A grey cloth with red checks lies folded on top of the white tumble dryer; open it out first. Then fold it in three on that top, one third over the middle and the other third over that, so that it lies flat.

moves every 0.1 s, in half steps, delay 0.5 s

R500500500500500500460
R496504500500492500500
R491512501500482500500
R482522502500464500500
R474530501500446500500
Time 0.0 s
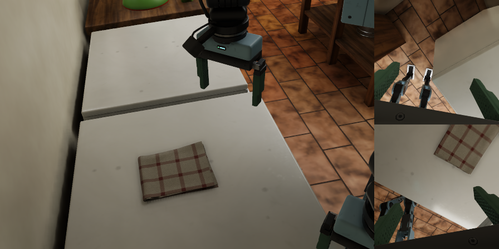C540 R513606391500600499419500558110e526540467 L553628306500600500418500558110e628582316

R470536501500436500500
R467540502500430500500
R464542503500426500500
R464542503500424500500
R465542502500424500500
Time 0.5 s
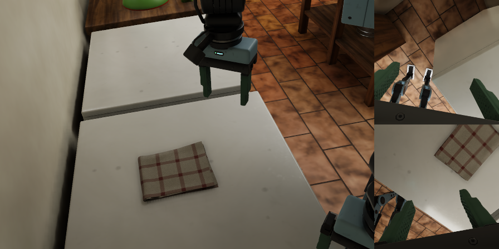C540 R510609391500600499409500540070e525542466 L553628306500600500418500558110e628582316

R465542502499426502500
R464542503499426502500
R464542503500424500500
R464542503500424500500
R465542502500426500500
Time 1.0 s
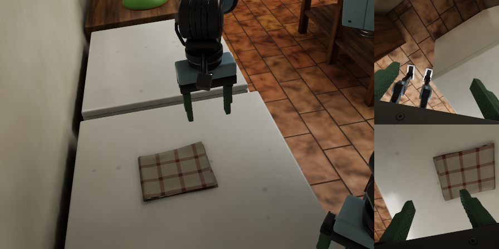C540 R501620392501600500403500474070e522548465 L553628306500600500418500558110e628582316

R465542502500426500500
R464542503500424500500
R464540503500426500500
R467536502500432500500
R474530501500444500500
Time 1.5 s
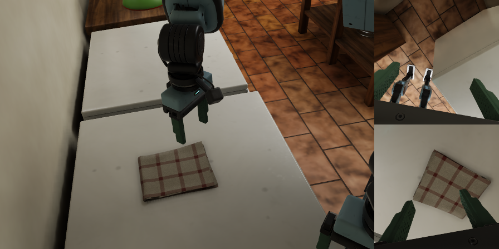C540 R491632393500600500443500418070e519552461 L553628306500600500418500558110e628582316

R480522501499460502500
R489512502497476501500
R496504500
hold
hold
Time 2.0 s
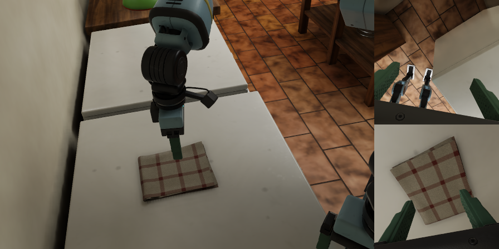C540 R482642393501600500506500400070e516555455 L552628306500600500418500558110e628582316

R500516500
R498534499
R497548501
R498556499
R498560499
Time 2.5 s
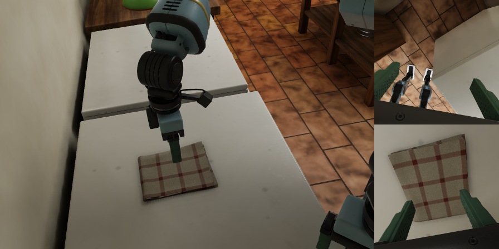C540 R480645394500600499521499402070e516557453 L553628306500600500418500558110e628582316

R500558500
R499546502
R500530500
R500520500
R500516500
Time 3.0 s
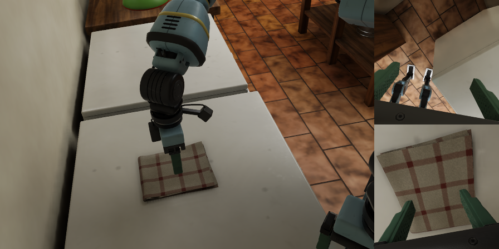C540 R479658393500600500521500402070e514561448 L553628306500600500418500558110e628582316

hold
R501516503
hold
hold
R502512501503506499500
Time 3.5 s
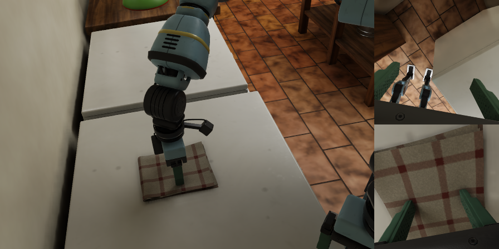C540 R479665393500600499521499402070e513564444 L553628306499600500418500558110e628582316

R501508498503514499500
R502508494500526500500
R503508493500536500500
R505508491502542501500
R504508491502546501500
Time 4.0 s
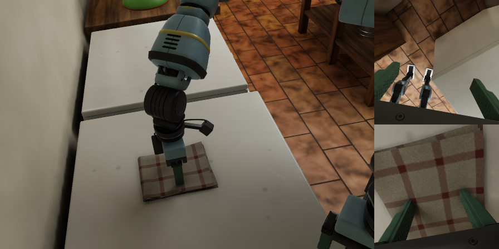C540 R479665393500600500519500402070e513564444 L553628306500600500418500558110e628583316

R504508491501546498500
R504508491501546498500
R506508490502548501500
R506508490502548501500
R504508491500546500500
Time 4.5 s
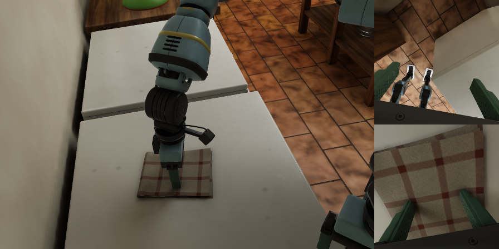C540 R480665390499600499487499401070e513563442 L553628306500600500418500558110e628582316

R504508491501546498500
R504508491501546498500
R504508491500546500500
R505508491500548500500e500494477
R505508491500548500500
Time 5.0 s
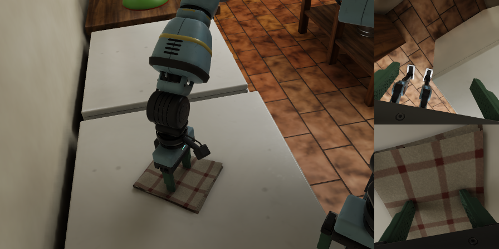C540 R481665387499600499447499415070e513561438 L553628306500600500418500558110e628582316

R504508491502546501500
R504508491501546498500
R504508491500544500500
R503508493500540500500
R502508494500532500500
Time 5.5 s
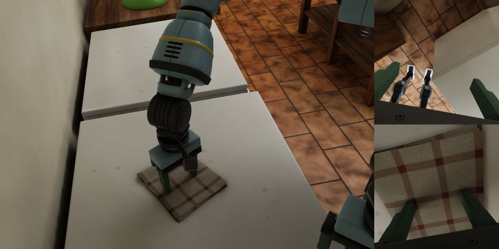C540 R482665384500600499419499442070e513560434 L553628306500600500418500558110e628582316

R501508496500522500500
R502508501500512500500
hold
hold
R500492500503504499500
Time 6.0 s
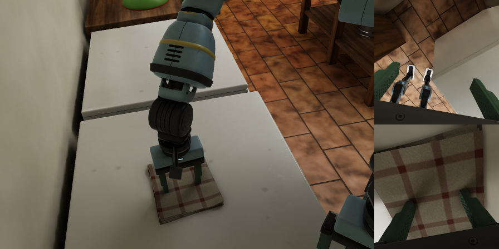C540 R483665381500600499403500476070e514558430 L553628306500600500418500558110e628582316

R500476500503512499490
R499466497500530500490
R500464496499548502460e508468497
R499464491499560502463e509466486
R497464486500566500500e509470486
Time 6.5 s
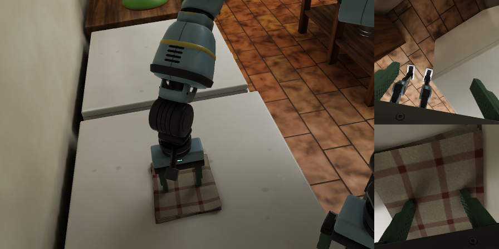C540 R483665381500600500401500484070e514558429 L553628306500600500418500558110e628582316

R496466481500566500500e510474480
R497470480500566500500e507482481
R496472473500566500500e505492487
R497484469500566500500e499508487
R493486463500568500500e499512487
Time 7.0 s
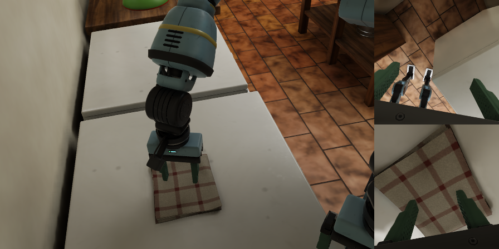C540 R482655379500600500404500529060e516550427 L553628306500600500418500558110e628582316

R496500466500566500500e499516476
R494506466499562502500e500518478
R497518475500558500500e497526480
R499522487500546500500e498520484
R498516493500530500500
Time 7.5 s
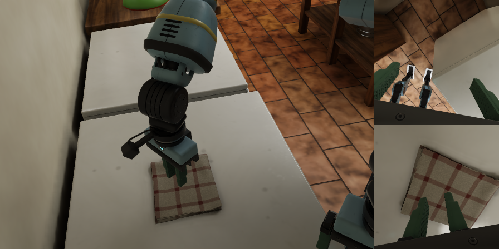C540 R481648372500600500435500576023e517548424 L553628306500600500418500558110e628582316

R498508499500514500500
R500502500
hold
hold
R497514501
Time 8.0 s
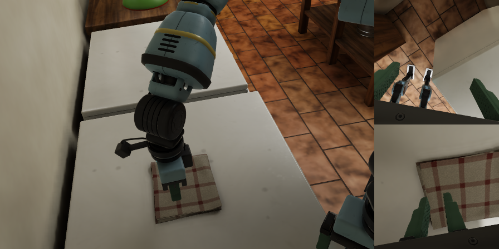C540 R480652366500600500483500599023e516553418 L552628306500600500418500558110e628583316

R497528501
R498542499498500499500
R498546499496498500500
R500542500
R498530499
R500524500
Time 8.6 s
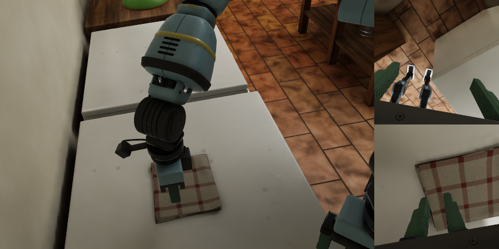C540 R480654366500600500484500599023e516556417 L553628306500600500418500558110e628582316

R500520500
hold
hold
hold
hold
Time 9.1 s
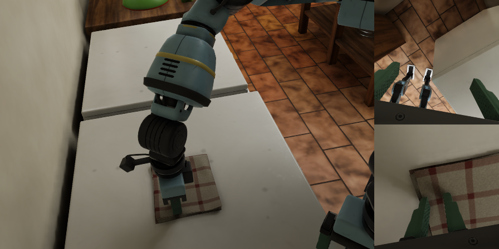C540 R480664366500600498484502599023e515562415 L553628306500600500418500558110e628582316

R501512503503500499496
hold
R502512501502500501496
R501512503500500500496
hold
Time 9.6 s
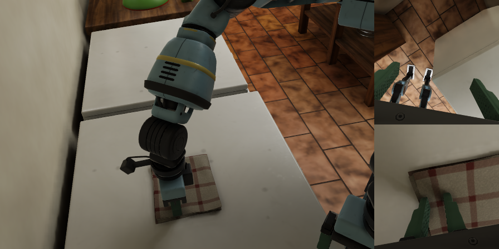C540 R480665365500600498484502599023e515562415 L553628306500600500418500558110e628583316

R500512506503500499496
hold
R500512506503500499497
hold
R500512506502500501497
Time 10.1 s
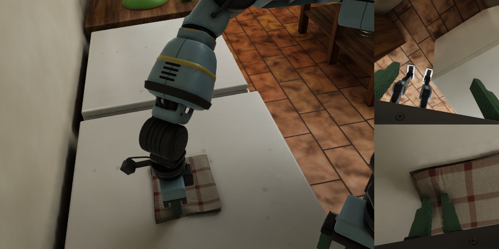C540 R480665365500600497484503599015e515562415 L553628306500600500418500558110e628583316

hold
R500512506503500499497
hold
hold
R500510506
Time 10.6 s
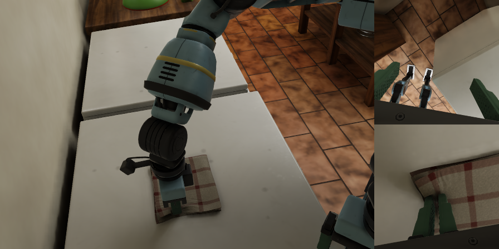C540 R480665365500600497484503599003e515563415 L553628306500600500418500558110e628583316

R499502508
R501488509
R498472510
R498462510
R499476508
R501492503
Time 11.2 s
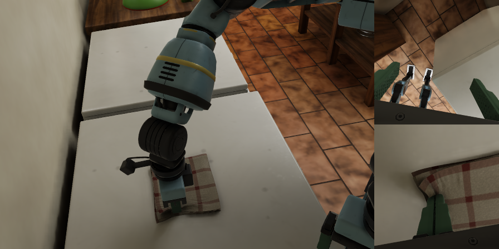C540 R480665365500600497483503599001e515563415 L553628306500600500418500558110e628583316

hold
hold
hold
R498478510
R494456526
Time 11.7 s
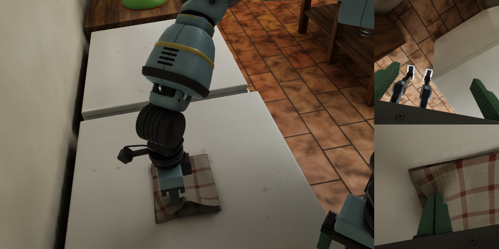C540 R480658367500600498483502599000e515558419 L553628306500600500418500558110e628582316

R491438550e503452553
R488436575e504454574
R483442590496502499500
R484460599491502496500
R484474599480500497500
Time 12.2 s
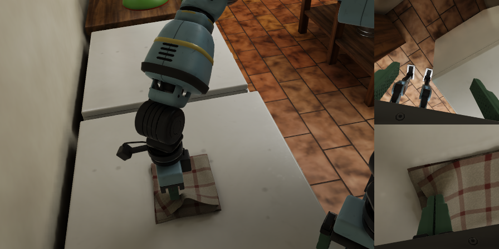C540 R479653370500600498483502599000e515554422 L552628306500600500418500558110e628582316

R484486592474500494500
R491498563481500495500
R495502530490500498500
R497502514496500500500
R498502512496500499500
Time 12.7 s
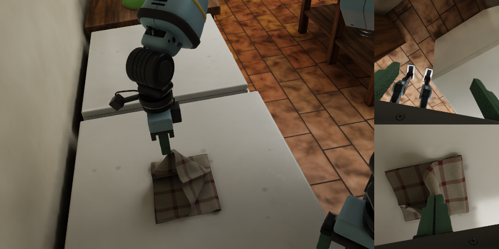C540 R475640391501600492484508598000e517548444 L552628306500600500418500558110e628582316

R499502515496500499500
R498502516496500499500
R498502512496500499500e507524522
R497500514496500499500e508530524
R495500518496500500500e511536528
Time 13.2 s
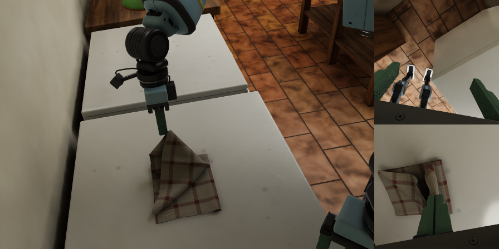C540 R473640403504597478484522596000e520557468 L553628306500600500418500558110e628582316

R496500516496500500500e509538527
R500504511496500499500e505542521
R505508498496498499500e506544513
R504506495494496498500e505544510
R499502508496500499500e507542516
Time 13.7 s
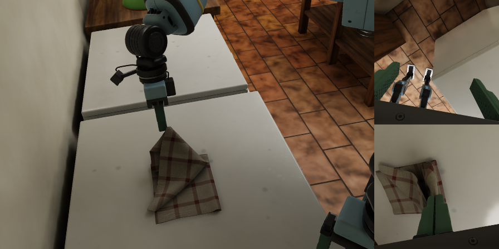C540 R472640408504596474484527595000e522564474 L552628306500600500418500558110e629582316

R491502535492504499500e521564529
R486516570482502497500e540572547
R482534596472502496500
R482544598465502495500
R487558579468500494500
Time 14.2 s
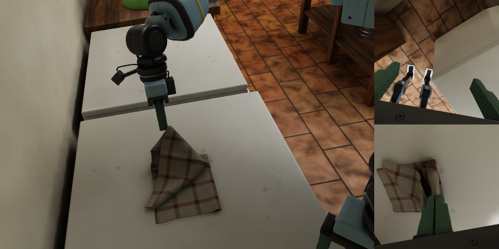C540 R473641409506595470483531594000e524574478 L553628306500600500418500558110e628583316

R487560555472500496500
R492558538478500496500
R495548524
R497534514497500501519
hold
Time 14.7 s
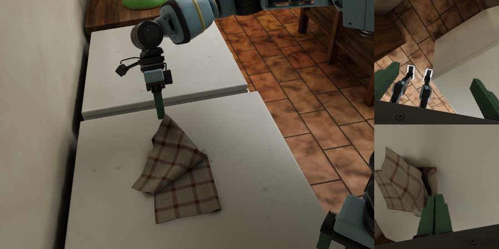C540 R469651430509585447486553584000e535596488 L553628306500600500418500558110e628582316

R500504500
hold
R499502502508500501500
R500504506528500504500
R498506512547500507500
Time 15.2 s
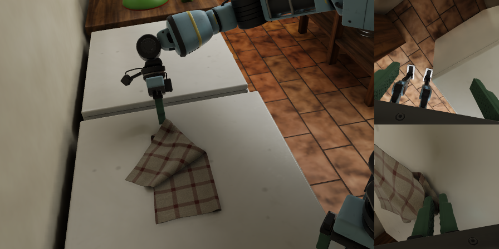C540 R468662437510578439487562577017e536603486 L552628306500600500418500558110e628582316

R497506514554500510500
R497506514556500511500
R498506516556500511500
R497506520548500508500
R496508528530500505500
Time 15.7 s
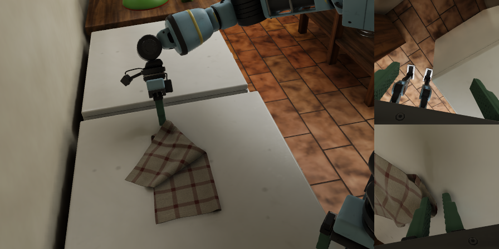C540 R468662438508589455486545588019e535597487 L553628306500600500418500558110e628582316

R495506530512500502500
R498500521504500500500
R497482501500500500505
R495452479500502500500
R492434459500508500500
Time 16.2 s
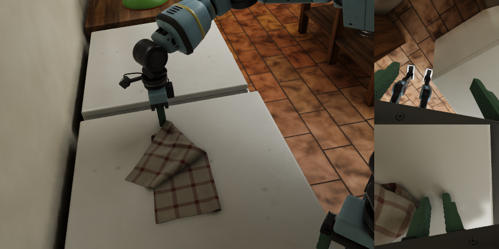C540 R467664443500600498484502599019e528584483 L552628306500600500418500558110e628582316

R489438434500518500500
R487454418500528500500e455404433
R481466409500530500500e455398410
R483478404500530500500e461424400
R485488400500530500500
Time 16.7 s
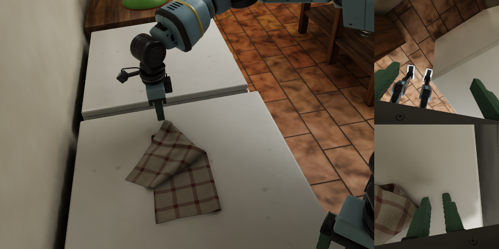C540 R465656441500600500486500599019e528583483 L553628306500600500418500558110e628582316

R482492401500530500500
R482498401499530502500
R483502404499530502500
R486510409498528499500
R488516420497524501500
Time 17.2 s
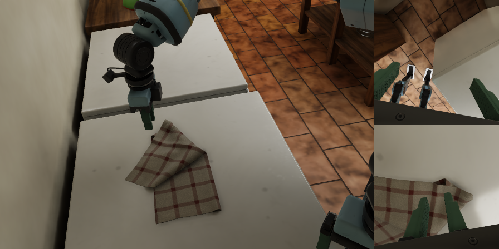C540 R461648416500600500514500599024e517561459 L553628306500600500418500558110e628582316

R490520447499518502500
R494518470499512502500
R498512489500506500500
hold
hold
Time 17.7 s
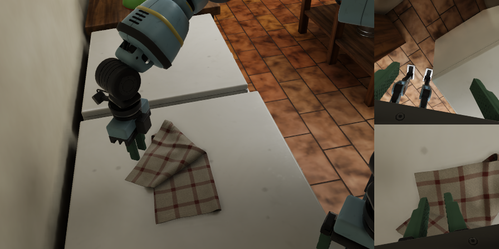C540 R457649393501600500538500593024e513561437 L553628306500600500418500558110e628582316

hold
hold
hold
R499500504
hold
hold
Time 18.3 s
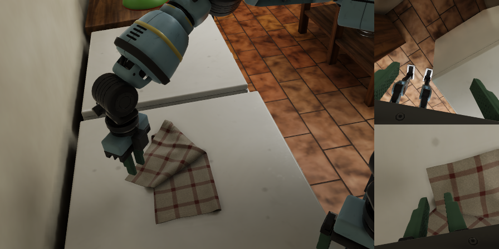C540 R456652387500600500545500589024e513565428 L553628306500600500418500558110e628582316

hold
R495504507
R491510514
R489524517499498502500
R490538515497496501500
R491542512
R496538505500498500500
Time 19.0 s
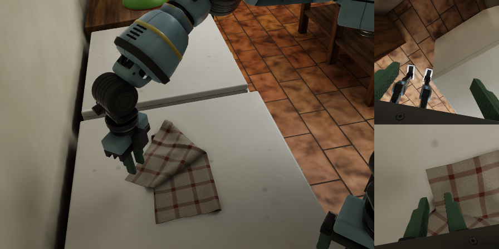C540 R456652387500600500545500589024e513565428 L553628306500600500418500558110e628582316

R500532500
R502528501e505500465
R501522498e505496459
R498514499e505498464
R499512502e504500478
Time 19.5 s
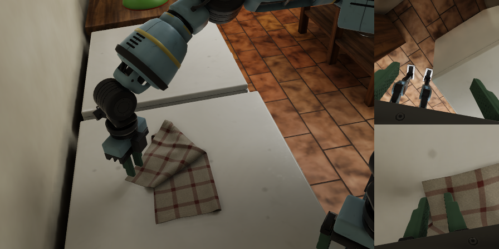C540 R454659391500600499543501590024e513571428 L553628306500600500418500558110e628582316

hold
hold
hold
hold
R499512502500500500496
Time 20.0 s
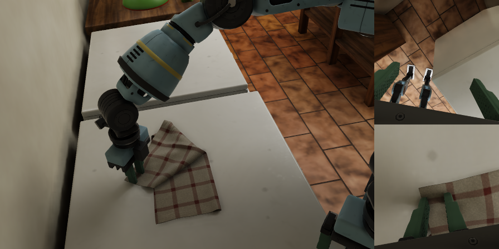C540 R454665391499600499543501590024e514571419 L553628306500600500418500558110e628582316

hold
R501512503501500498496
R501512503501500498496
hold
R503512503502500501496
hold
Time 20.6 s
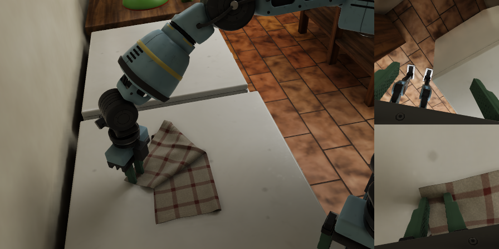C540 R453665391499600498543502590021e514571419 L553628306500600500418500558110e628583316

R503512503501500498496
hold
R502512505501500498497
hold
R502512505503500499497
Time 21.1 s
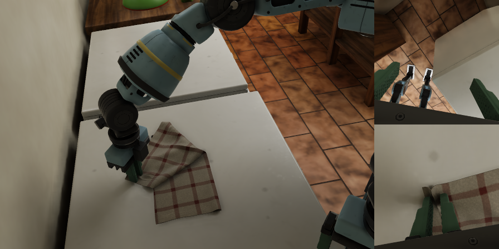C540 R453665391499600499543502590013e514571419 L553628306500600500418500558110e628583316

hold
hold
R502510505501500498505
R504500506
R506488507
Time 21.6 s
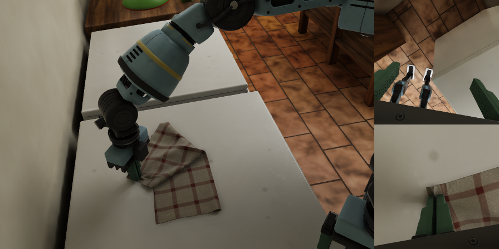C540 R453665391499600498543502590002e514571419 L553628306500600500418500558110e628583316

R506472507e498474523
R508464507e497470529
R507476505e499480519
R504494501e498496506
hold
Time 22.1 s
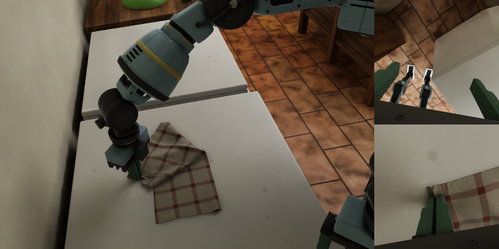C540 R454664391500600499543501590002e514569420 L552628306500600500418500558110e628583316

hold
hold
hold
hold
R501502498
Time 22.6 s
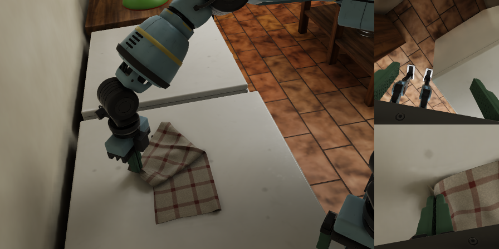C540 R455659392500600499543501590002e513565424 L552628306500600500418500558110e628582316

R501502498
hold
hold
R512482513e499476530
R528462528e499452558
R550452547e507440599
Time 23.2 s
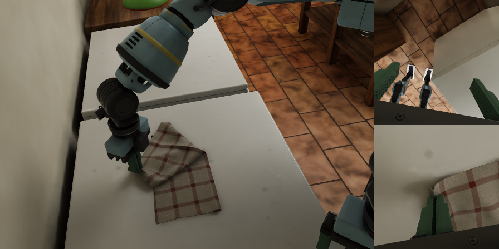C540 R455659392500600499543501590002e513565424 L552628306500600500418500558110e628582316

R568454563e513456634
R569468561499506502500e515488639
R561480553500510504500e523518629 Le502496501
R554488549500512506500e532550624
R541496537500512506500e526572604
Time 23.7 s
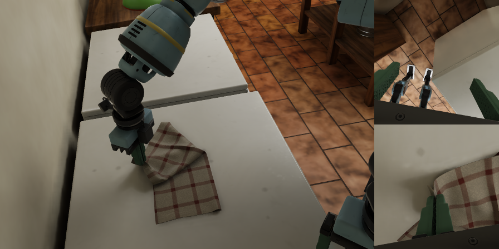C540 R459654396499600499543501590002e513560430 L552628306500600500418500558110e628582316

R527496523497512507500e527594579
R523502519499512508500e534622562
R520500514497512507500e537630549
R520498514497514507500e535604531
R521498519498514510500
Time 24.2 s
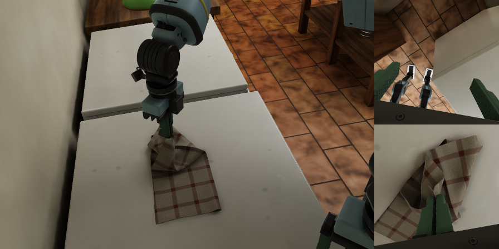C540 R476646411494600497550505587002e521564471 L553628306500600500418500558110e628581317

R522502521498514510500
R529500526496518511500
R548504542491528518500
R567508560484540526500
R574512569480546529500
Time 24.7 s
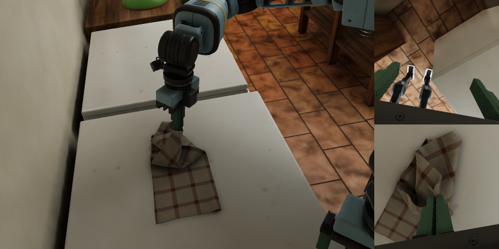C540 R482646416487599496559511580002e529589482 L552628306500600500418500558110e629582316

R576520570478546530500
R572528564474544529500e678560538
R567536560473540526500e682532529
R559544553474536522500e674520511
R548546542478530519505e656518489
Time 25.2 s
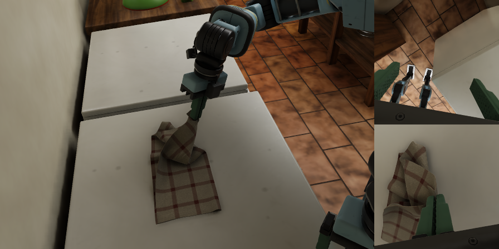C540 R494647427468595493574529560002e548609493 L552628306500600500418500558110e628582316

R532544527487518512500
R520534516496506505517
R510522508
hold
R500502500
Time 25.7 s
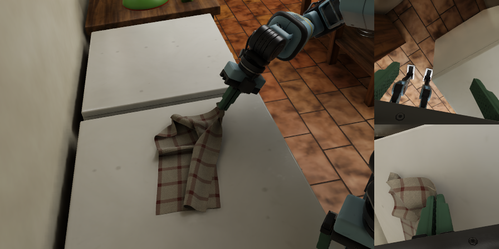C540 R513658445441580490579559517002e603624501 L553628306500600500418500558110e628583316

R500502500499500497500
R504504501503500480500
R509508504508500456500
R510510502510500446500e385482520
R512508502511500444500
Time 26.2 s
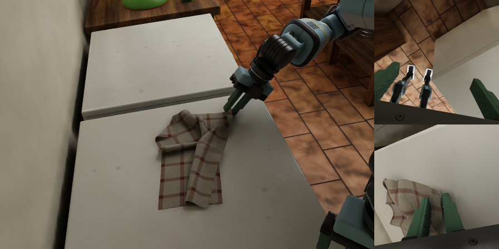C540 R516663447439579490578562513019e611625499 L553628306500600500418500558110e629582316

R516506504511500444500
R518504503510500446500
R524504505508500462500
R532508506503500482500
R526502506e509488510
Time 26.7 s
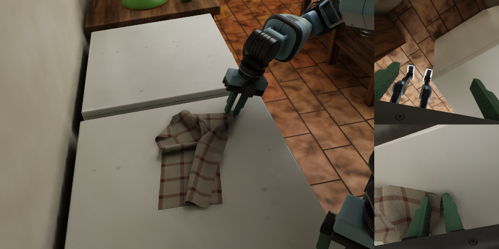C540 R518664447472596495594529516019e589621503 L552628306500600500418500558110e629582316

R513492501501500498505e497480514
R497464480500498500500e462468509
R490436453500494500500e424446507
R490436425500472500500e396432499
R491454407500448500500e382440474
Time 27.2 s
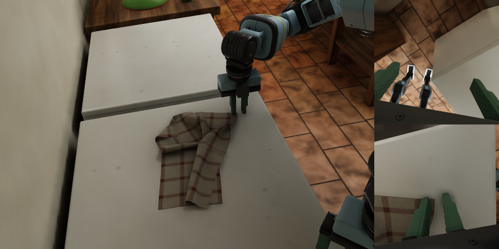C540 R525665448500600500599500517019e579619503 L553628306500600500418500558110e629582316

R489470395500436500500e377448451
R486478392498434499500e379440436
R487484399498438499500
R489490406498444499500
R489492412498448499500
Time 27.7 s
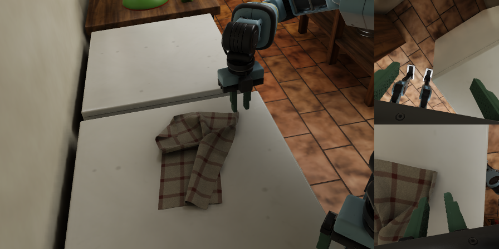C540 R523653436500600500595500531024e564608504 L553628306500600500418500558110e629582316

R488494420500452500500e424364407
R488496425498454499500e443372397
R487500416498448499500e453394381
R485502400498440499500e465418367 Le499502497
R487510394498438499500
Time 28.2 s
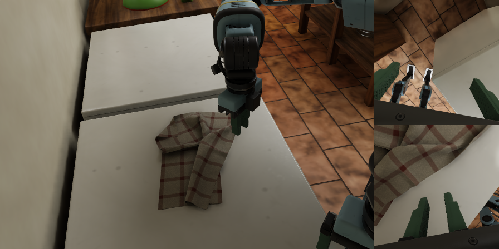C540 R520648409500600500563500578024e532589487 L553628306500600500418500558110e629582316

R488510397496440499500
R491516422498450499500
R494522448498464499500
R496518473497480501500
hold
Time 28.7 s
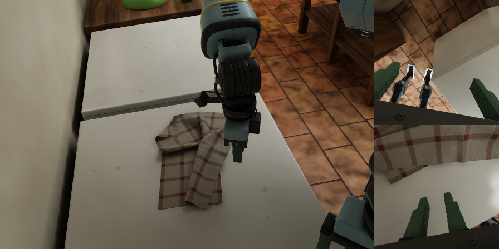C540 R516649382500600501511499599024e515555449 L552628306500600500418500558110e629583316

hold
R499500502
hold
hold
hold
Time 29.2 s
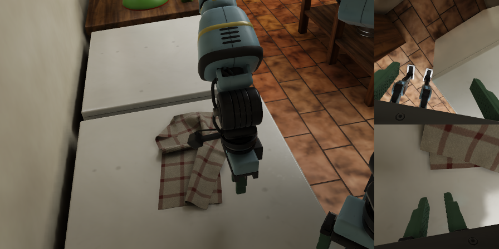C540 R515653369500600500483500598024e514554433 L552628306500600500418500558110e629583316

R497500501
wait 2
R500500500500498500497
R493500502500490500500
R486500503500480500500
R476502508501468498500
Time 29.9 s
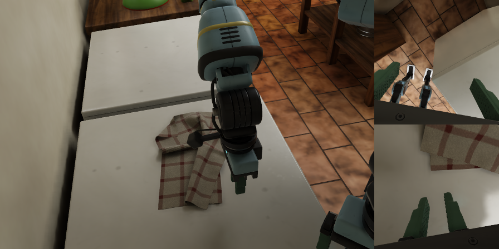C540 R515653370500600499483500599024e514555434 L553628306500600500418500558110e628583316

R466504511501456498500
R460508510500448500500
R459510512500444500500
R459512512500442500500
R460514510500442500500
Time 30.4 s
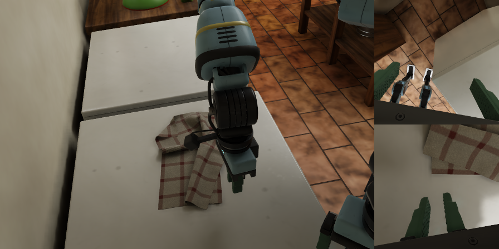C540 R513653370500600499473501596021e514555434 L553628306500600500418500558110e628583316

R462520509500442500500
R469526509498442499500
R480528507498450499500
R488526504500462500500e499506485
R496526500500478500500e501500481
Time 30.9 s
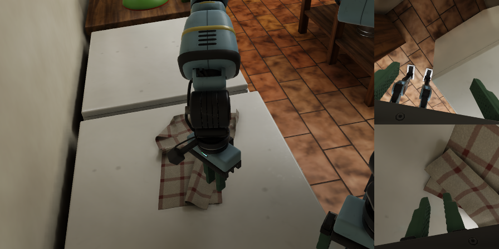C540 R501656374501600500426501567021e513559437 L553628306500600500418500558110e629583316

R500526500
R500526500
R498518499e500502483
R499516502e501500487
hold
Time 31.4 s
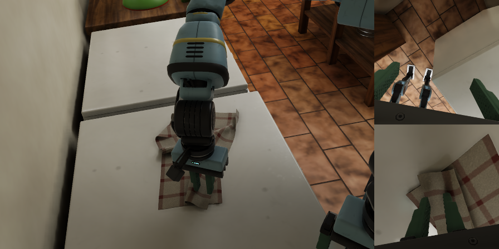C540 R495662375501600500406501534021e513562436 L552628306500600500418500558110e629583316

hold
hold
R499514502500500500496
hold
R501514503500500500496
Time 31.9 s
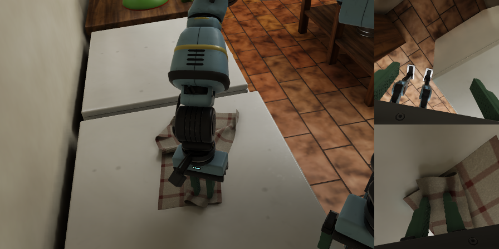C540 R496665375501600499405501533021e513562432 L553628306500600500418500558110e629582316

hold
R500514504503502499496
hold
R500514504501500498497
hold
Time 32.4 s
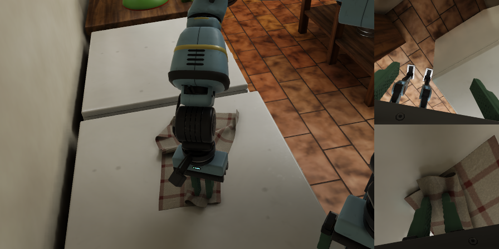C540 R495665375501600499405501532014e513562433 L553628306500600500418500558110e628582316

R499514504502500501497
hold
R500512504
R500502504501502498500
R503490503
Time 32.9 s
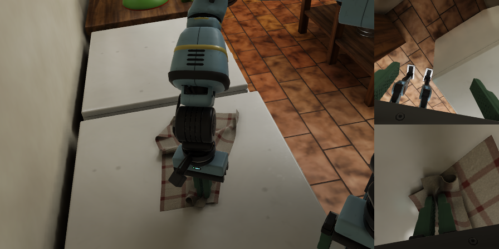C540 R496665375501600499405502532007e513562433 L553628306500600500418500558110e628582316

R506472502
R508460501
R508474501
hold
hold
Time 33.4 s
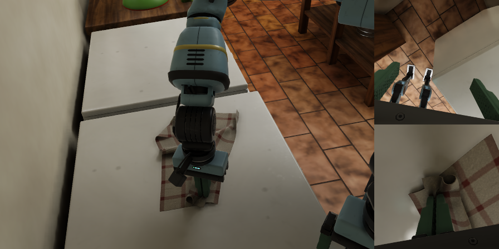C540 R496665375501600499405501533002e513562433 L553628306500600500418500558110e628582316

hold
hold
hold
hold
R502500501
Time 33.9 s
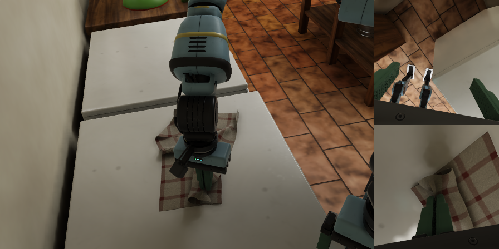C540 R497659375501600499406501533002e513559436 L552628306500600500418500558110e628582316

hold
hold
R500502500
hold
R509494499500496500500
R527480502500492500500
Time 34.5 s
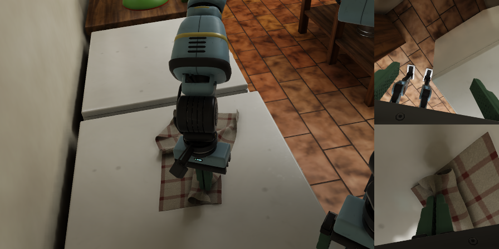C540 R497659375501600500406501533002e513559436 L552628306500600500418500558110e629582316

R551474507500482500500
R578478509500470500500
R594488511500464500500
R601496511500462500500
R597504509500462500500
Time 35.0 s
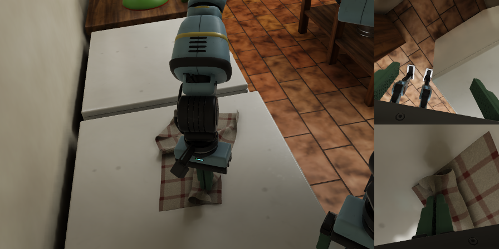C540 R498658375501600499405501532002e513558436 L552628306500600500418500558110e628582316

R590512511502464501500
R576516510500474500500
R555516506500488500500
R529522503e496514481
R504532501
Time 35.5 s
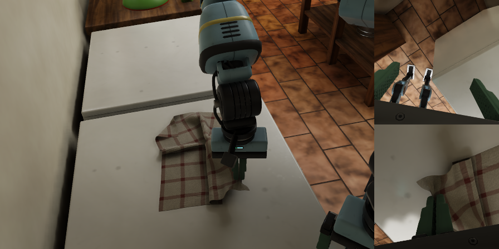C540 R519654377500600499400501505002e515554440 L553628306500600500418500558110e628582316

R489536502
R479530498
R483528500
R487522501
R493514502500498500522
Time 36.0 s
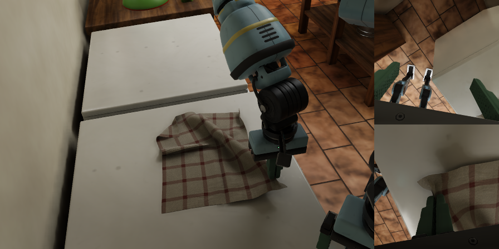C540 R537659379500600500401500486002e514555433 L553628306500600500418500558110e629583315

R495512502
hold
hold
R507512503
R516512502
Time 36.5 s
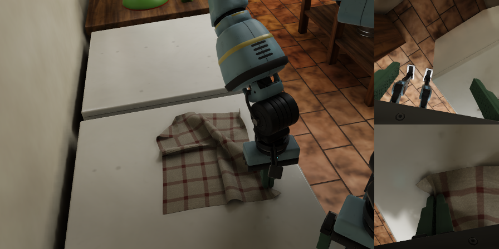C540 R533665379500600500401500486002e514558432 L553628306500600500418500558110e629583315

R525512503
R527512502
R523508502
R512502502
R494480510500500500497
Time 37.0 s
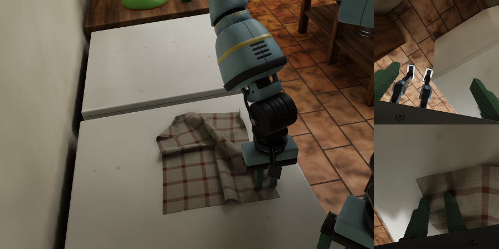C540 R533665379500600500401500485024e514558431 L553628306500600500418500558110e628583315

R471446525
R449430543
R433444558
R422464569e517528629
R417474571e522554628
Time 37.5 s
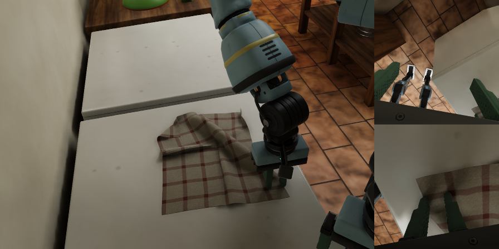C540 R538665379500600500401500485024e514557431 L553628306500600500418500558110e628583315

R415482570e528572616
R420492570e535604599
R422494564e543624583
R418494567e544614560
R414496572e539586538
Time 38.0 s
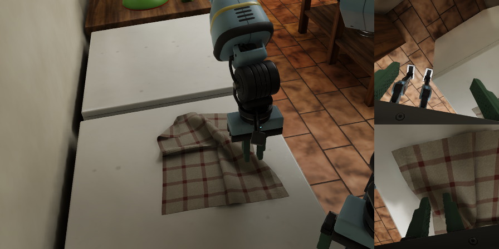C540 R521651393500600499401500485021e519560464 L553628306500600500418500558110e629582316

R412502578e527550523
R413506576
R416510573
R426514564
R446518546
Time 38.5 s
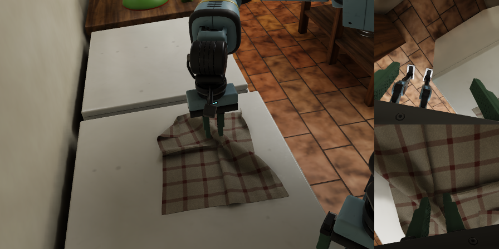C540 R499648411500600499401500485021e530588484 L552628306500600500418500558110e629582316

R468518526
R485510511
hold
hold
R501506496
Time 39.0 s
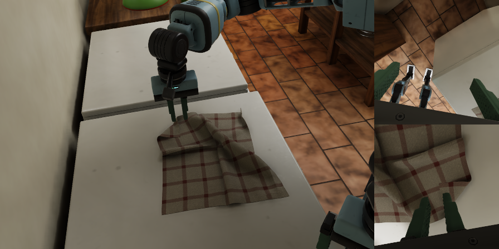C540 R478650430501600499401500485021e532592486 L552628306500600500418500558110e629582316

R501516492
R501528492501500498500
R500536494
R500536496500498500500e487484489
R501532498500498500500
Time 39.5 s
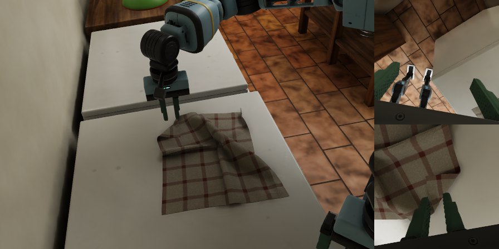C540 R476652432500600499401500485021e532591485 L553628306500600500418500558110e628582316

R500528500
R500528500
R498524499
R500518500
R501514503
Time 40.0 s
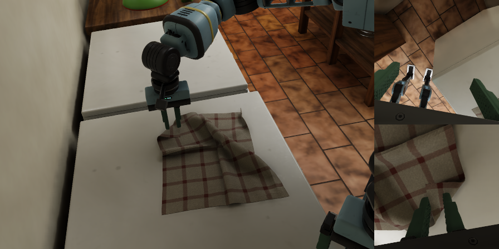C540 R476660430501600500401501485021e529588483 L552628306500600500418500558110e628582316

hold
hold
hold
R503514503501500498496
hold
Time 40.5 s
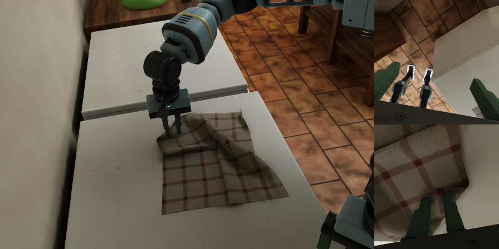C540 R475665430500600500401500484021e528588482 L553628306500600500418500558110e629582316

R503514503501500498496
hold
R505514504501500498496
hold
R505514504501500498497
hold
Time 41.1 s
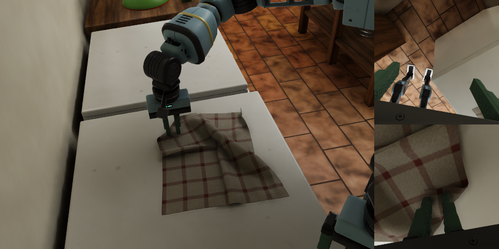C540 R475665430500600500401500484014e528588481 L553628306500600500418500558110e628582316

R505514504501500498497
hold
hold
R504502506
R503490508
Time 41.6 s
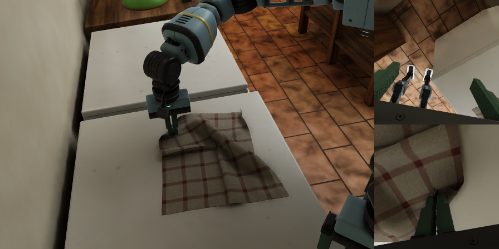C540 R475665430500600499401500484004e528588482 L553628306500600500418500558110e628582316

R501472509501500498505
R499462508
R498474506
R499492502
hold
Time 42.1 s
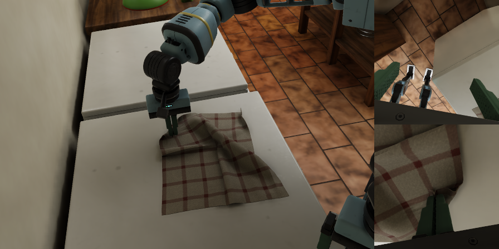C540 R475665430501600500401500484002e528587482 L553628306500600500418500558110e628582316

hold
hold
hold
hold
R490488515500502500500
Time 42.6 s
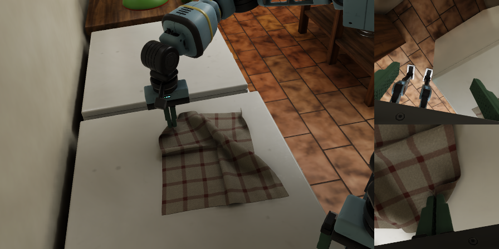C540 R475659432501600500401501484002e529588484 L552628306500600500418500558110e629582316

R483478528498508499500
R487484527490528498500
R490494520482550495500
R492500516477560493500
R491502514478562491500
R492504514477560487500e520526510
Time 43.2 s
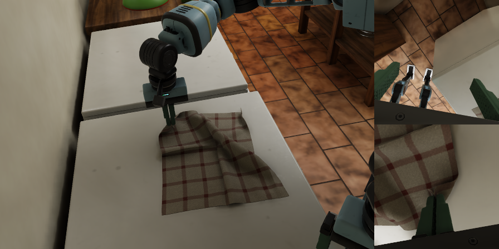C540 R473656435501600499401501487002e531589485 L552628306500600500418500558110e629582316

R493504512479558483500
R493506512479558481500
R493508512478558479500
R493508512479558477500
R493510512480556475500
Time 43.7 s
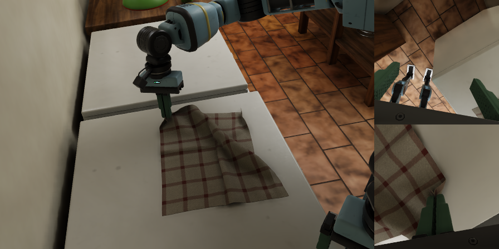C540 R471656439503598480406509532002e536598488 L553628306500600500418500558110e629582316

R494510510479554471500
R496512509480552469500
R497512507481546471500
R496512505484538475500
R497510503490526481500
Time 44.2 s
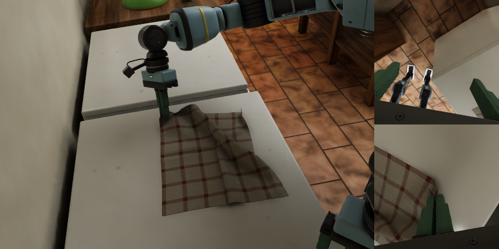C540 R469658443505590456445539574002e541606488 L553628306500600500418500558110e628582316

R499512502494516487517
hold
hold
R497498501500500500500
R499500502504500501500
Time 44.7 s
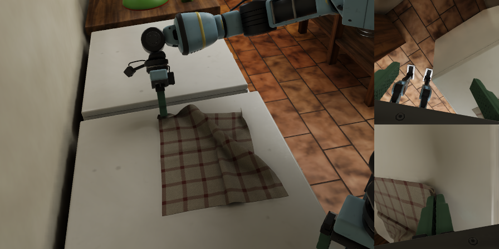C540 R468661445506580440488560579002e541611486 L553628306500600500418500558110e629582316

R500504506525500503500
R498508510545500505500
R498508512554500506500
R499506515555500506500
R500504517555500506500e473446503
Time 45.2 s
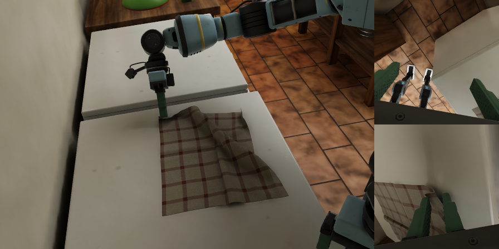C540 R468662445506579439492561579019e541611486 L553628306500600500418500558110e629582316

R499504519551500507500
R497508525535498505500
R496508533516498502500
R497502525504500500500
R502486507
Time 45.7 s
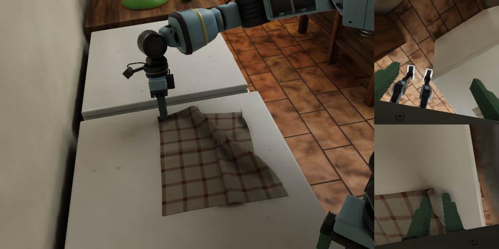C540 R468664448502599483491517598019e537600488 L552628306500600500418500558110e628582316

R517456496
R538432491
R564434488
R584450487
R596466485501502498500
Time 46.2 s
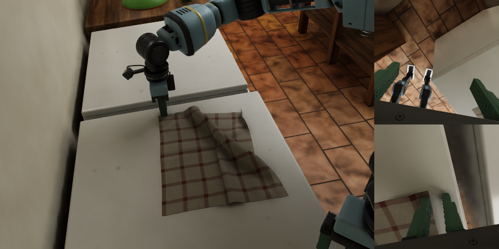C540 R467664454500600500490500600019e536596488 L552628306500600500418500558110e629582316

R602478481
R606490481e557524530
R605500483498502499500e555504534
R601508483e552500531
R590514483e547506522
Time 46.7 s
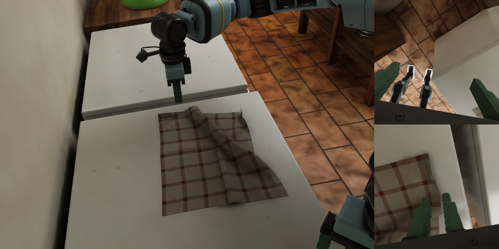C540 R485649451499600500491500600019e547602497 L553628306500600500418500558110e628582316

R564522488
R539524494
R519518496
hold
hold
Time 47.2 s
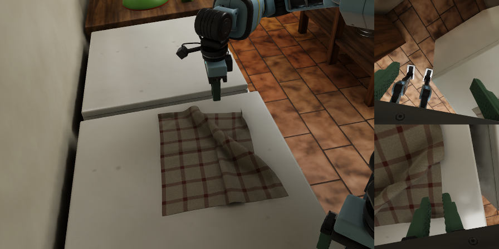C540 R512649446499600500492500600019e562605504 L553628306500600500418500558110e628582316

hold
hold
hold
R498500499
hold
hold
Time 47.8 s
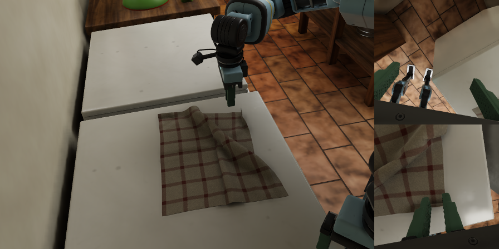C540 R517652445500600500492500600019e565606505 L553628306500600500418500558110e629582316

hold
R504510500500504500505
R509520499500508500500
R512532496501512498500
R512540496502514501500
R510540497502514501500
R509534499500512500500
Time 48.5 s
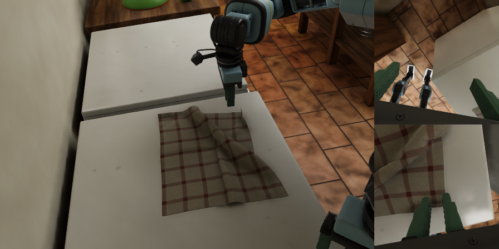C540 R517653445500600500492500600019e565606505 L553628306500600500418500558110e629582316

R515520499
R524510499
R527508497
R522512498
R513514501
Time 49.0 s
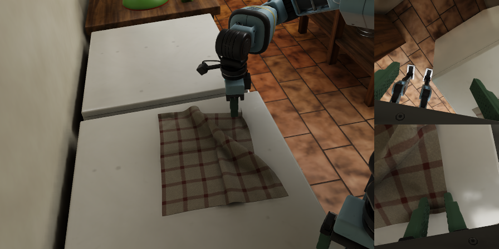C540 R520663444500600501505499600024e567610505 L553628306500600500418500558110e628582316

R504514501
R508514507501498498500
R515514516501494498500
R522514526501490498500
R526514533501488498500
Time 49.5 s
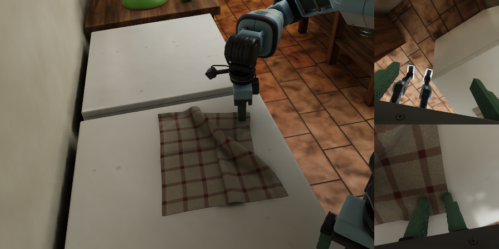C540 R525666444500600500505500600024e571611505 L553628306500600500418500558110e629582316

R529514537501486498500
R529514535503486499500
R525514529503490499500
R517514524501492498500
R511514517
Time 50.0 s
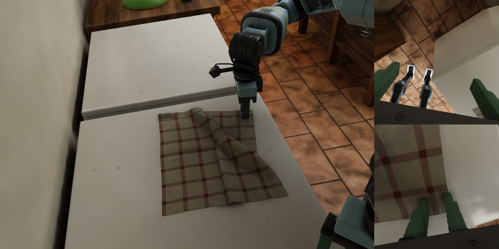C540 R529666447499600500499500600024e577609508 L553628306500600500418500558110e628582316

hold
hold
hold
R502514505503500499496
hold
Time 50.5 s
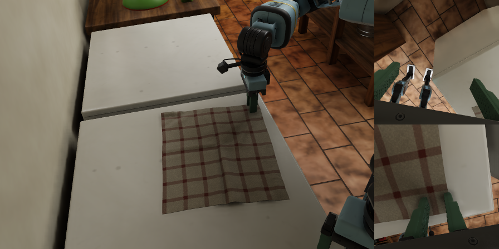C540 R534666453499600500490500599024e585606511 L553628306500600500418500558110e628582316

hold
R500514504501500498496
hold
R500514504501500498496
hold
R500514504503502499496
hold
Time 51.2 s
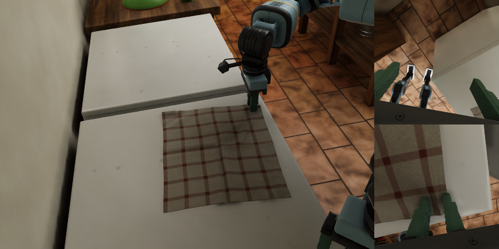C540 R534666453499600500489500599017e585606511 L553628306500600500418500558110e629582316

R501514503501500498497
hold
R501514503500500500497
hold
hold
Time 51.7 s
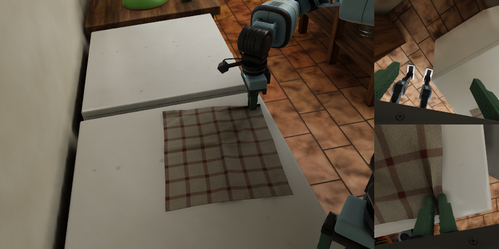C540 R534666454499600501490499599009e585606511 L553628306500600500418500558110e629582316

R502508501
R502496501
R501480498501500498505
R501466492
R501468492
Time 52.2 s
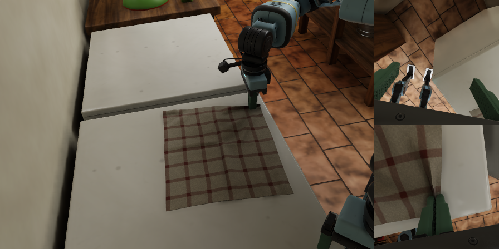C540 R534666454499600501490499599002e585605511 L553628306500600500418500558110e629582316

R500484496
hold
hold
hold
hold
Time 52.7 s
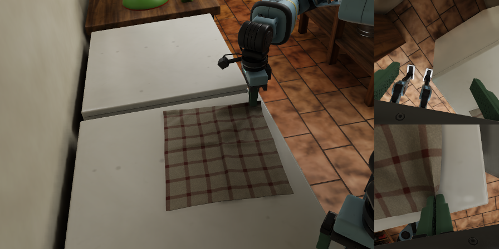C540 R534661453500600501490499599002e584605511 L553628306500600500418500558110e628582316

hold
R501478487
R501456468e461492496
R505448438506500500500
R505454414513500501500
R502472423519500501500e365492444
R503488443523502500500
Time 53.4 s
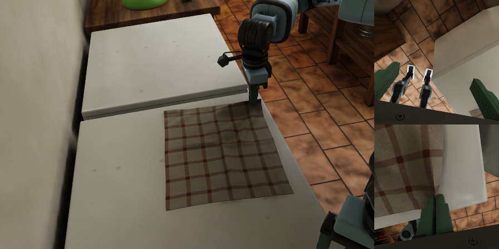C540 R534658451500600501490499599002e582604511 L553628306500600500418500558110e629582316

R507494453523502500500
R506494455525502503500
R503500458523502502500
R500504468519502501500
R501506475515502501500
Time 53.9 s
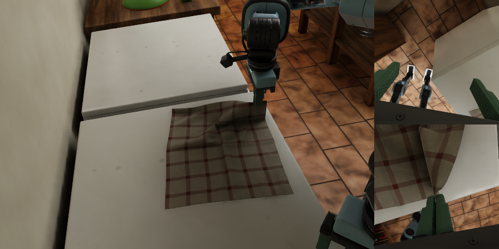C540 R535648435499599512490488599002e559602504 L552628306500600500418500558110e628582316

R502506477515500501500e441388398
R501506475515500501500
R503508471515502499500
R501506470515502501500
R501514468518500503500
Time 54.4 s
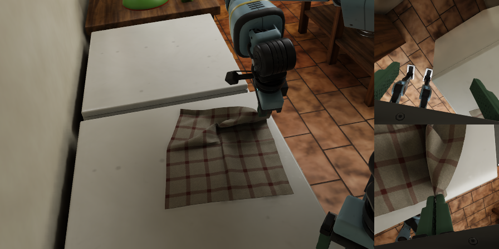C540 R536648424498594533492467594002e528582483 L552628306500600500418500558110e629582316

R501528458526500504500
R503538454529502503500
R503538465519500501500
R503530482508500501500
R502514494
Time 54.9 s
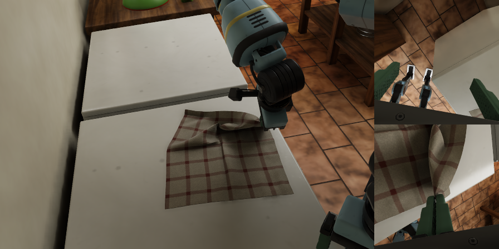C540 R537651416496587548494452587002e514558447 L553628306500600500418500558110e629582316

hold
hold
hold
hold
hold
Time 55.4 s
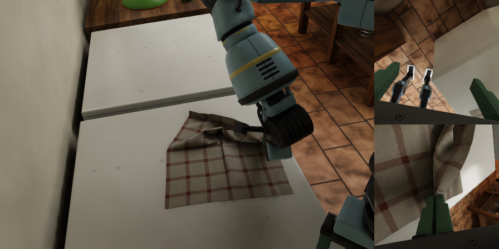C540 R537659408496579561495438579002e514561422 L553628306500600500418500558110e629582316

R502512505
R503522508501500498517
R502516505
hold
R500500500
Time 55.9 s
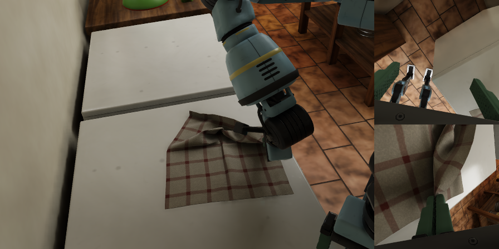C540 R537659408496579561495439579002e514561422 L553628306500600500418500558110e629582316

R500502500496500500500
R500506496477500500500
R499508491456500498500e496478578
R502508490446500496500e499480604
R503506486444500496500
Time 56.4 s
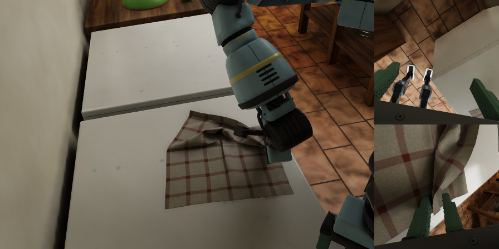C540 R538662409496579561495439579019e514562422 L553628306500600500418500558110e629582316

R504506484445500494500
R503504482446500494500
R504508474465500497500
R504508467485500501500
R501502475496500500500e495498481
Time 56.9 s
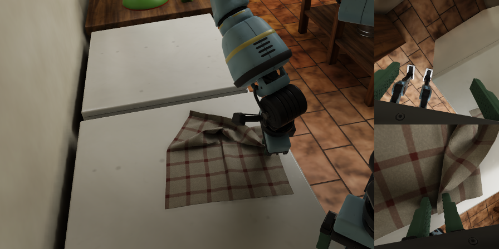C540 R538663407498596527494473596019e514560444 L553628306500600500418500558110e628582316

R497488492e504508517
R483458517500502500500e522522571
R469432531500504500500e546556614
R460440538500510500500
R448458546500516500500
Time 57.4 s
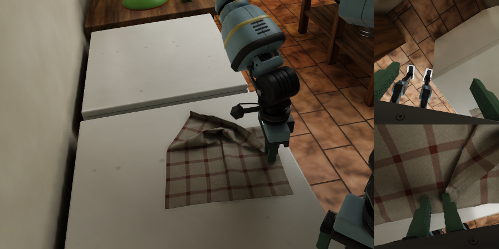C540 R538665400500600500494500600019e516565459 L552628306500600500418500558110e628582316

R438472555502520501500e567584577
R429478567502522501500e565566559
R421484577503524499500e558542550
R419488578502524501500e549526540
R419494578502524501500
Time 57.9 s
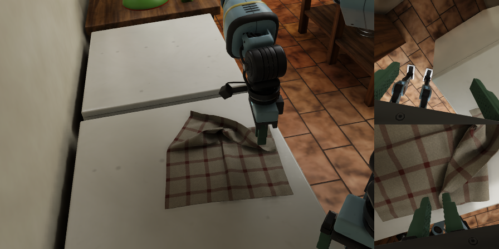C540 R529651408500600499501501600019e529583485 L553628306500600500418500558110e629582316

R418498575502526501500
R418504574502526501500
R423512571502522501500
R437516559502520501500
R457520539502514501500
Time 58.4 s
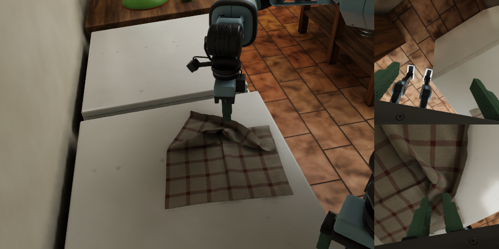C540 R509647428500600499522501598019e544595497 L553628306500600500418500558110e629582316

R477520521502508501500
hold
R497502501e499494502
Re499494502
hold
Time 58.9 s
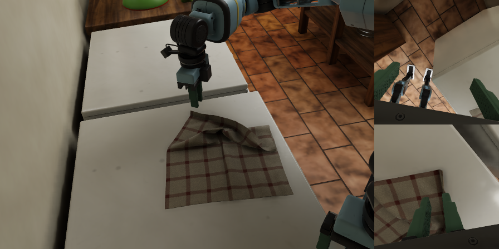C540 R492650444501600499540500592019e547597498 L552628306500600500418500558110e629582316

R500502500500500500505
R501510496
R503520493
R503532493502500501500
R502538494
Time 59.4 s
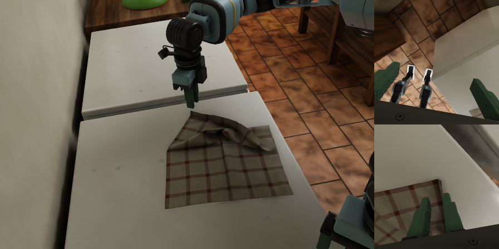C540 R490652445500600500542500591019e546597498 L553628306500600500418500558110e629582316

R501536496
R501530498
R500528500
R499526502
R500522500e494494498
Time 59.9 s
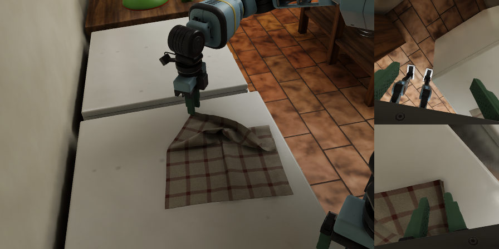C540 R491657444500600501542499591024e546597498 L553628306500600500418500558110e629582316

R500516500
hold
hold
hold
hold
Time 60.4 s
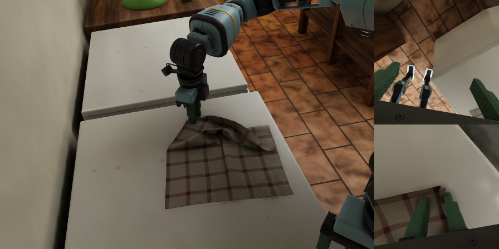C540 R491665444500600501542499591024e545598497 L553628306500600500418500558110e629582316

R502512501501502498496
hold
R501512503498500499496
hold
R501512503500500500496
hold
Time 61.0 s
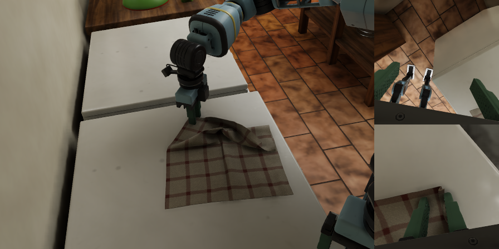C540 R491665443500600501542499591020e544597496 L553628306500600500418500558110e629582316

R502512501501500498496
hold
R500512500498500499497
hold
hold
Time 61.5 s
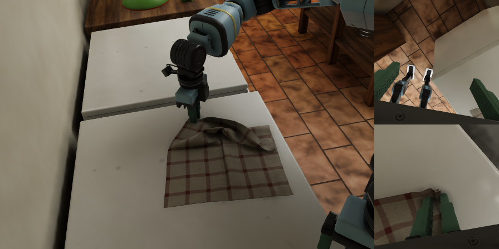C540 R491665443500600501542499591013e545597497 L553628306500600500418500558110e628582316

hold
R502508501
R500496500
R499484497500500500497
R498470493
R498468493
R500480496
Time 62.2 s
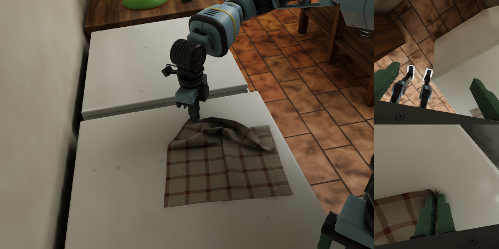C540 R491665443500600501542499591005e544597497 L553628306500600500418500558110e628582316

hold
R500500500501500498505
hold
hold
hold
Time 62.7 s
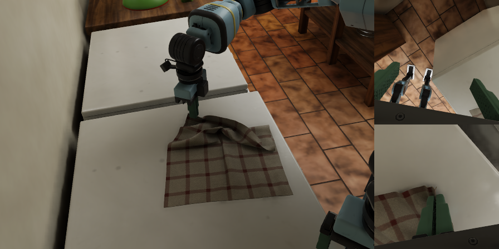C540 R491659442500600501542499591002e544597497 L553628306500600500418500558110e629582316

hold
R487480489
R473460475
R463454451508494501500
R459460435519486501500
R465474435526480499500
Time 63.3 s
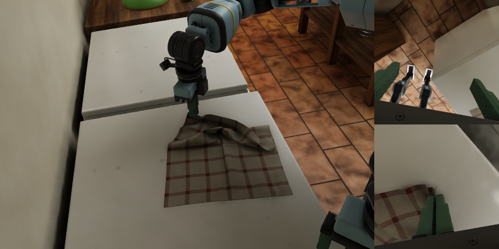C540 R491659442501600501542499591002e544596496 L553628306500600500418500558110e629582316

R473488447530478499500
R479494455530476499500
R481498454534476496500
R481508448537474493500
R482514442537472493500
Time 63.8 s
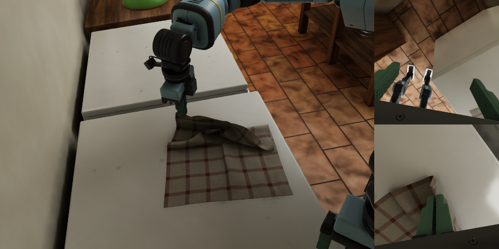C540 R482649431500599510536491593002e532586487 L552628306500600500418500558110e629582316

R487524444538474491500
R495532451537476488500
R501534464527482491500
R504530478512490496500
R504518491504496500500
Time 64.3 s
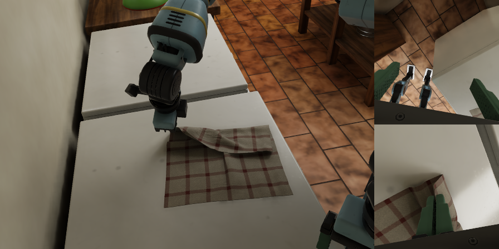C540 R477650417499591541513459590002e515561454 L553628306500600500418500558110e629582316

hold
hold
hold
R500500500
hold
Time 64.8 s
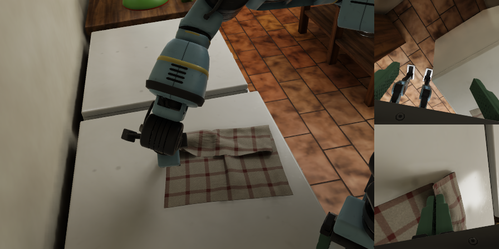C540 R476658407497579561495439579002e513566423 L552628306500600500418500558110e629582316

R502504501
R509516499
R511520500500500500518
R506512500
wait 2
R501502498490500498500
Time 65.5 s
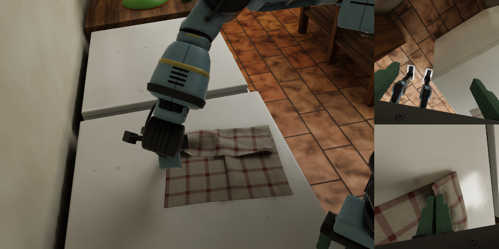C540 R477660407496579562496438579002e514567421 L553628306500600500418500558110e628582316

R501506492467500498500
R502508490450500496500
R502508488444500496500
R501508485444500496500
R502506484444500496500
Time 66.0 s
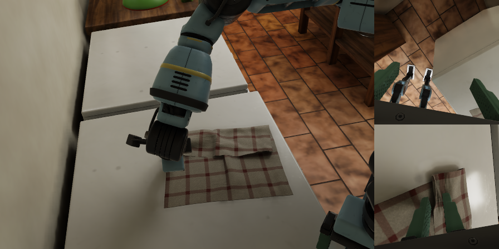C540 R478661407497580559495441580020e513567423 L553628306500600500418500558110e628582316

R502506479452500497500e510508570
R503508471473500498500e503496514
R501506468489500500500
R501498481
R499474491500500500504
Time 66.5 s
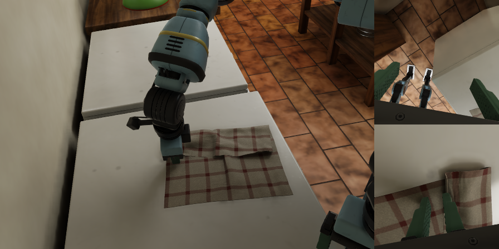C540 R478663403499599513494487599020e514566450 L553628306500600500418500558110e629582316

R499438485
R501420464
R500430434
R499456414
R497486407
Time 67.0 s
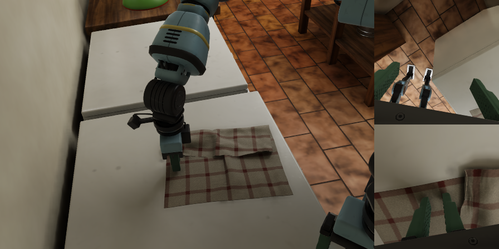C540 R478662397500600500494500600020e514565451 L552628306500600500418500558110e628582316

R498510422
R500524449
R499524474
hold
hold
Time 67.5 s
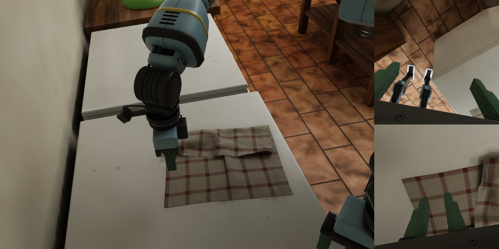C540 R478647379500600500494500600024e514558439 L553628306500600500418500558110e628582316

hold
hold
hold
hold
R501500503
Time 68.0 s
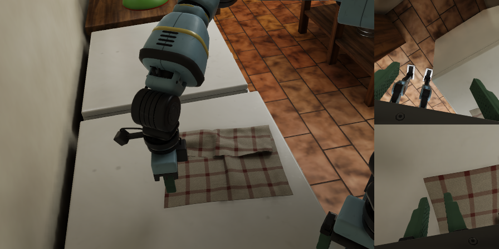C540 R478651372500600500494500600024e513560430 L553628306500600500418500558110e629582316

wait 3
R497500518
R495498541
R494496566
R494494583
R492498593
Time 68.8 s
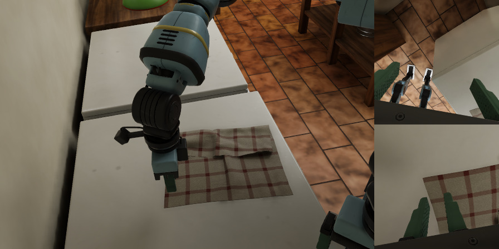C540 R478651372500600500494500600024e513560431 L553628306500600500418500558110e628582316

R492500593
R492504593
R492508593
R493518591
R494528583
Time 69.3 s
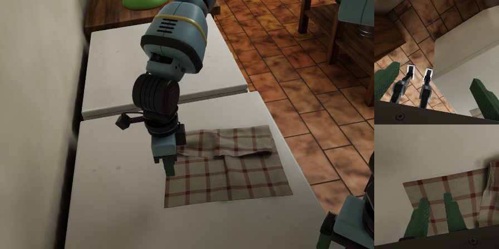C540 R477650388500600500494500600024e514560448 L553628306500600500418500558110e629582316

R496538556
R498544527
R501538496
R504526474
R505514465
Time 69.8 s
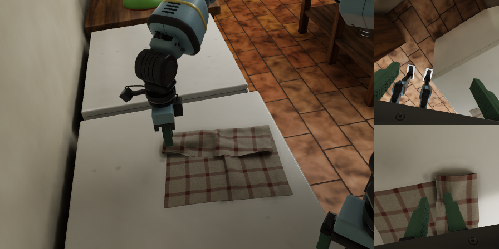C540 R475653413500600500494500600024e520569470 L553628306500600500418500558110e628582316

R504508467
R501508475
R501510481
R501512492
R501508498
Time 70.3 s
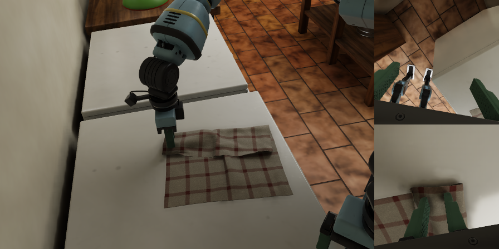C540 R475662416500600500494500600024e518568466 L552628306500600500418500558110e628582316

R500494500
R499480497e503506514
R499450485e504498517
R503426469e503484508
R506426440e497466475
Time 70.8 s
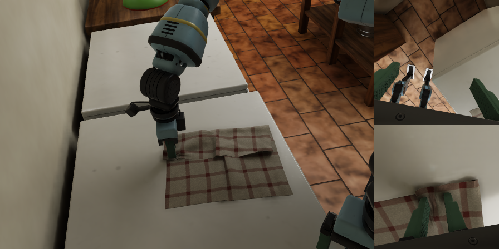C540 R475665410500600500494500600024e516566459 L553628306500600500418500558110e629582316

R508446417e488466442
R508468402e485466415
R508486400e486480407
R506496400e493486407
R508514413e495502412
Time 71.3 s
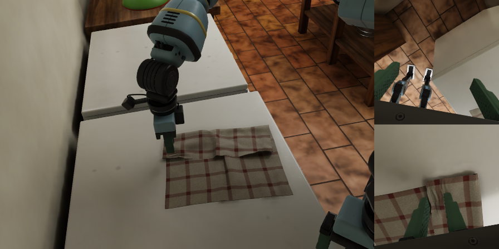C540 R475653405499600500494500600024e516563460 L553628306500600500418500558110e629582316

R505522438
R502526467
R501516487
hold
R500500500
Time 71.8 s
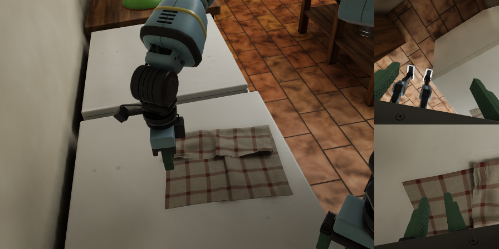C540 R477647382500600501494499600024e514558440 L553628306500600500418500558110e628582316

hold
R500502500
R501508498
R503516497
R503526497498498499500
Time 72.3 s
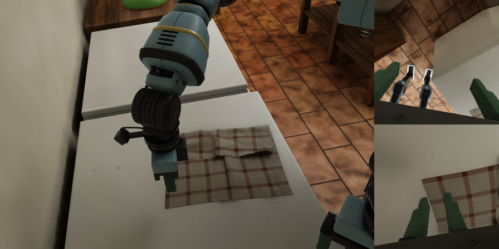C540 R478651372500600500494500600024e513560430 L553628306500600500418500558110e629582316

R501536496498496499500
R501538498
R500532500500498500500
R500528500
R500528500e502508488
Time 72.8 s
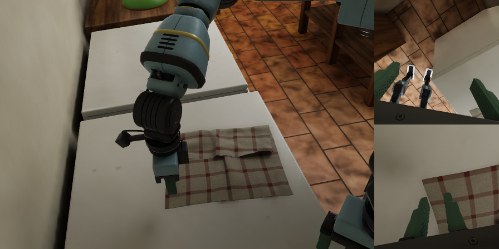C540 R479654372500600500494500600024e513561430 L553628306500600500418500558110e628582316

R500524500e502504484
R500518500e502502488
R500510500e502500494
hold
hold
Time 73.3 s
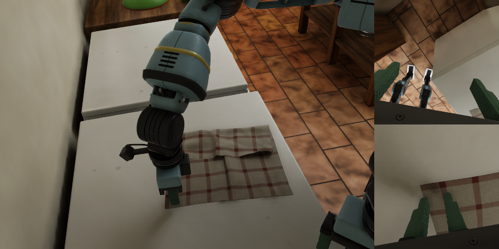C540 R479664372500600499492501600024e513566426 L553628306500600500418500558110e629582316

R501508503500500500496
hold
R499508502500500500496
hold
R501508503501500498496
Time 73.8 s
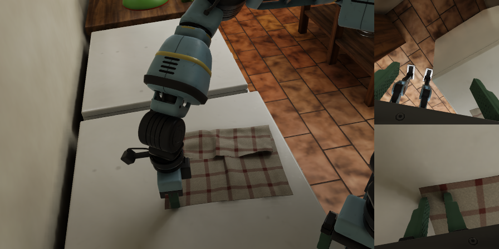C540 R479665371500600499492501600024e513566424 L553628306500600500418500558110e629582316

hold
R501508503502500501497
hold
R501508503501498498497
hold
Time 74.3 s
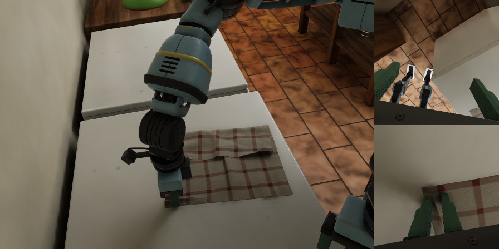C540 R479665371500600498492501600013e513566424 L553628306500600500418500558110e628582316

R500508504500500500497
hold
hold
R500498504
R500486506
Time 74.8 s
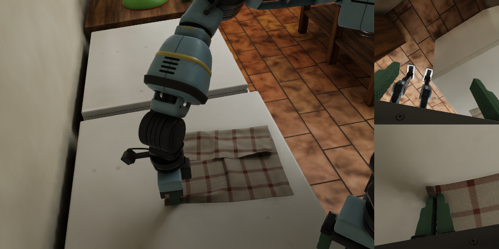C540 R479665371500600499491501600004e513566424 L553628306500600500418500558110e629582316

R500470506501500498505
R499462508
R500476506
R499492502
hold
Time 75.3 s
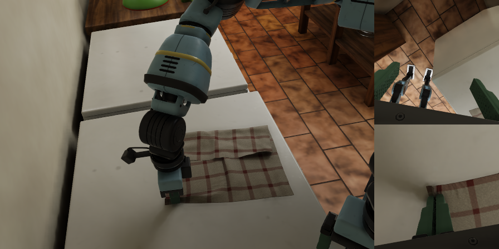C540 R479664372500600499491501600002e513565425 L552628306500600500418500558110e628582316

R500500500
hold
hold
hold
hold
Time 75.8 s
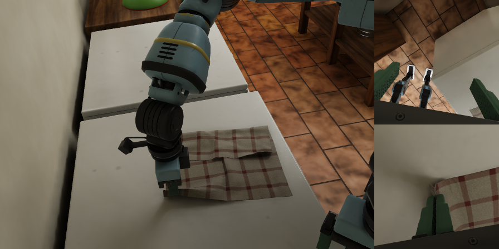C540 R478659373501600499491501600002e513562428 L552628306500600500418500558110e629582316

hold
hold
R501500498
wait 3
R498482512
R496460526
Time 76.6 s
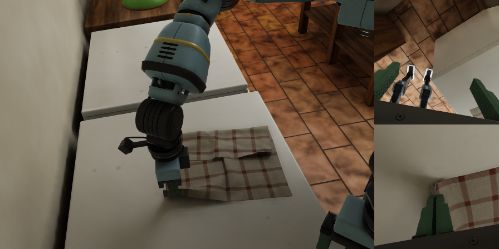C540 R479659373501600499491501600002e513562428 L553628306500600500418500558110e629582316

R495446552
R495446575498500499500
R493460585484502498500
R493478585467502496500
R495494580461502496500
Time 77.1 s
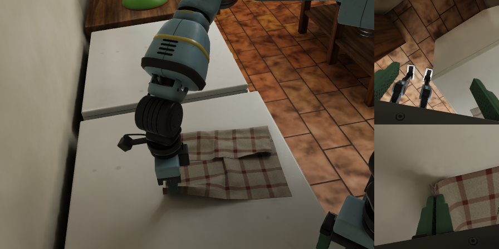C540 R478655375500600499491501600002e513560432 L552628306500600500418500558110e628582316

R496502571463500496500
R495510569463500496500
R495522573459502495500
R495534575459502495500
R496542565463502496500
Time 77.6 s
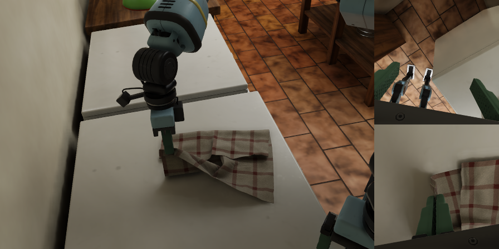C540 R477645395501598482492518598002e517560459 L553628306500600500418500558110e629582316

R497542548471502497500
R497538529484502498500
R497526514
R499514504500500500500
R500504500
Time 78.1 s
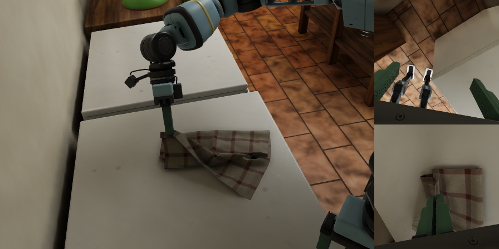C540 R475650415504585447494553585002e533590488 L553628306500600500418500558110e629582316

hold
hold
R491510501
R482520502500500500517
R486516503
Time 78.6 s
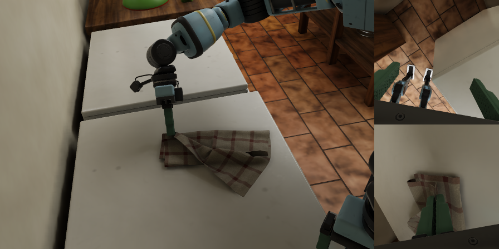C540 R475658420504579439495562579002e539600490 L553628306500600500418500558110e628582316

R496506500
hold
R500500500504500501500
R500504506523500502500
R498508510544500504500
R499508513554500504500e455416476
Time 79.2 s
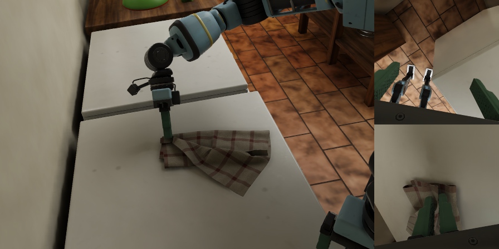C540 R472660421504579439495562579019e537600488 L552628306500600500418500558110e629582316

R499506515556500504500
R498504516556500504500
R497504520554500504500
R498508527535500503500e471440448
R499512532516500502500e496496494
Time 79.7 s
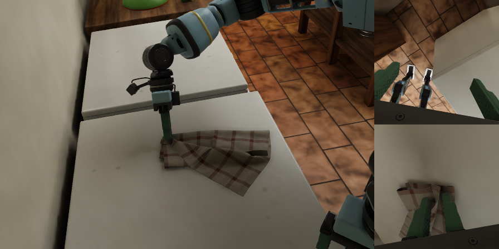C540 R472662422503590457494543590019e531589486 L552628306500600500418500558110e628582316

R499504525
R500488504
R516458480500502500500
R531434463500508500500e522552538
R549436444500524500500
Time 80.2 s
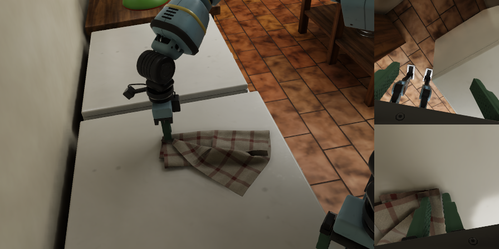C540 R472664427500600499494501600019e522571474 L552628306500600500418500558110e629582316

R566452433500538500500
R572466423500544500500
R574476419500546500500
R575486417500546500500e476424446
R576494420498546499500
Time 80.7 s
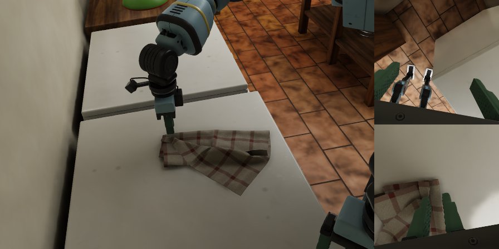C540 R476654424500600500499500600019e526579480 L553628306500600500418500558110e629582316

R576498420499546497500
R576500418498546499500
R575510422498544499500
R568516430498540499500
R548522448499530497500
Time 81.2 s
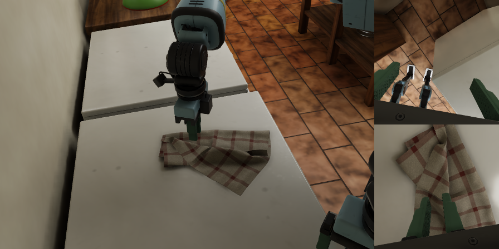C540 R496647403499600501539500592019e520564469 L553628306500600500418500558110e628583316

R527524468499520497500
R512516485498512499500
hold
hold
hold
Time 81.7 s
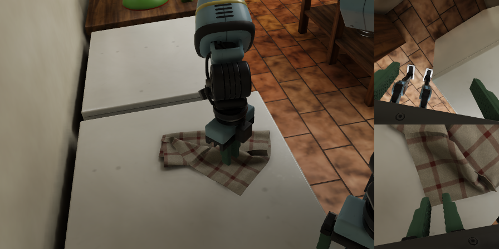C540 R515649383499600501571500570019e516552445 L553628306500600500418500558110e628583316

hold
hold
hold
R497498501
hold
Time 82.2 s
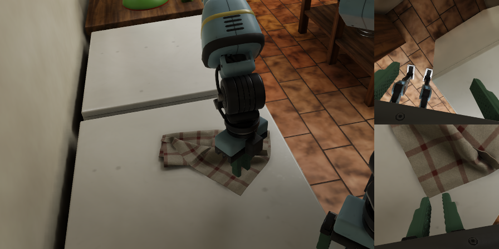C540 R518652380500600500576500565019e515552442 L553628306500600500418500558110e629583316

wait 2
R496508500500496500505
R491516501500490500500
R489526500500486500500
R489536500499482502500
R494538500499482502500
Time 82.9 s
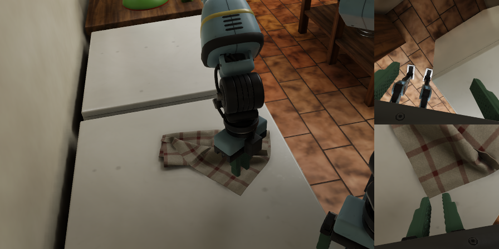C540 R517652380500600500576500565019e515552442 L553628306500600500418500558110e629583316

R497534501498484499500
R500530500498490499500
R500528500
R500522500
R500518500
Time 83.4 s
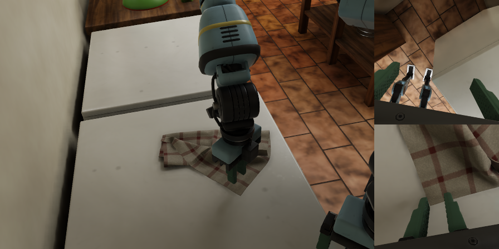C540 R515658380500600500568500573024e514554440 L553628306500600500418500558110e629583316

R500512500
hold
hold
hold
R499512502500500500496
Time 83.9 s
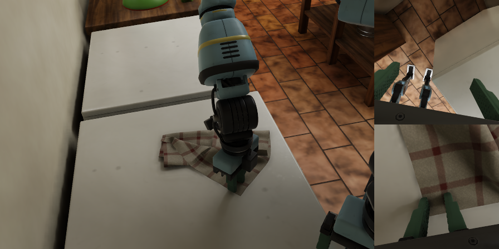C540 R515665380499600499564501577024e514558436 L553628306500600500418500558110e629582316

hold
R501512503500500500496
hold
R501512503500502500496
hold
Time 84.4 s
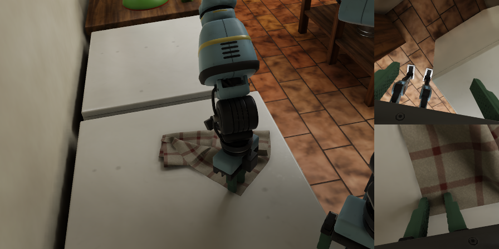C540 R515665380499600499564501577021e514558436 L553628306500600500418500558110e629583316

R499512502501500498496
hold
R499512504502500501497
hold
R500512504500500500497
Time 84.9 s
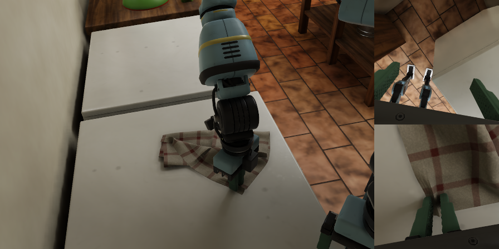C540 R515665380499600499564502577013e514558436 L553628306500600500418500558110e629583316

hold
R500510504
R500500504503502499505
R502488507
R503472508
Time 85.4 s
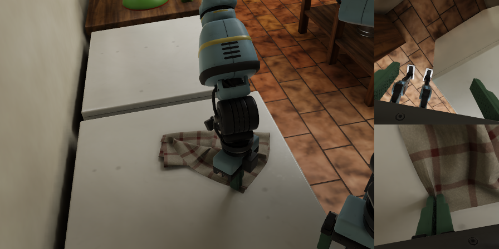C540 R515665380499600499563502577002e514558436 L553628306500600500418500558110e629583316

R505462508
R504474506e503494527
hold
hold
hold
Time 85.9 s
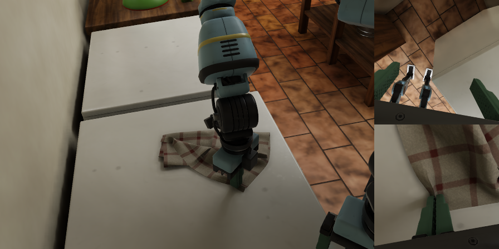C540 R515664380500600499564501577002e514557437 L552628306500600500418500558110e629583316

hold
hold
R500500500
hold
R501500498
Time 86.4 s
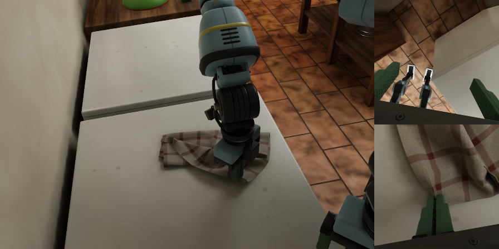C540 R516659381500600499564501577002e514556442 L552628306500600500418500558110e628582316

hold
hold
hold
hold
R509482510
R522462521
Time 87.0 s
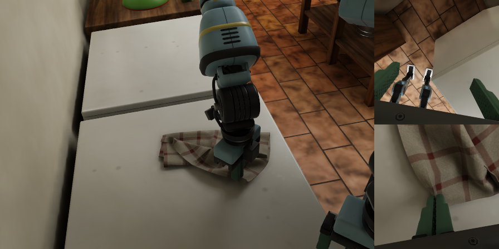C540 R516659381500600499564501577002e514556441 L553628306500600500418500558110e629582316

R537452544496496500500
R543458561494494500500
R535474550491490501500
R518490531489488500500
R512498520489488500500
R513498518489486502500e532602579
R513498518489486502500e546638580
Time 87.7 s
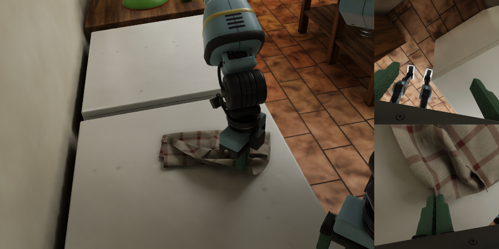C540 R521651388499600497563503578002e517556458 L553628306500600500418500558110e628582316

R513498518487488501500e558636567
R513498518484486502500e568618556
R517500528481480505500e593610566
R521504540476476508500e615594570
R523506547471474508500
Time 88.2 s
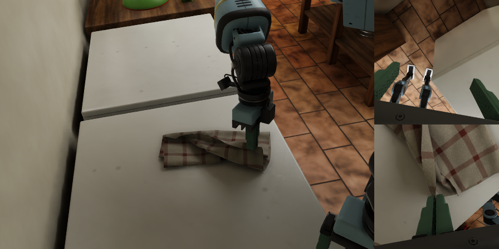C540 R526648396499599486553512584002e526580481 L553628306500600500418500558110e629582316

R525514552468470511500
R523520556464466516500
R519528552465468519500
R511532543469474518500
R506532530480482514500
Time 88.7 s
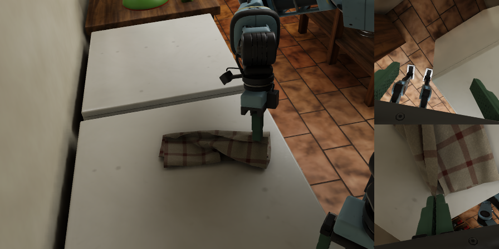C540 R530648403499595470539528588002e546604494 L552628306500600500418500558110e629582316

R501530520491492507500
R501518509497496503500
R499506502
hold
R500500500
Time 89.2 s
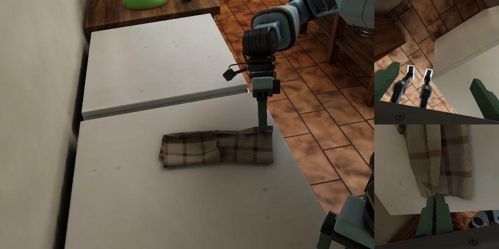C540 R536655418498580441507559580002e589612508 L553628306500600500418500558110e629582316

hold
R501510498
R501520496500500500517
R501516496
R501506498
hold
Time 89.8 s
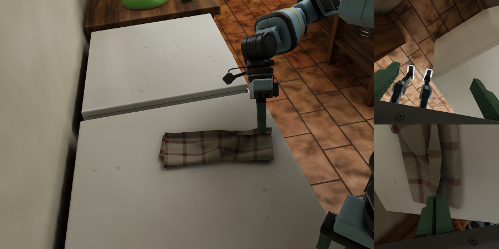C540 R536658419498579438503562579002e591613508 L553628306500600500418500558110e629582316

R499502502503500499500
R500506504522500500500
R501508509543500499500
R499508513555500497500
R499506515556500498500
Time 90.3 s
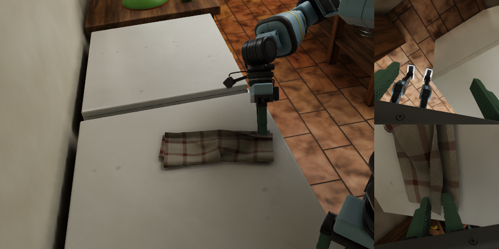C540 R536661419498579438503562579019e591614508 L553628306500600500418500558110e629582316

R501506515556500498500
R500504517554500499500
R498508527537500499500
R500512534518500498500
R505506526
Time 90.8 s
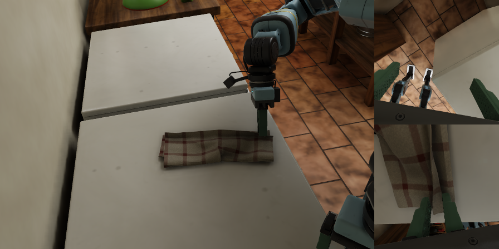C540 R536662420499592461504539592019e577611507 L553628306500600500418500558110e629582316

R503490510502500501540
R500464496500500500540
R498438489500500500540
R497428473500498500540
R498436456500498500529e434472466
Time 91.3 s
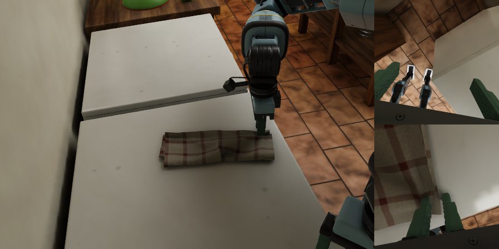C540 R536665427500600499504501600019e556605501 L552628306500600500418500558110e629582316

R495464440
R496494437
R498514454501498498500
R498524478
R500518494
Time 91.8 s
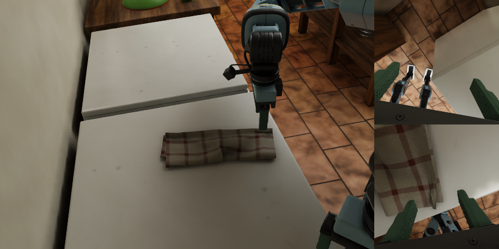C540 R536651424500600500503500600078e549601498 L553628306500600500418500558110e629582316

hold
hold
hold
R511514487
R522528476
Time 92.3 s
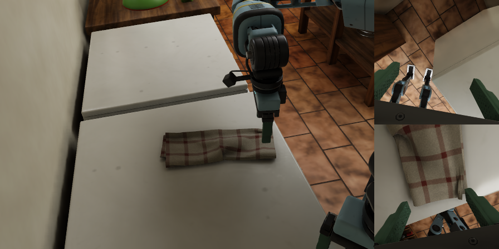C540 R535651412500600501502499600085e535593489 L552628306500600500418500558110e629582316

R515536484
R505538498e478466479
R503536510e496492494
R503532514e511516511
R502526511e511516511
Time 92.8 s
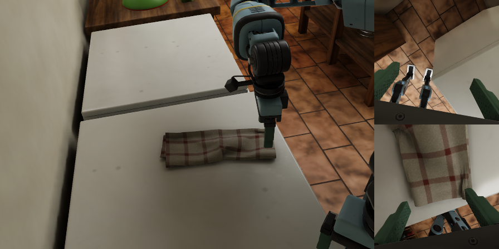C540 R538655410500600500502500600085e531588485 L553628306500600500418500558110e629582316

R500520506
R500514504
R500502500
R500488500
R496470499499500502504
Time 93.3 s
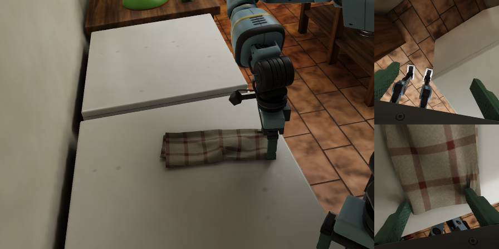C540 R538663411500600500502500600085e529585484 L553628306500600500418500558110e629582316

R480456501
R463452503500500500500
R444468506
R431490506
R438518506
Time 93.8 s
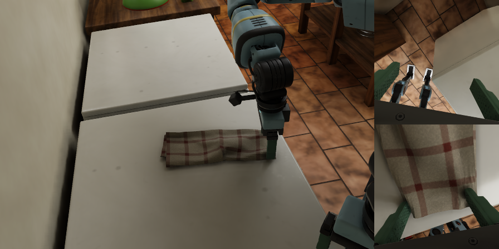C540 R538662411500600500502500600088e531587485 L552628306500600500418500558110e628582316

R449536504
R472538506
R492532505
R500526504
R501520503
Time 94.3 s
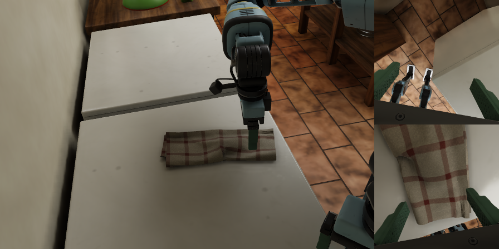C540 R525656413500600500502500600089e534591489 L553628306500600500418500558110e629582316

R500512500
R500502500
R499488502
R494470500500500500503
R471456497
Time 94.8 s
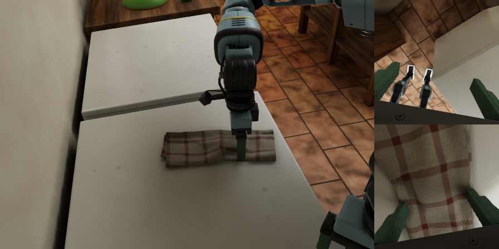C540 R520665414500600500502500600089e533590488 L553628306500600500418500558110e629582316

R446452496
R420466495
R410490493
R416518496
R428536498
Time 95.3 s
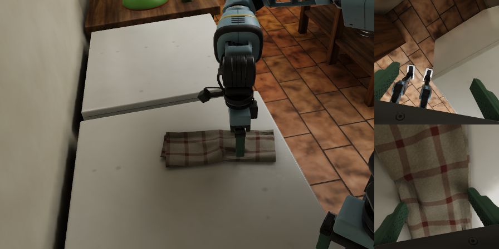C540 R519661414500600500502500600092e534591488 L552628306500600500418500558110e628582316

R457538501e468438456
R485530505e484472475
R500526504e494492487
R501520503e494490487
Re495494492
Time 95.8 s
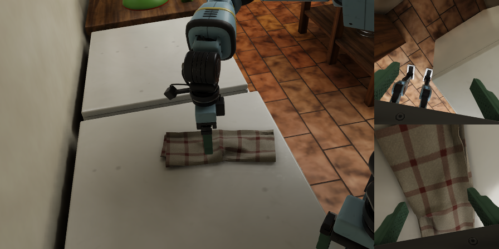C540 R496659413500600500502500600092e525577479 L553628306500600500418500558110e629582316

R501500498
R501486498
R496470500
R480456497
R461452496
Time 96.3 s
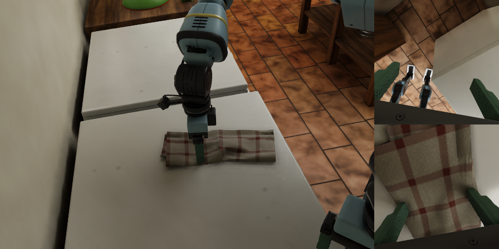C540 R494665414500600500502500600092e522572475 L553628306500600500418500558110e629582316

R441468492e483452461
R430490492e471436437
R435516492e472450427
R446534494e475476431
R470538499e485494456
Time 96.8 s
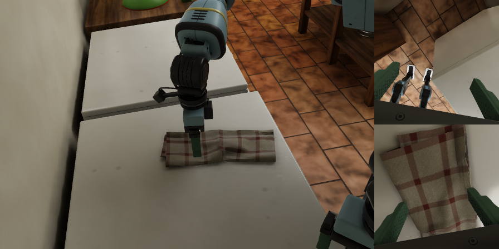C540 R490656413500600499502501600092e524575477 L553628306500600500418500558110e629582316

R490532505e493506480
R500526506e497508492
R501520503e497506492
Re498504495
R503506503
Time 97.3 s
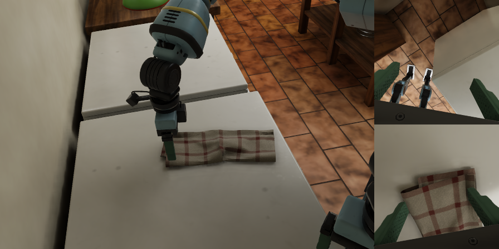C540 R475661411500600500502500600092e517564461 L552628306500600500418500558110e629582316

R499486502
R499474502
R500476500
hold
hold
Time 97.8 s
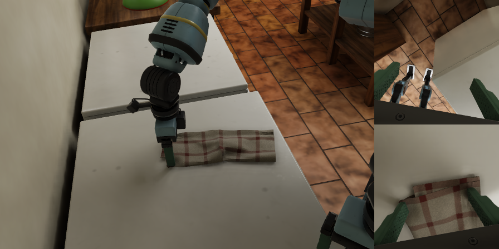C540 R475665412500600499502501600092e516565460 L553628306500600500418500558110e629582316

hold
R503466503
R507432509
R516416521e529546580
R524414537e543590589
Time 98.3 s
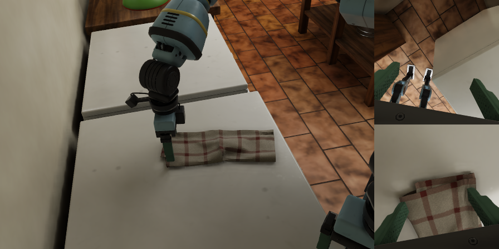C540 R475661412500600499502501600092e517564462 L553628306500600500418500558110e628582316

R531418553e551616580
R536424563e552610559
R542438574
R546444580e553564542
R546452580e551528545
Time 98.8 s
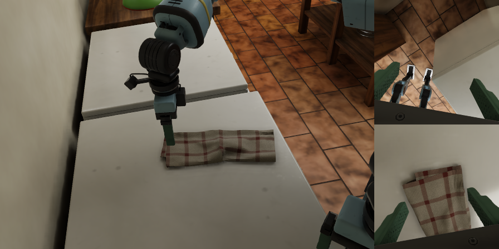C540 R479644417500600499502501600092e524575478 L553628306500600500418500558110e629582316

R543462577e549504546
R535474560e539492538
R523484541e526486527
R511494521
R504496506
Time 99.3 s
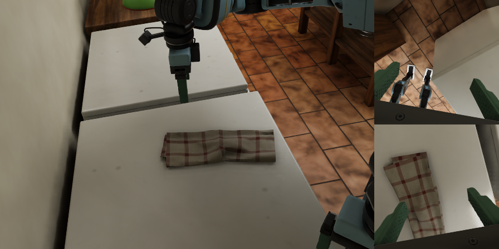C540 R490627436499600499502501600092e539596492 L552628306500600500418500558110e628582316

hold
R500500500
R501502498501502498460
R511508487500502500460e502492505
R525516475500500500460e502480507
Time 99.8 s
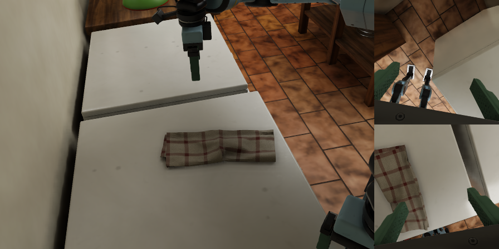C540 R495623446500600499502501600092e546595498 L553628306500600500418500558110e628582316

R544528457500500500460e501470509
R562538440500502500460e498476506
R571550431500502500460
R572556429
R570562428
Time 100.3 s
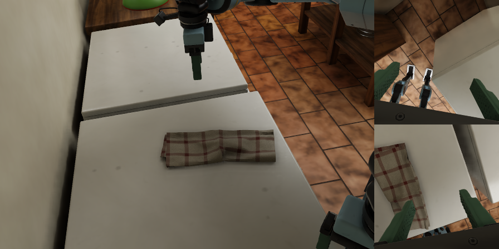C540 R497624444500600500503500600062e546594499 L552628306500600500418500558110e629582316

R569568432498502499500
R563576436
R556580444498502499500
R540574462
R521562478
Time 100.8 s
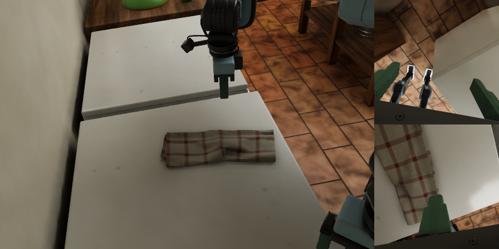C540 R516639425500600501504499600000e542588497 L553628306500600500418500558110e629582316

R507548492
R503536499
R500528500500502500500
R498522499
R498514499
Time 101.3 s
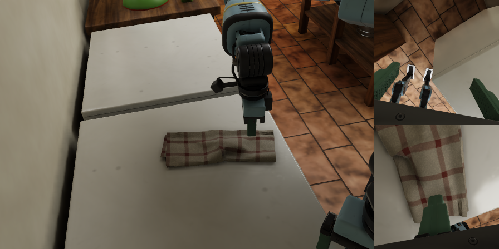C540 R528657413500600500505500600000e532582488 L552628306500600500418500558110e629582316

R499506502500498500500
R503504508500492500500
R506504511500488500500
R509504516500484500500
R511500517500484500500
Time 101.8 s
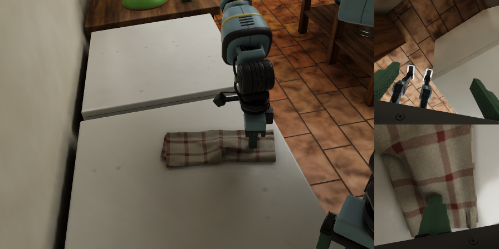C540 R529665412500600500506500600000e527579482 L553628306500600500418500558110e629582316

R506488511
R499470504
R478452496500498500500
R456448492
R436464488
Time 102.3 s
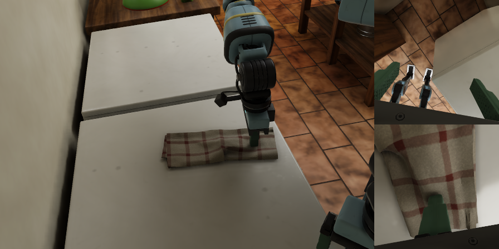C540 R530665414500600500495500600000e530582486 L553628306500600500418500558110e629582316

R424486486
R426516487
R442538490
R467542496
R490534498
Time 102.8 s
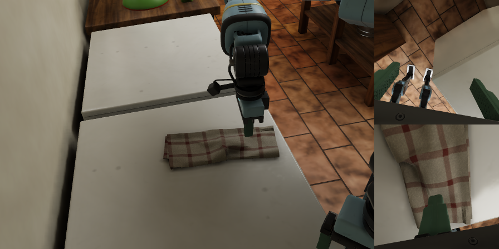C540 R522655414500600499494501600000e532583489 L553628306500600500418500558110e629582316

R500528500
R500522500
R500514500
R500502500
R502486501
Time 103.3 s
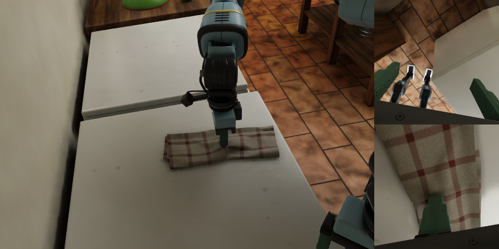C540 R510661411500600500494500600000e527579482 L552628306500600500418500558110e629582316

R500472500
R500478500
hold
hold
hold
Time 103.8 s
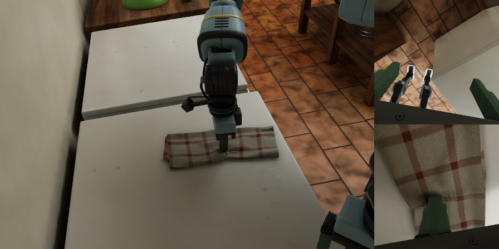C540 R510665411500600500494500600000e525577480 L553628306500600500418500558110e629582316

R500464504500500500540
R503426510500500500540
R506406524500500500540
R508402540501500498540
R511406556501500498540
R514414570502500501539e553540542
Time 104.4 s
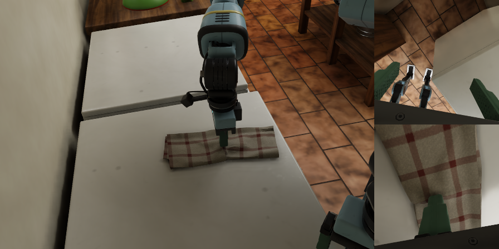C540 R510660412500600500494500600000e528580483 L552628306500600500418500558110e629582316

R517428579502500501500e554524542
R517444579e554504544
R514462565e544494536
R509476544e531494525
R505488521
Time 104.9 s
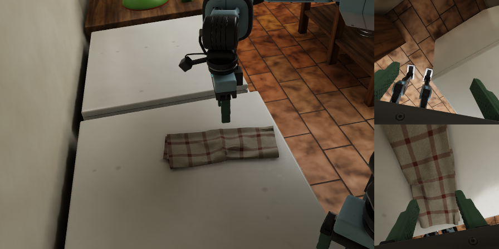C540 R512635422500600499494501600071e541592495 L552628306500600500418500558110e629582316

hold
R499500502
hold
hold
hold
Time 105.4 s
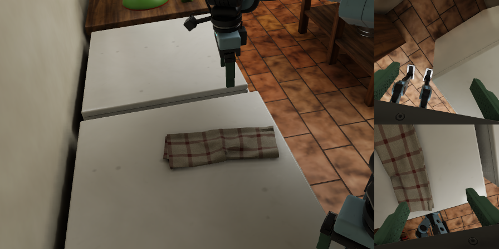C540 R515624438499600499494501600088e551592503 L553628306500600500418500558110e629582316

hold
hold
hold
hold
hold
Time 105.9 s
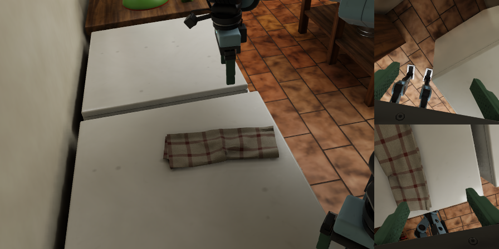C540 R515623439500600500494500600088e551592503 L553628306500600500418500558110e629582316

hold
hold
hold
hold
hold
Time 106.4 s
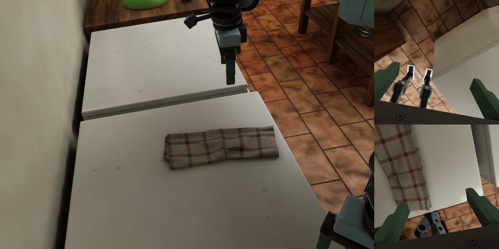C540 R515623439500600500494500600088e551592503 L553628306500600500418500558110e629582316

done
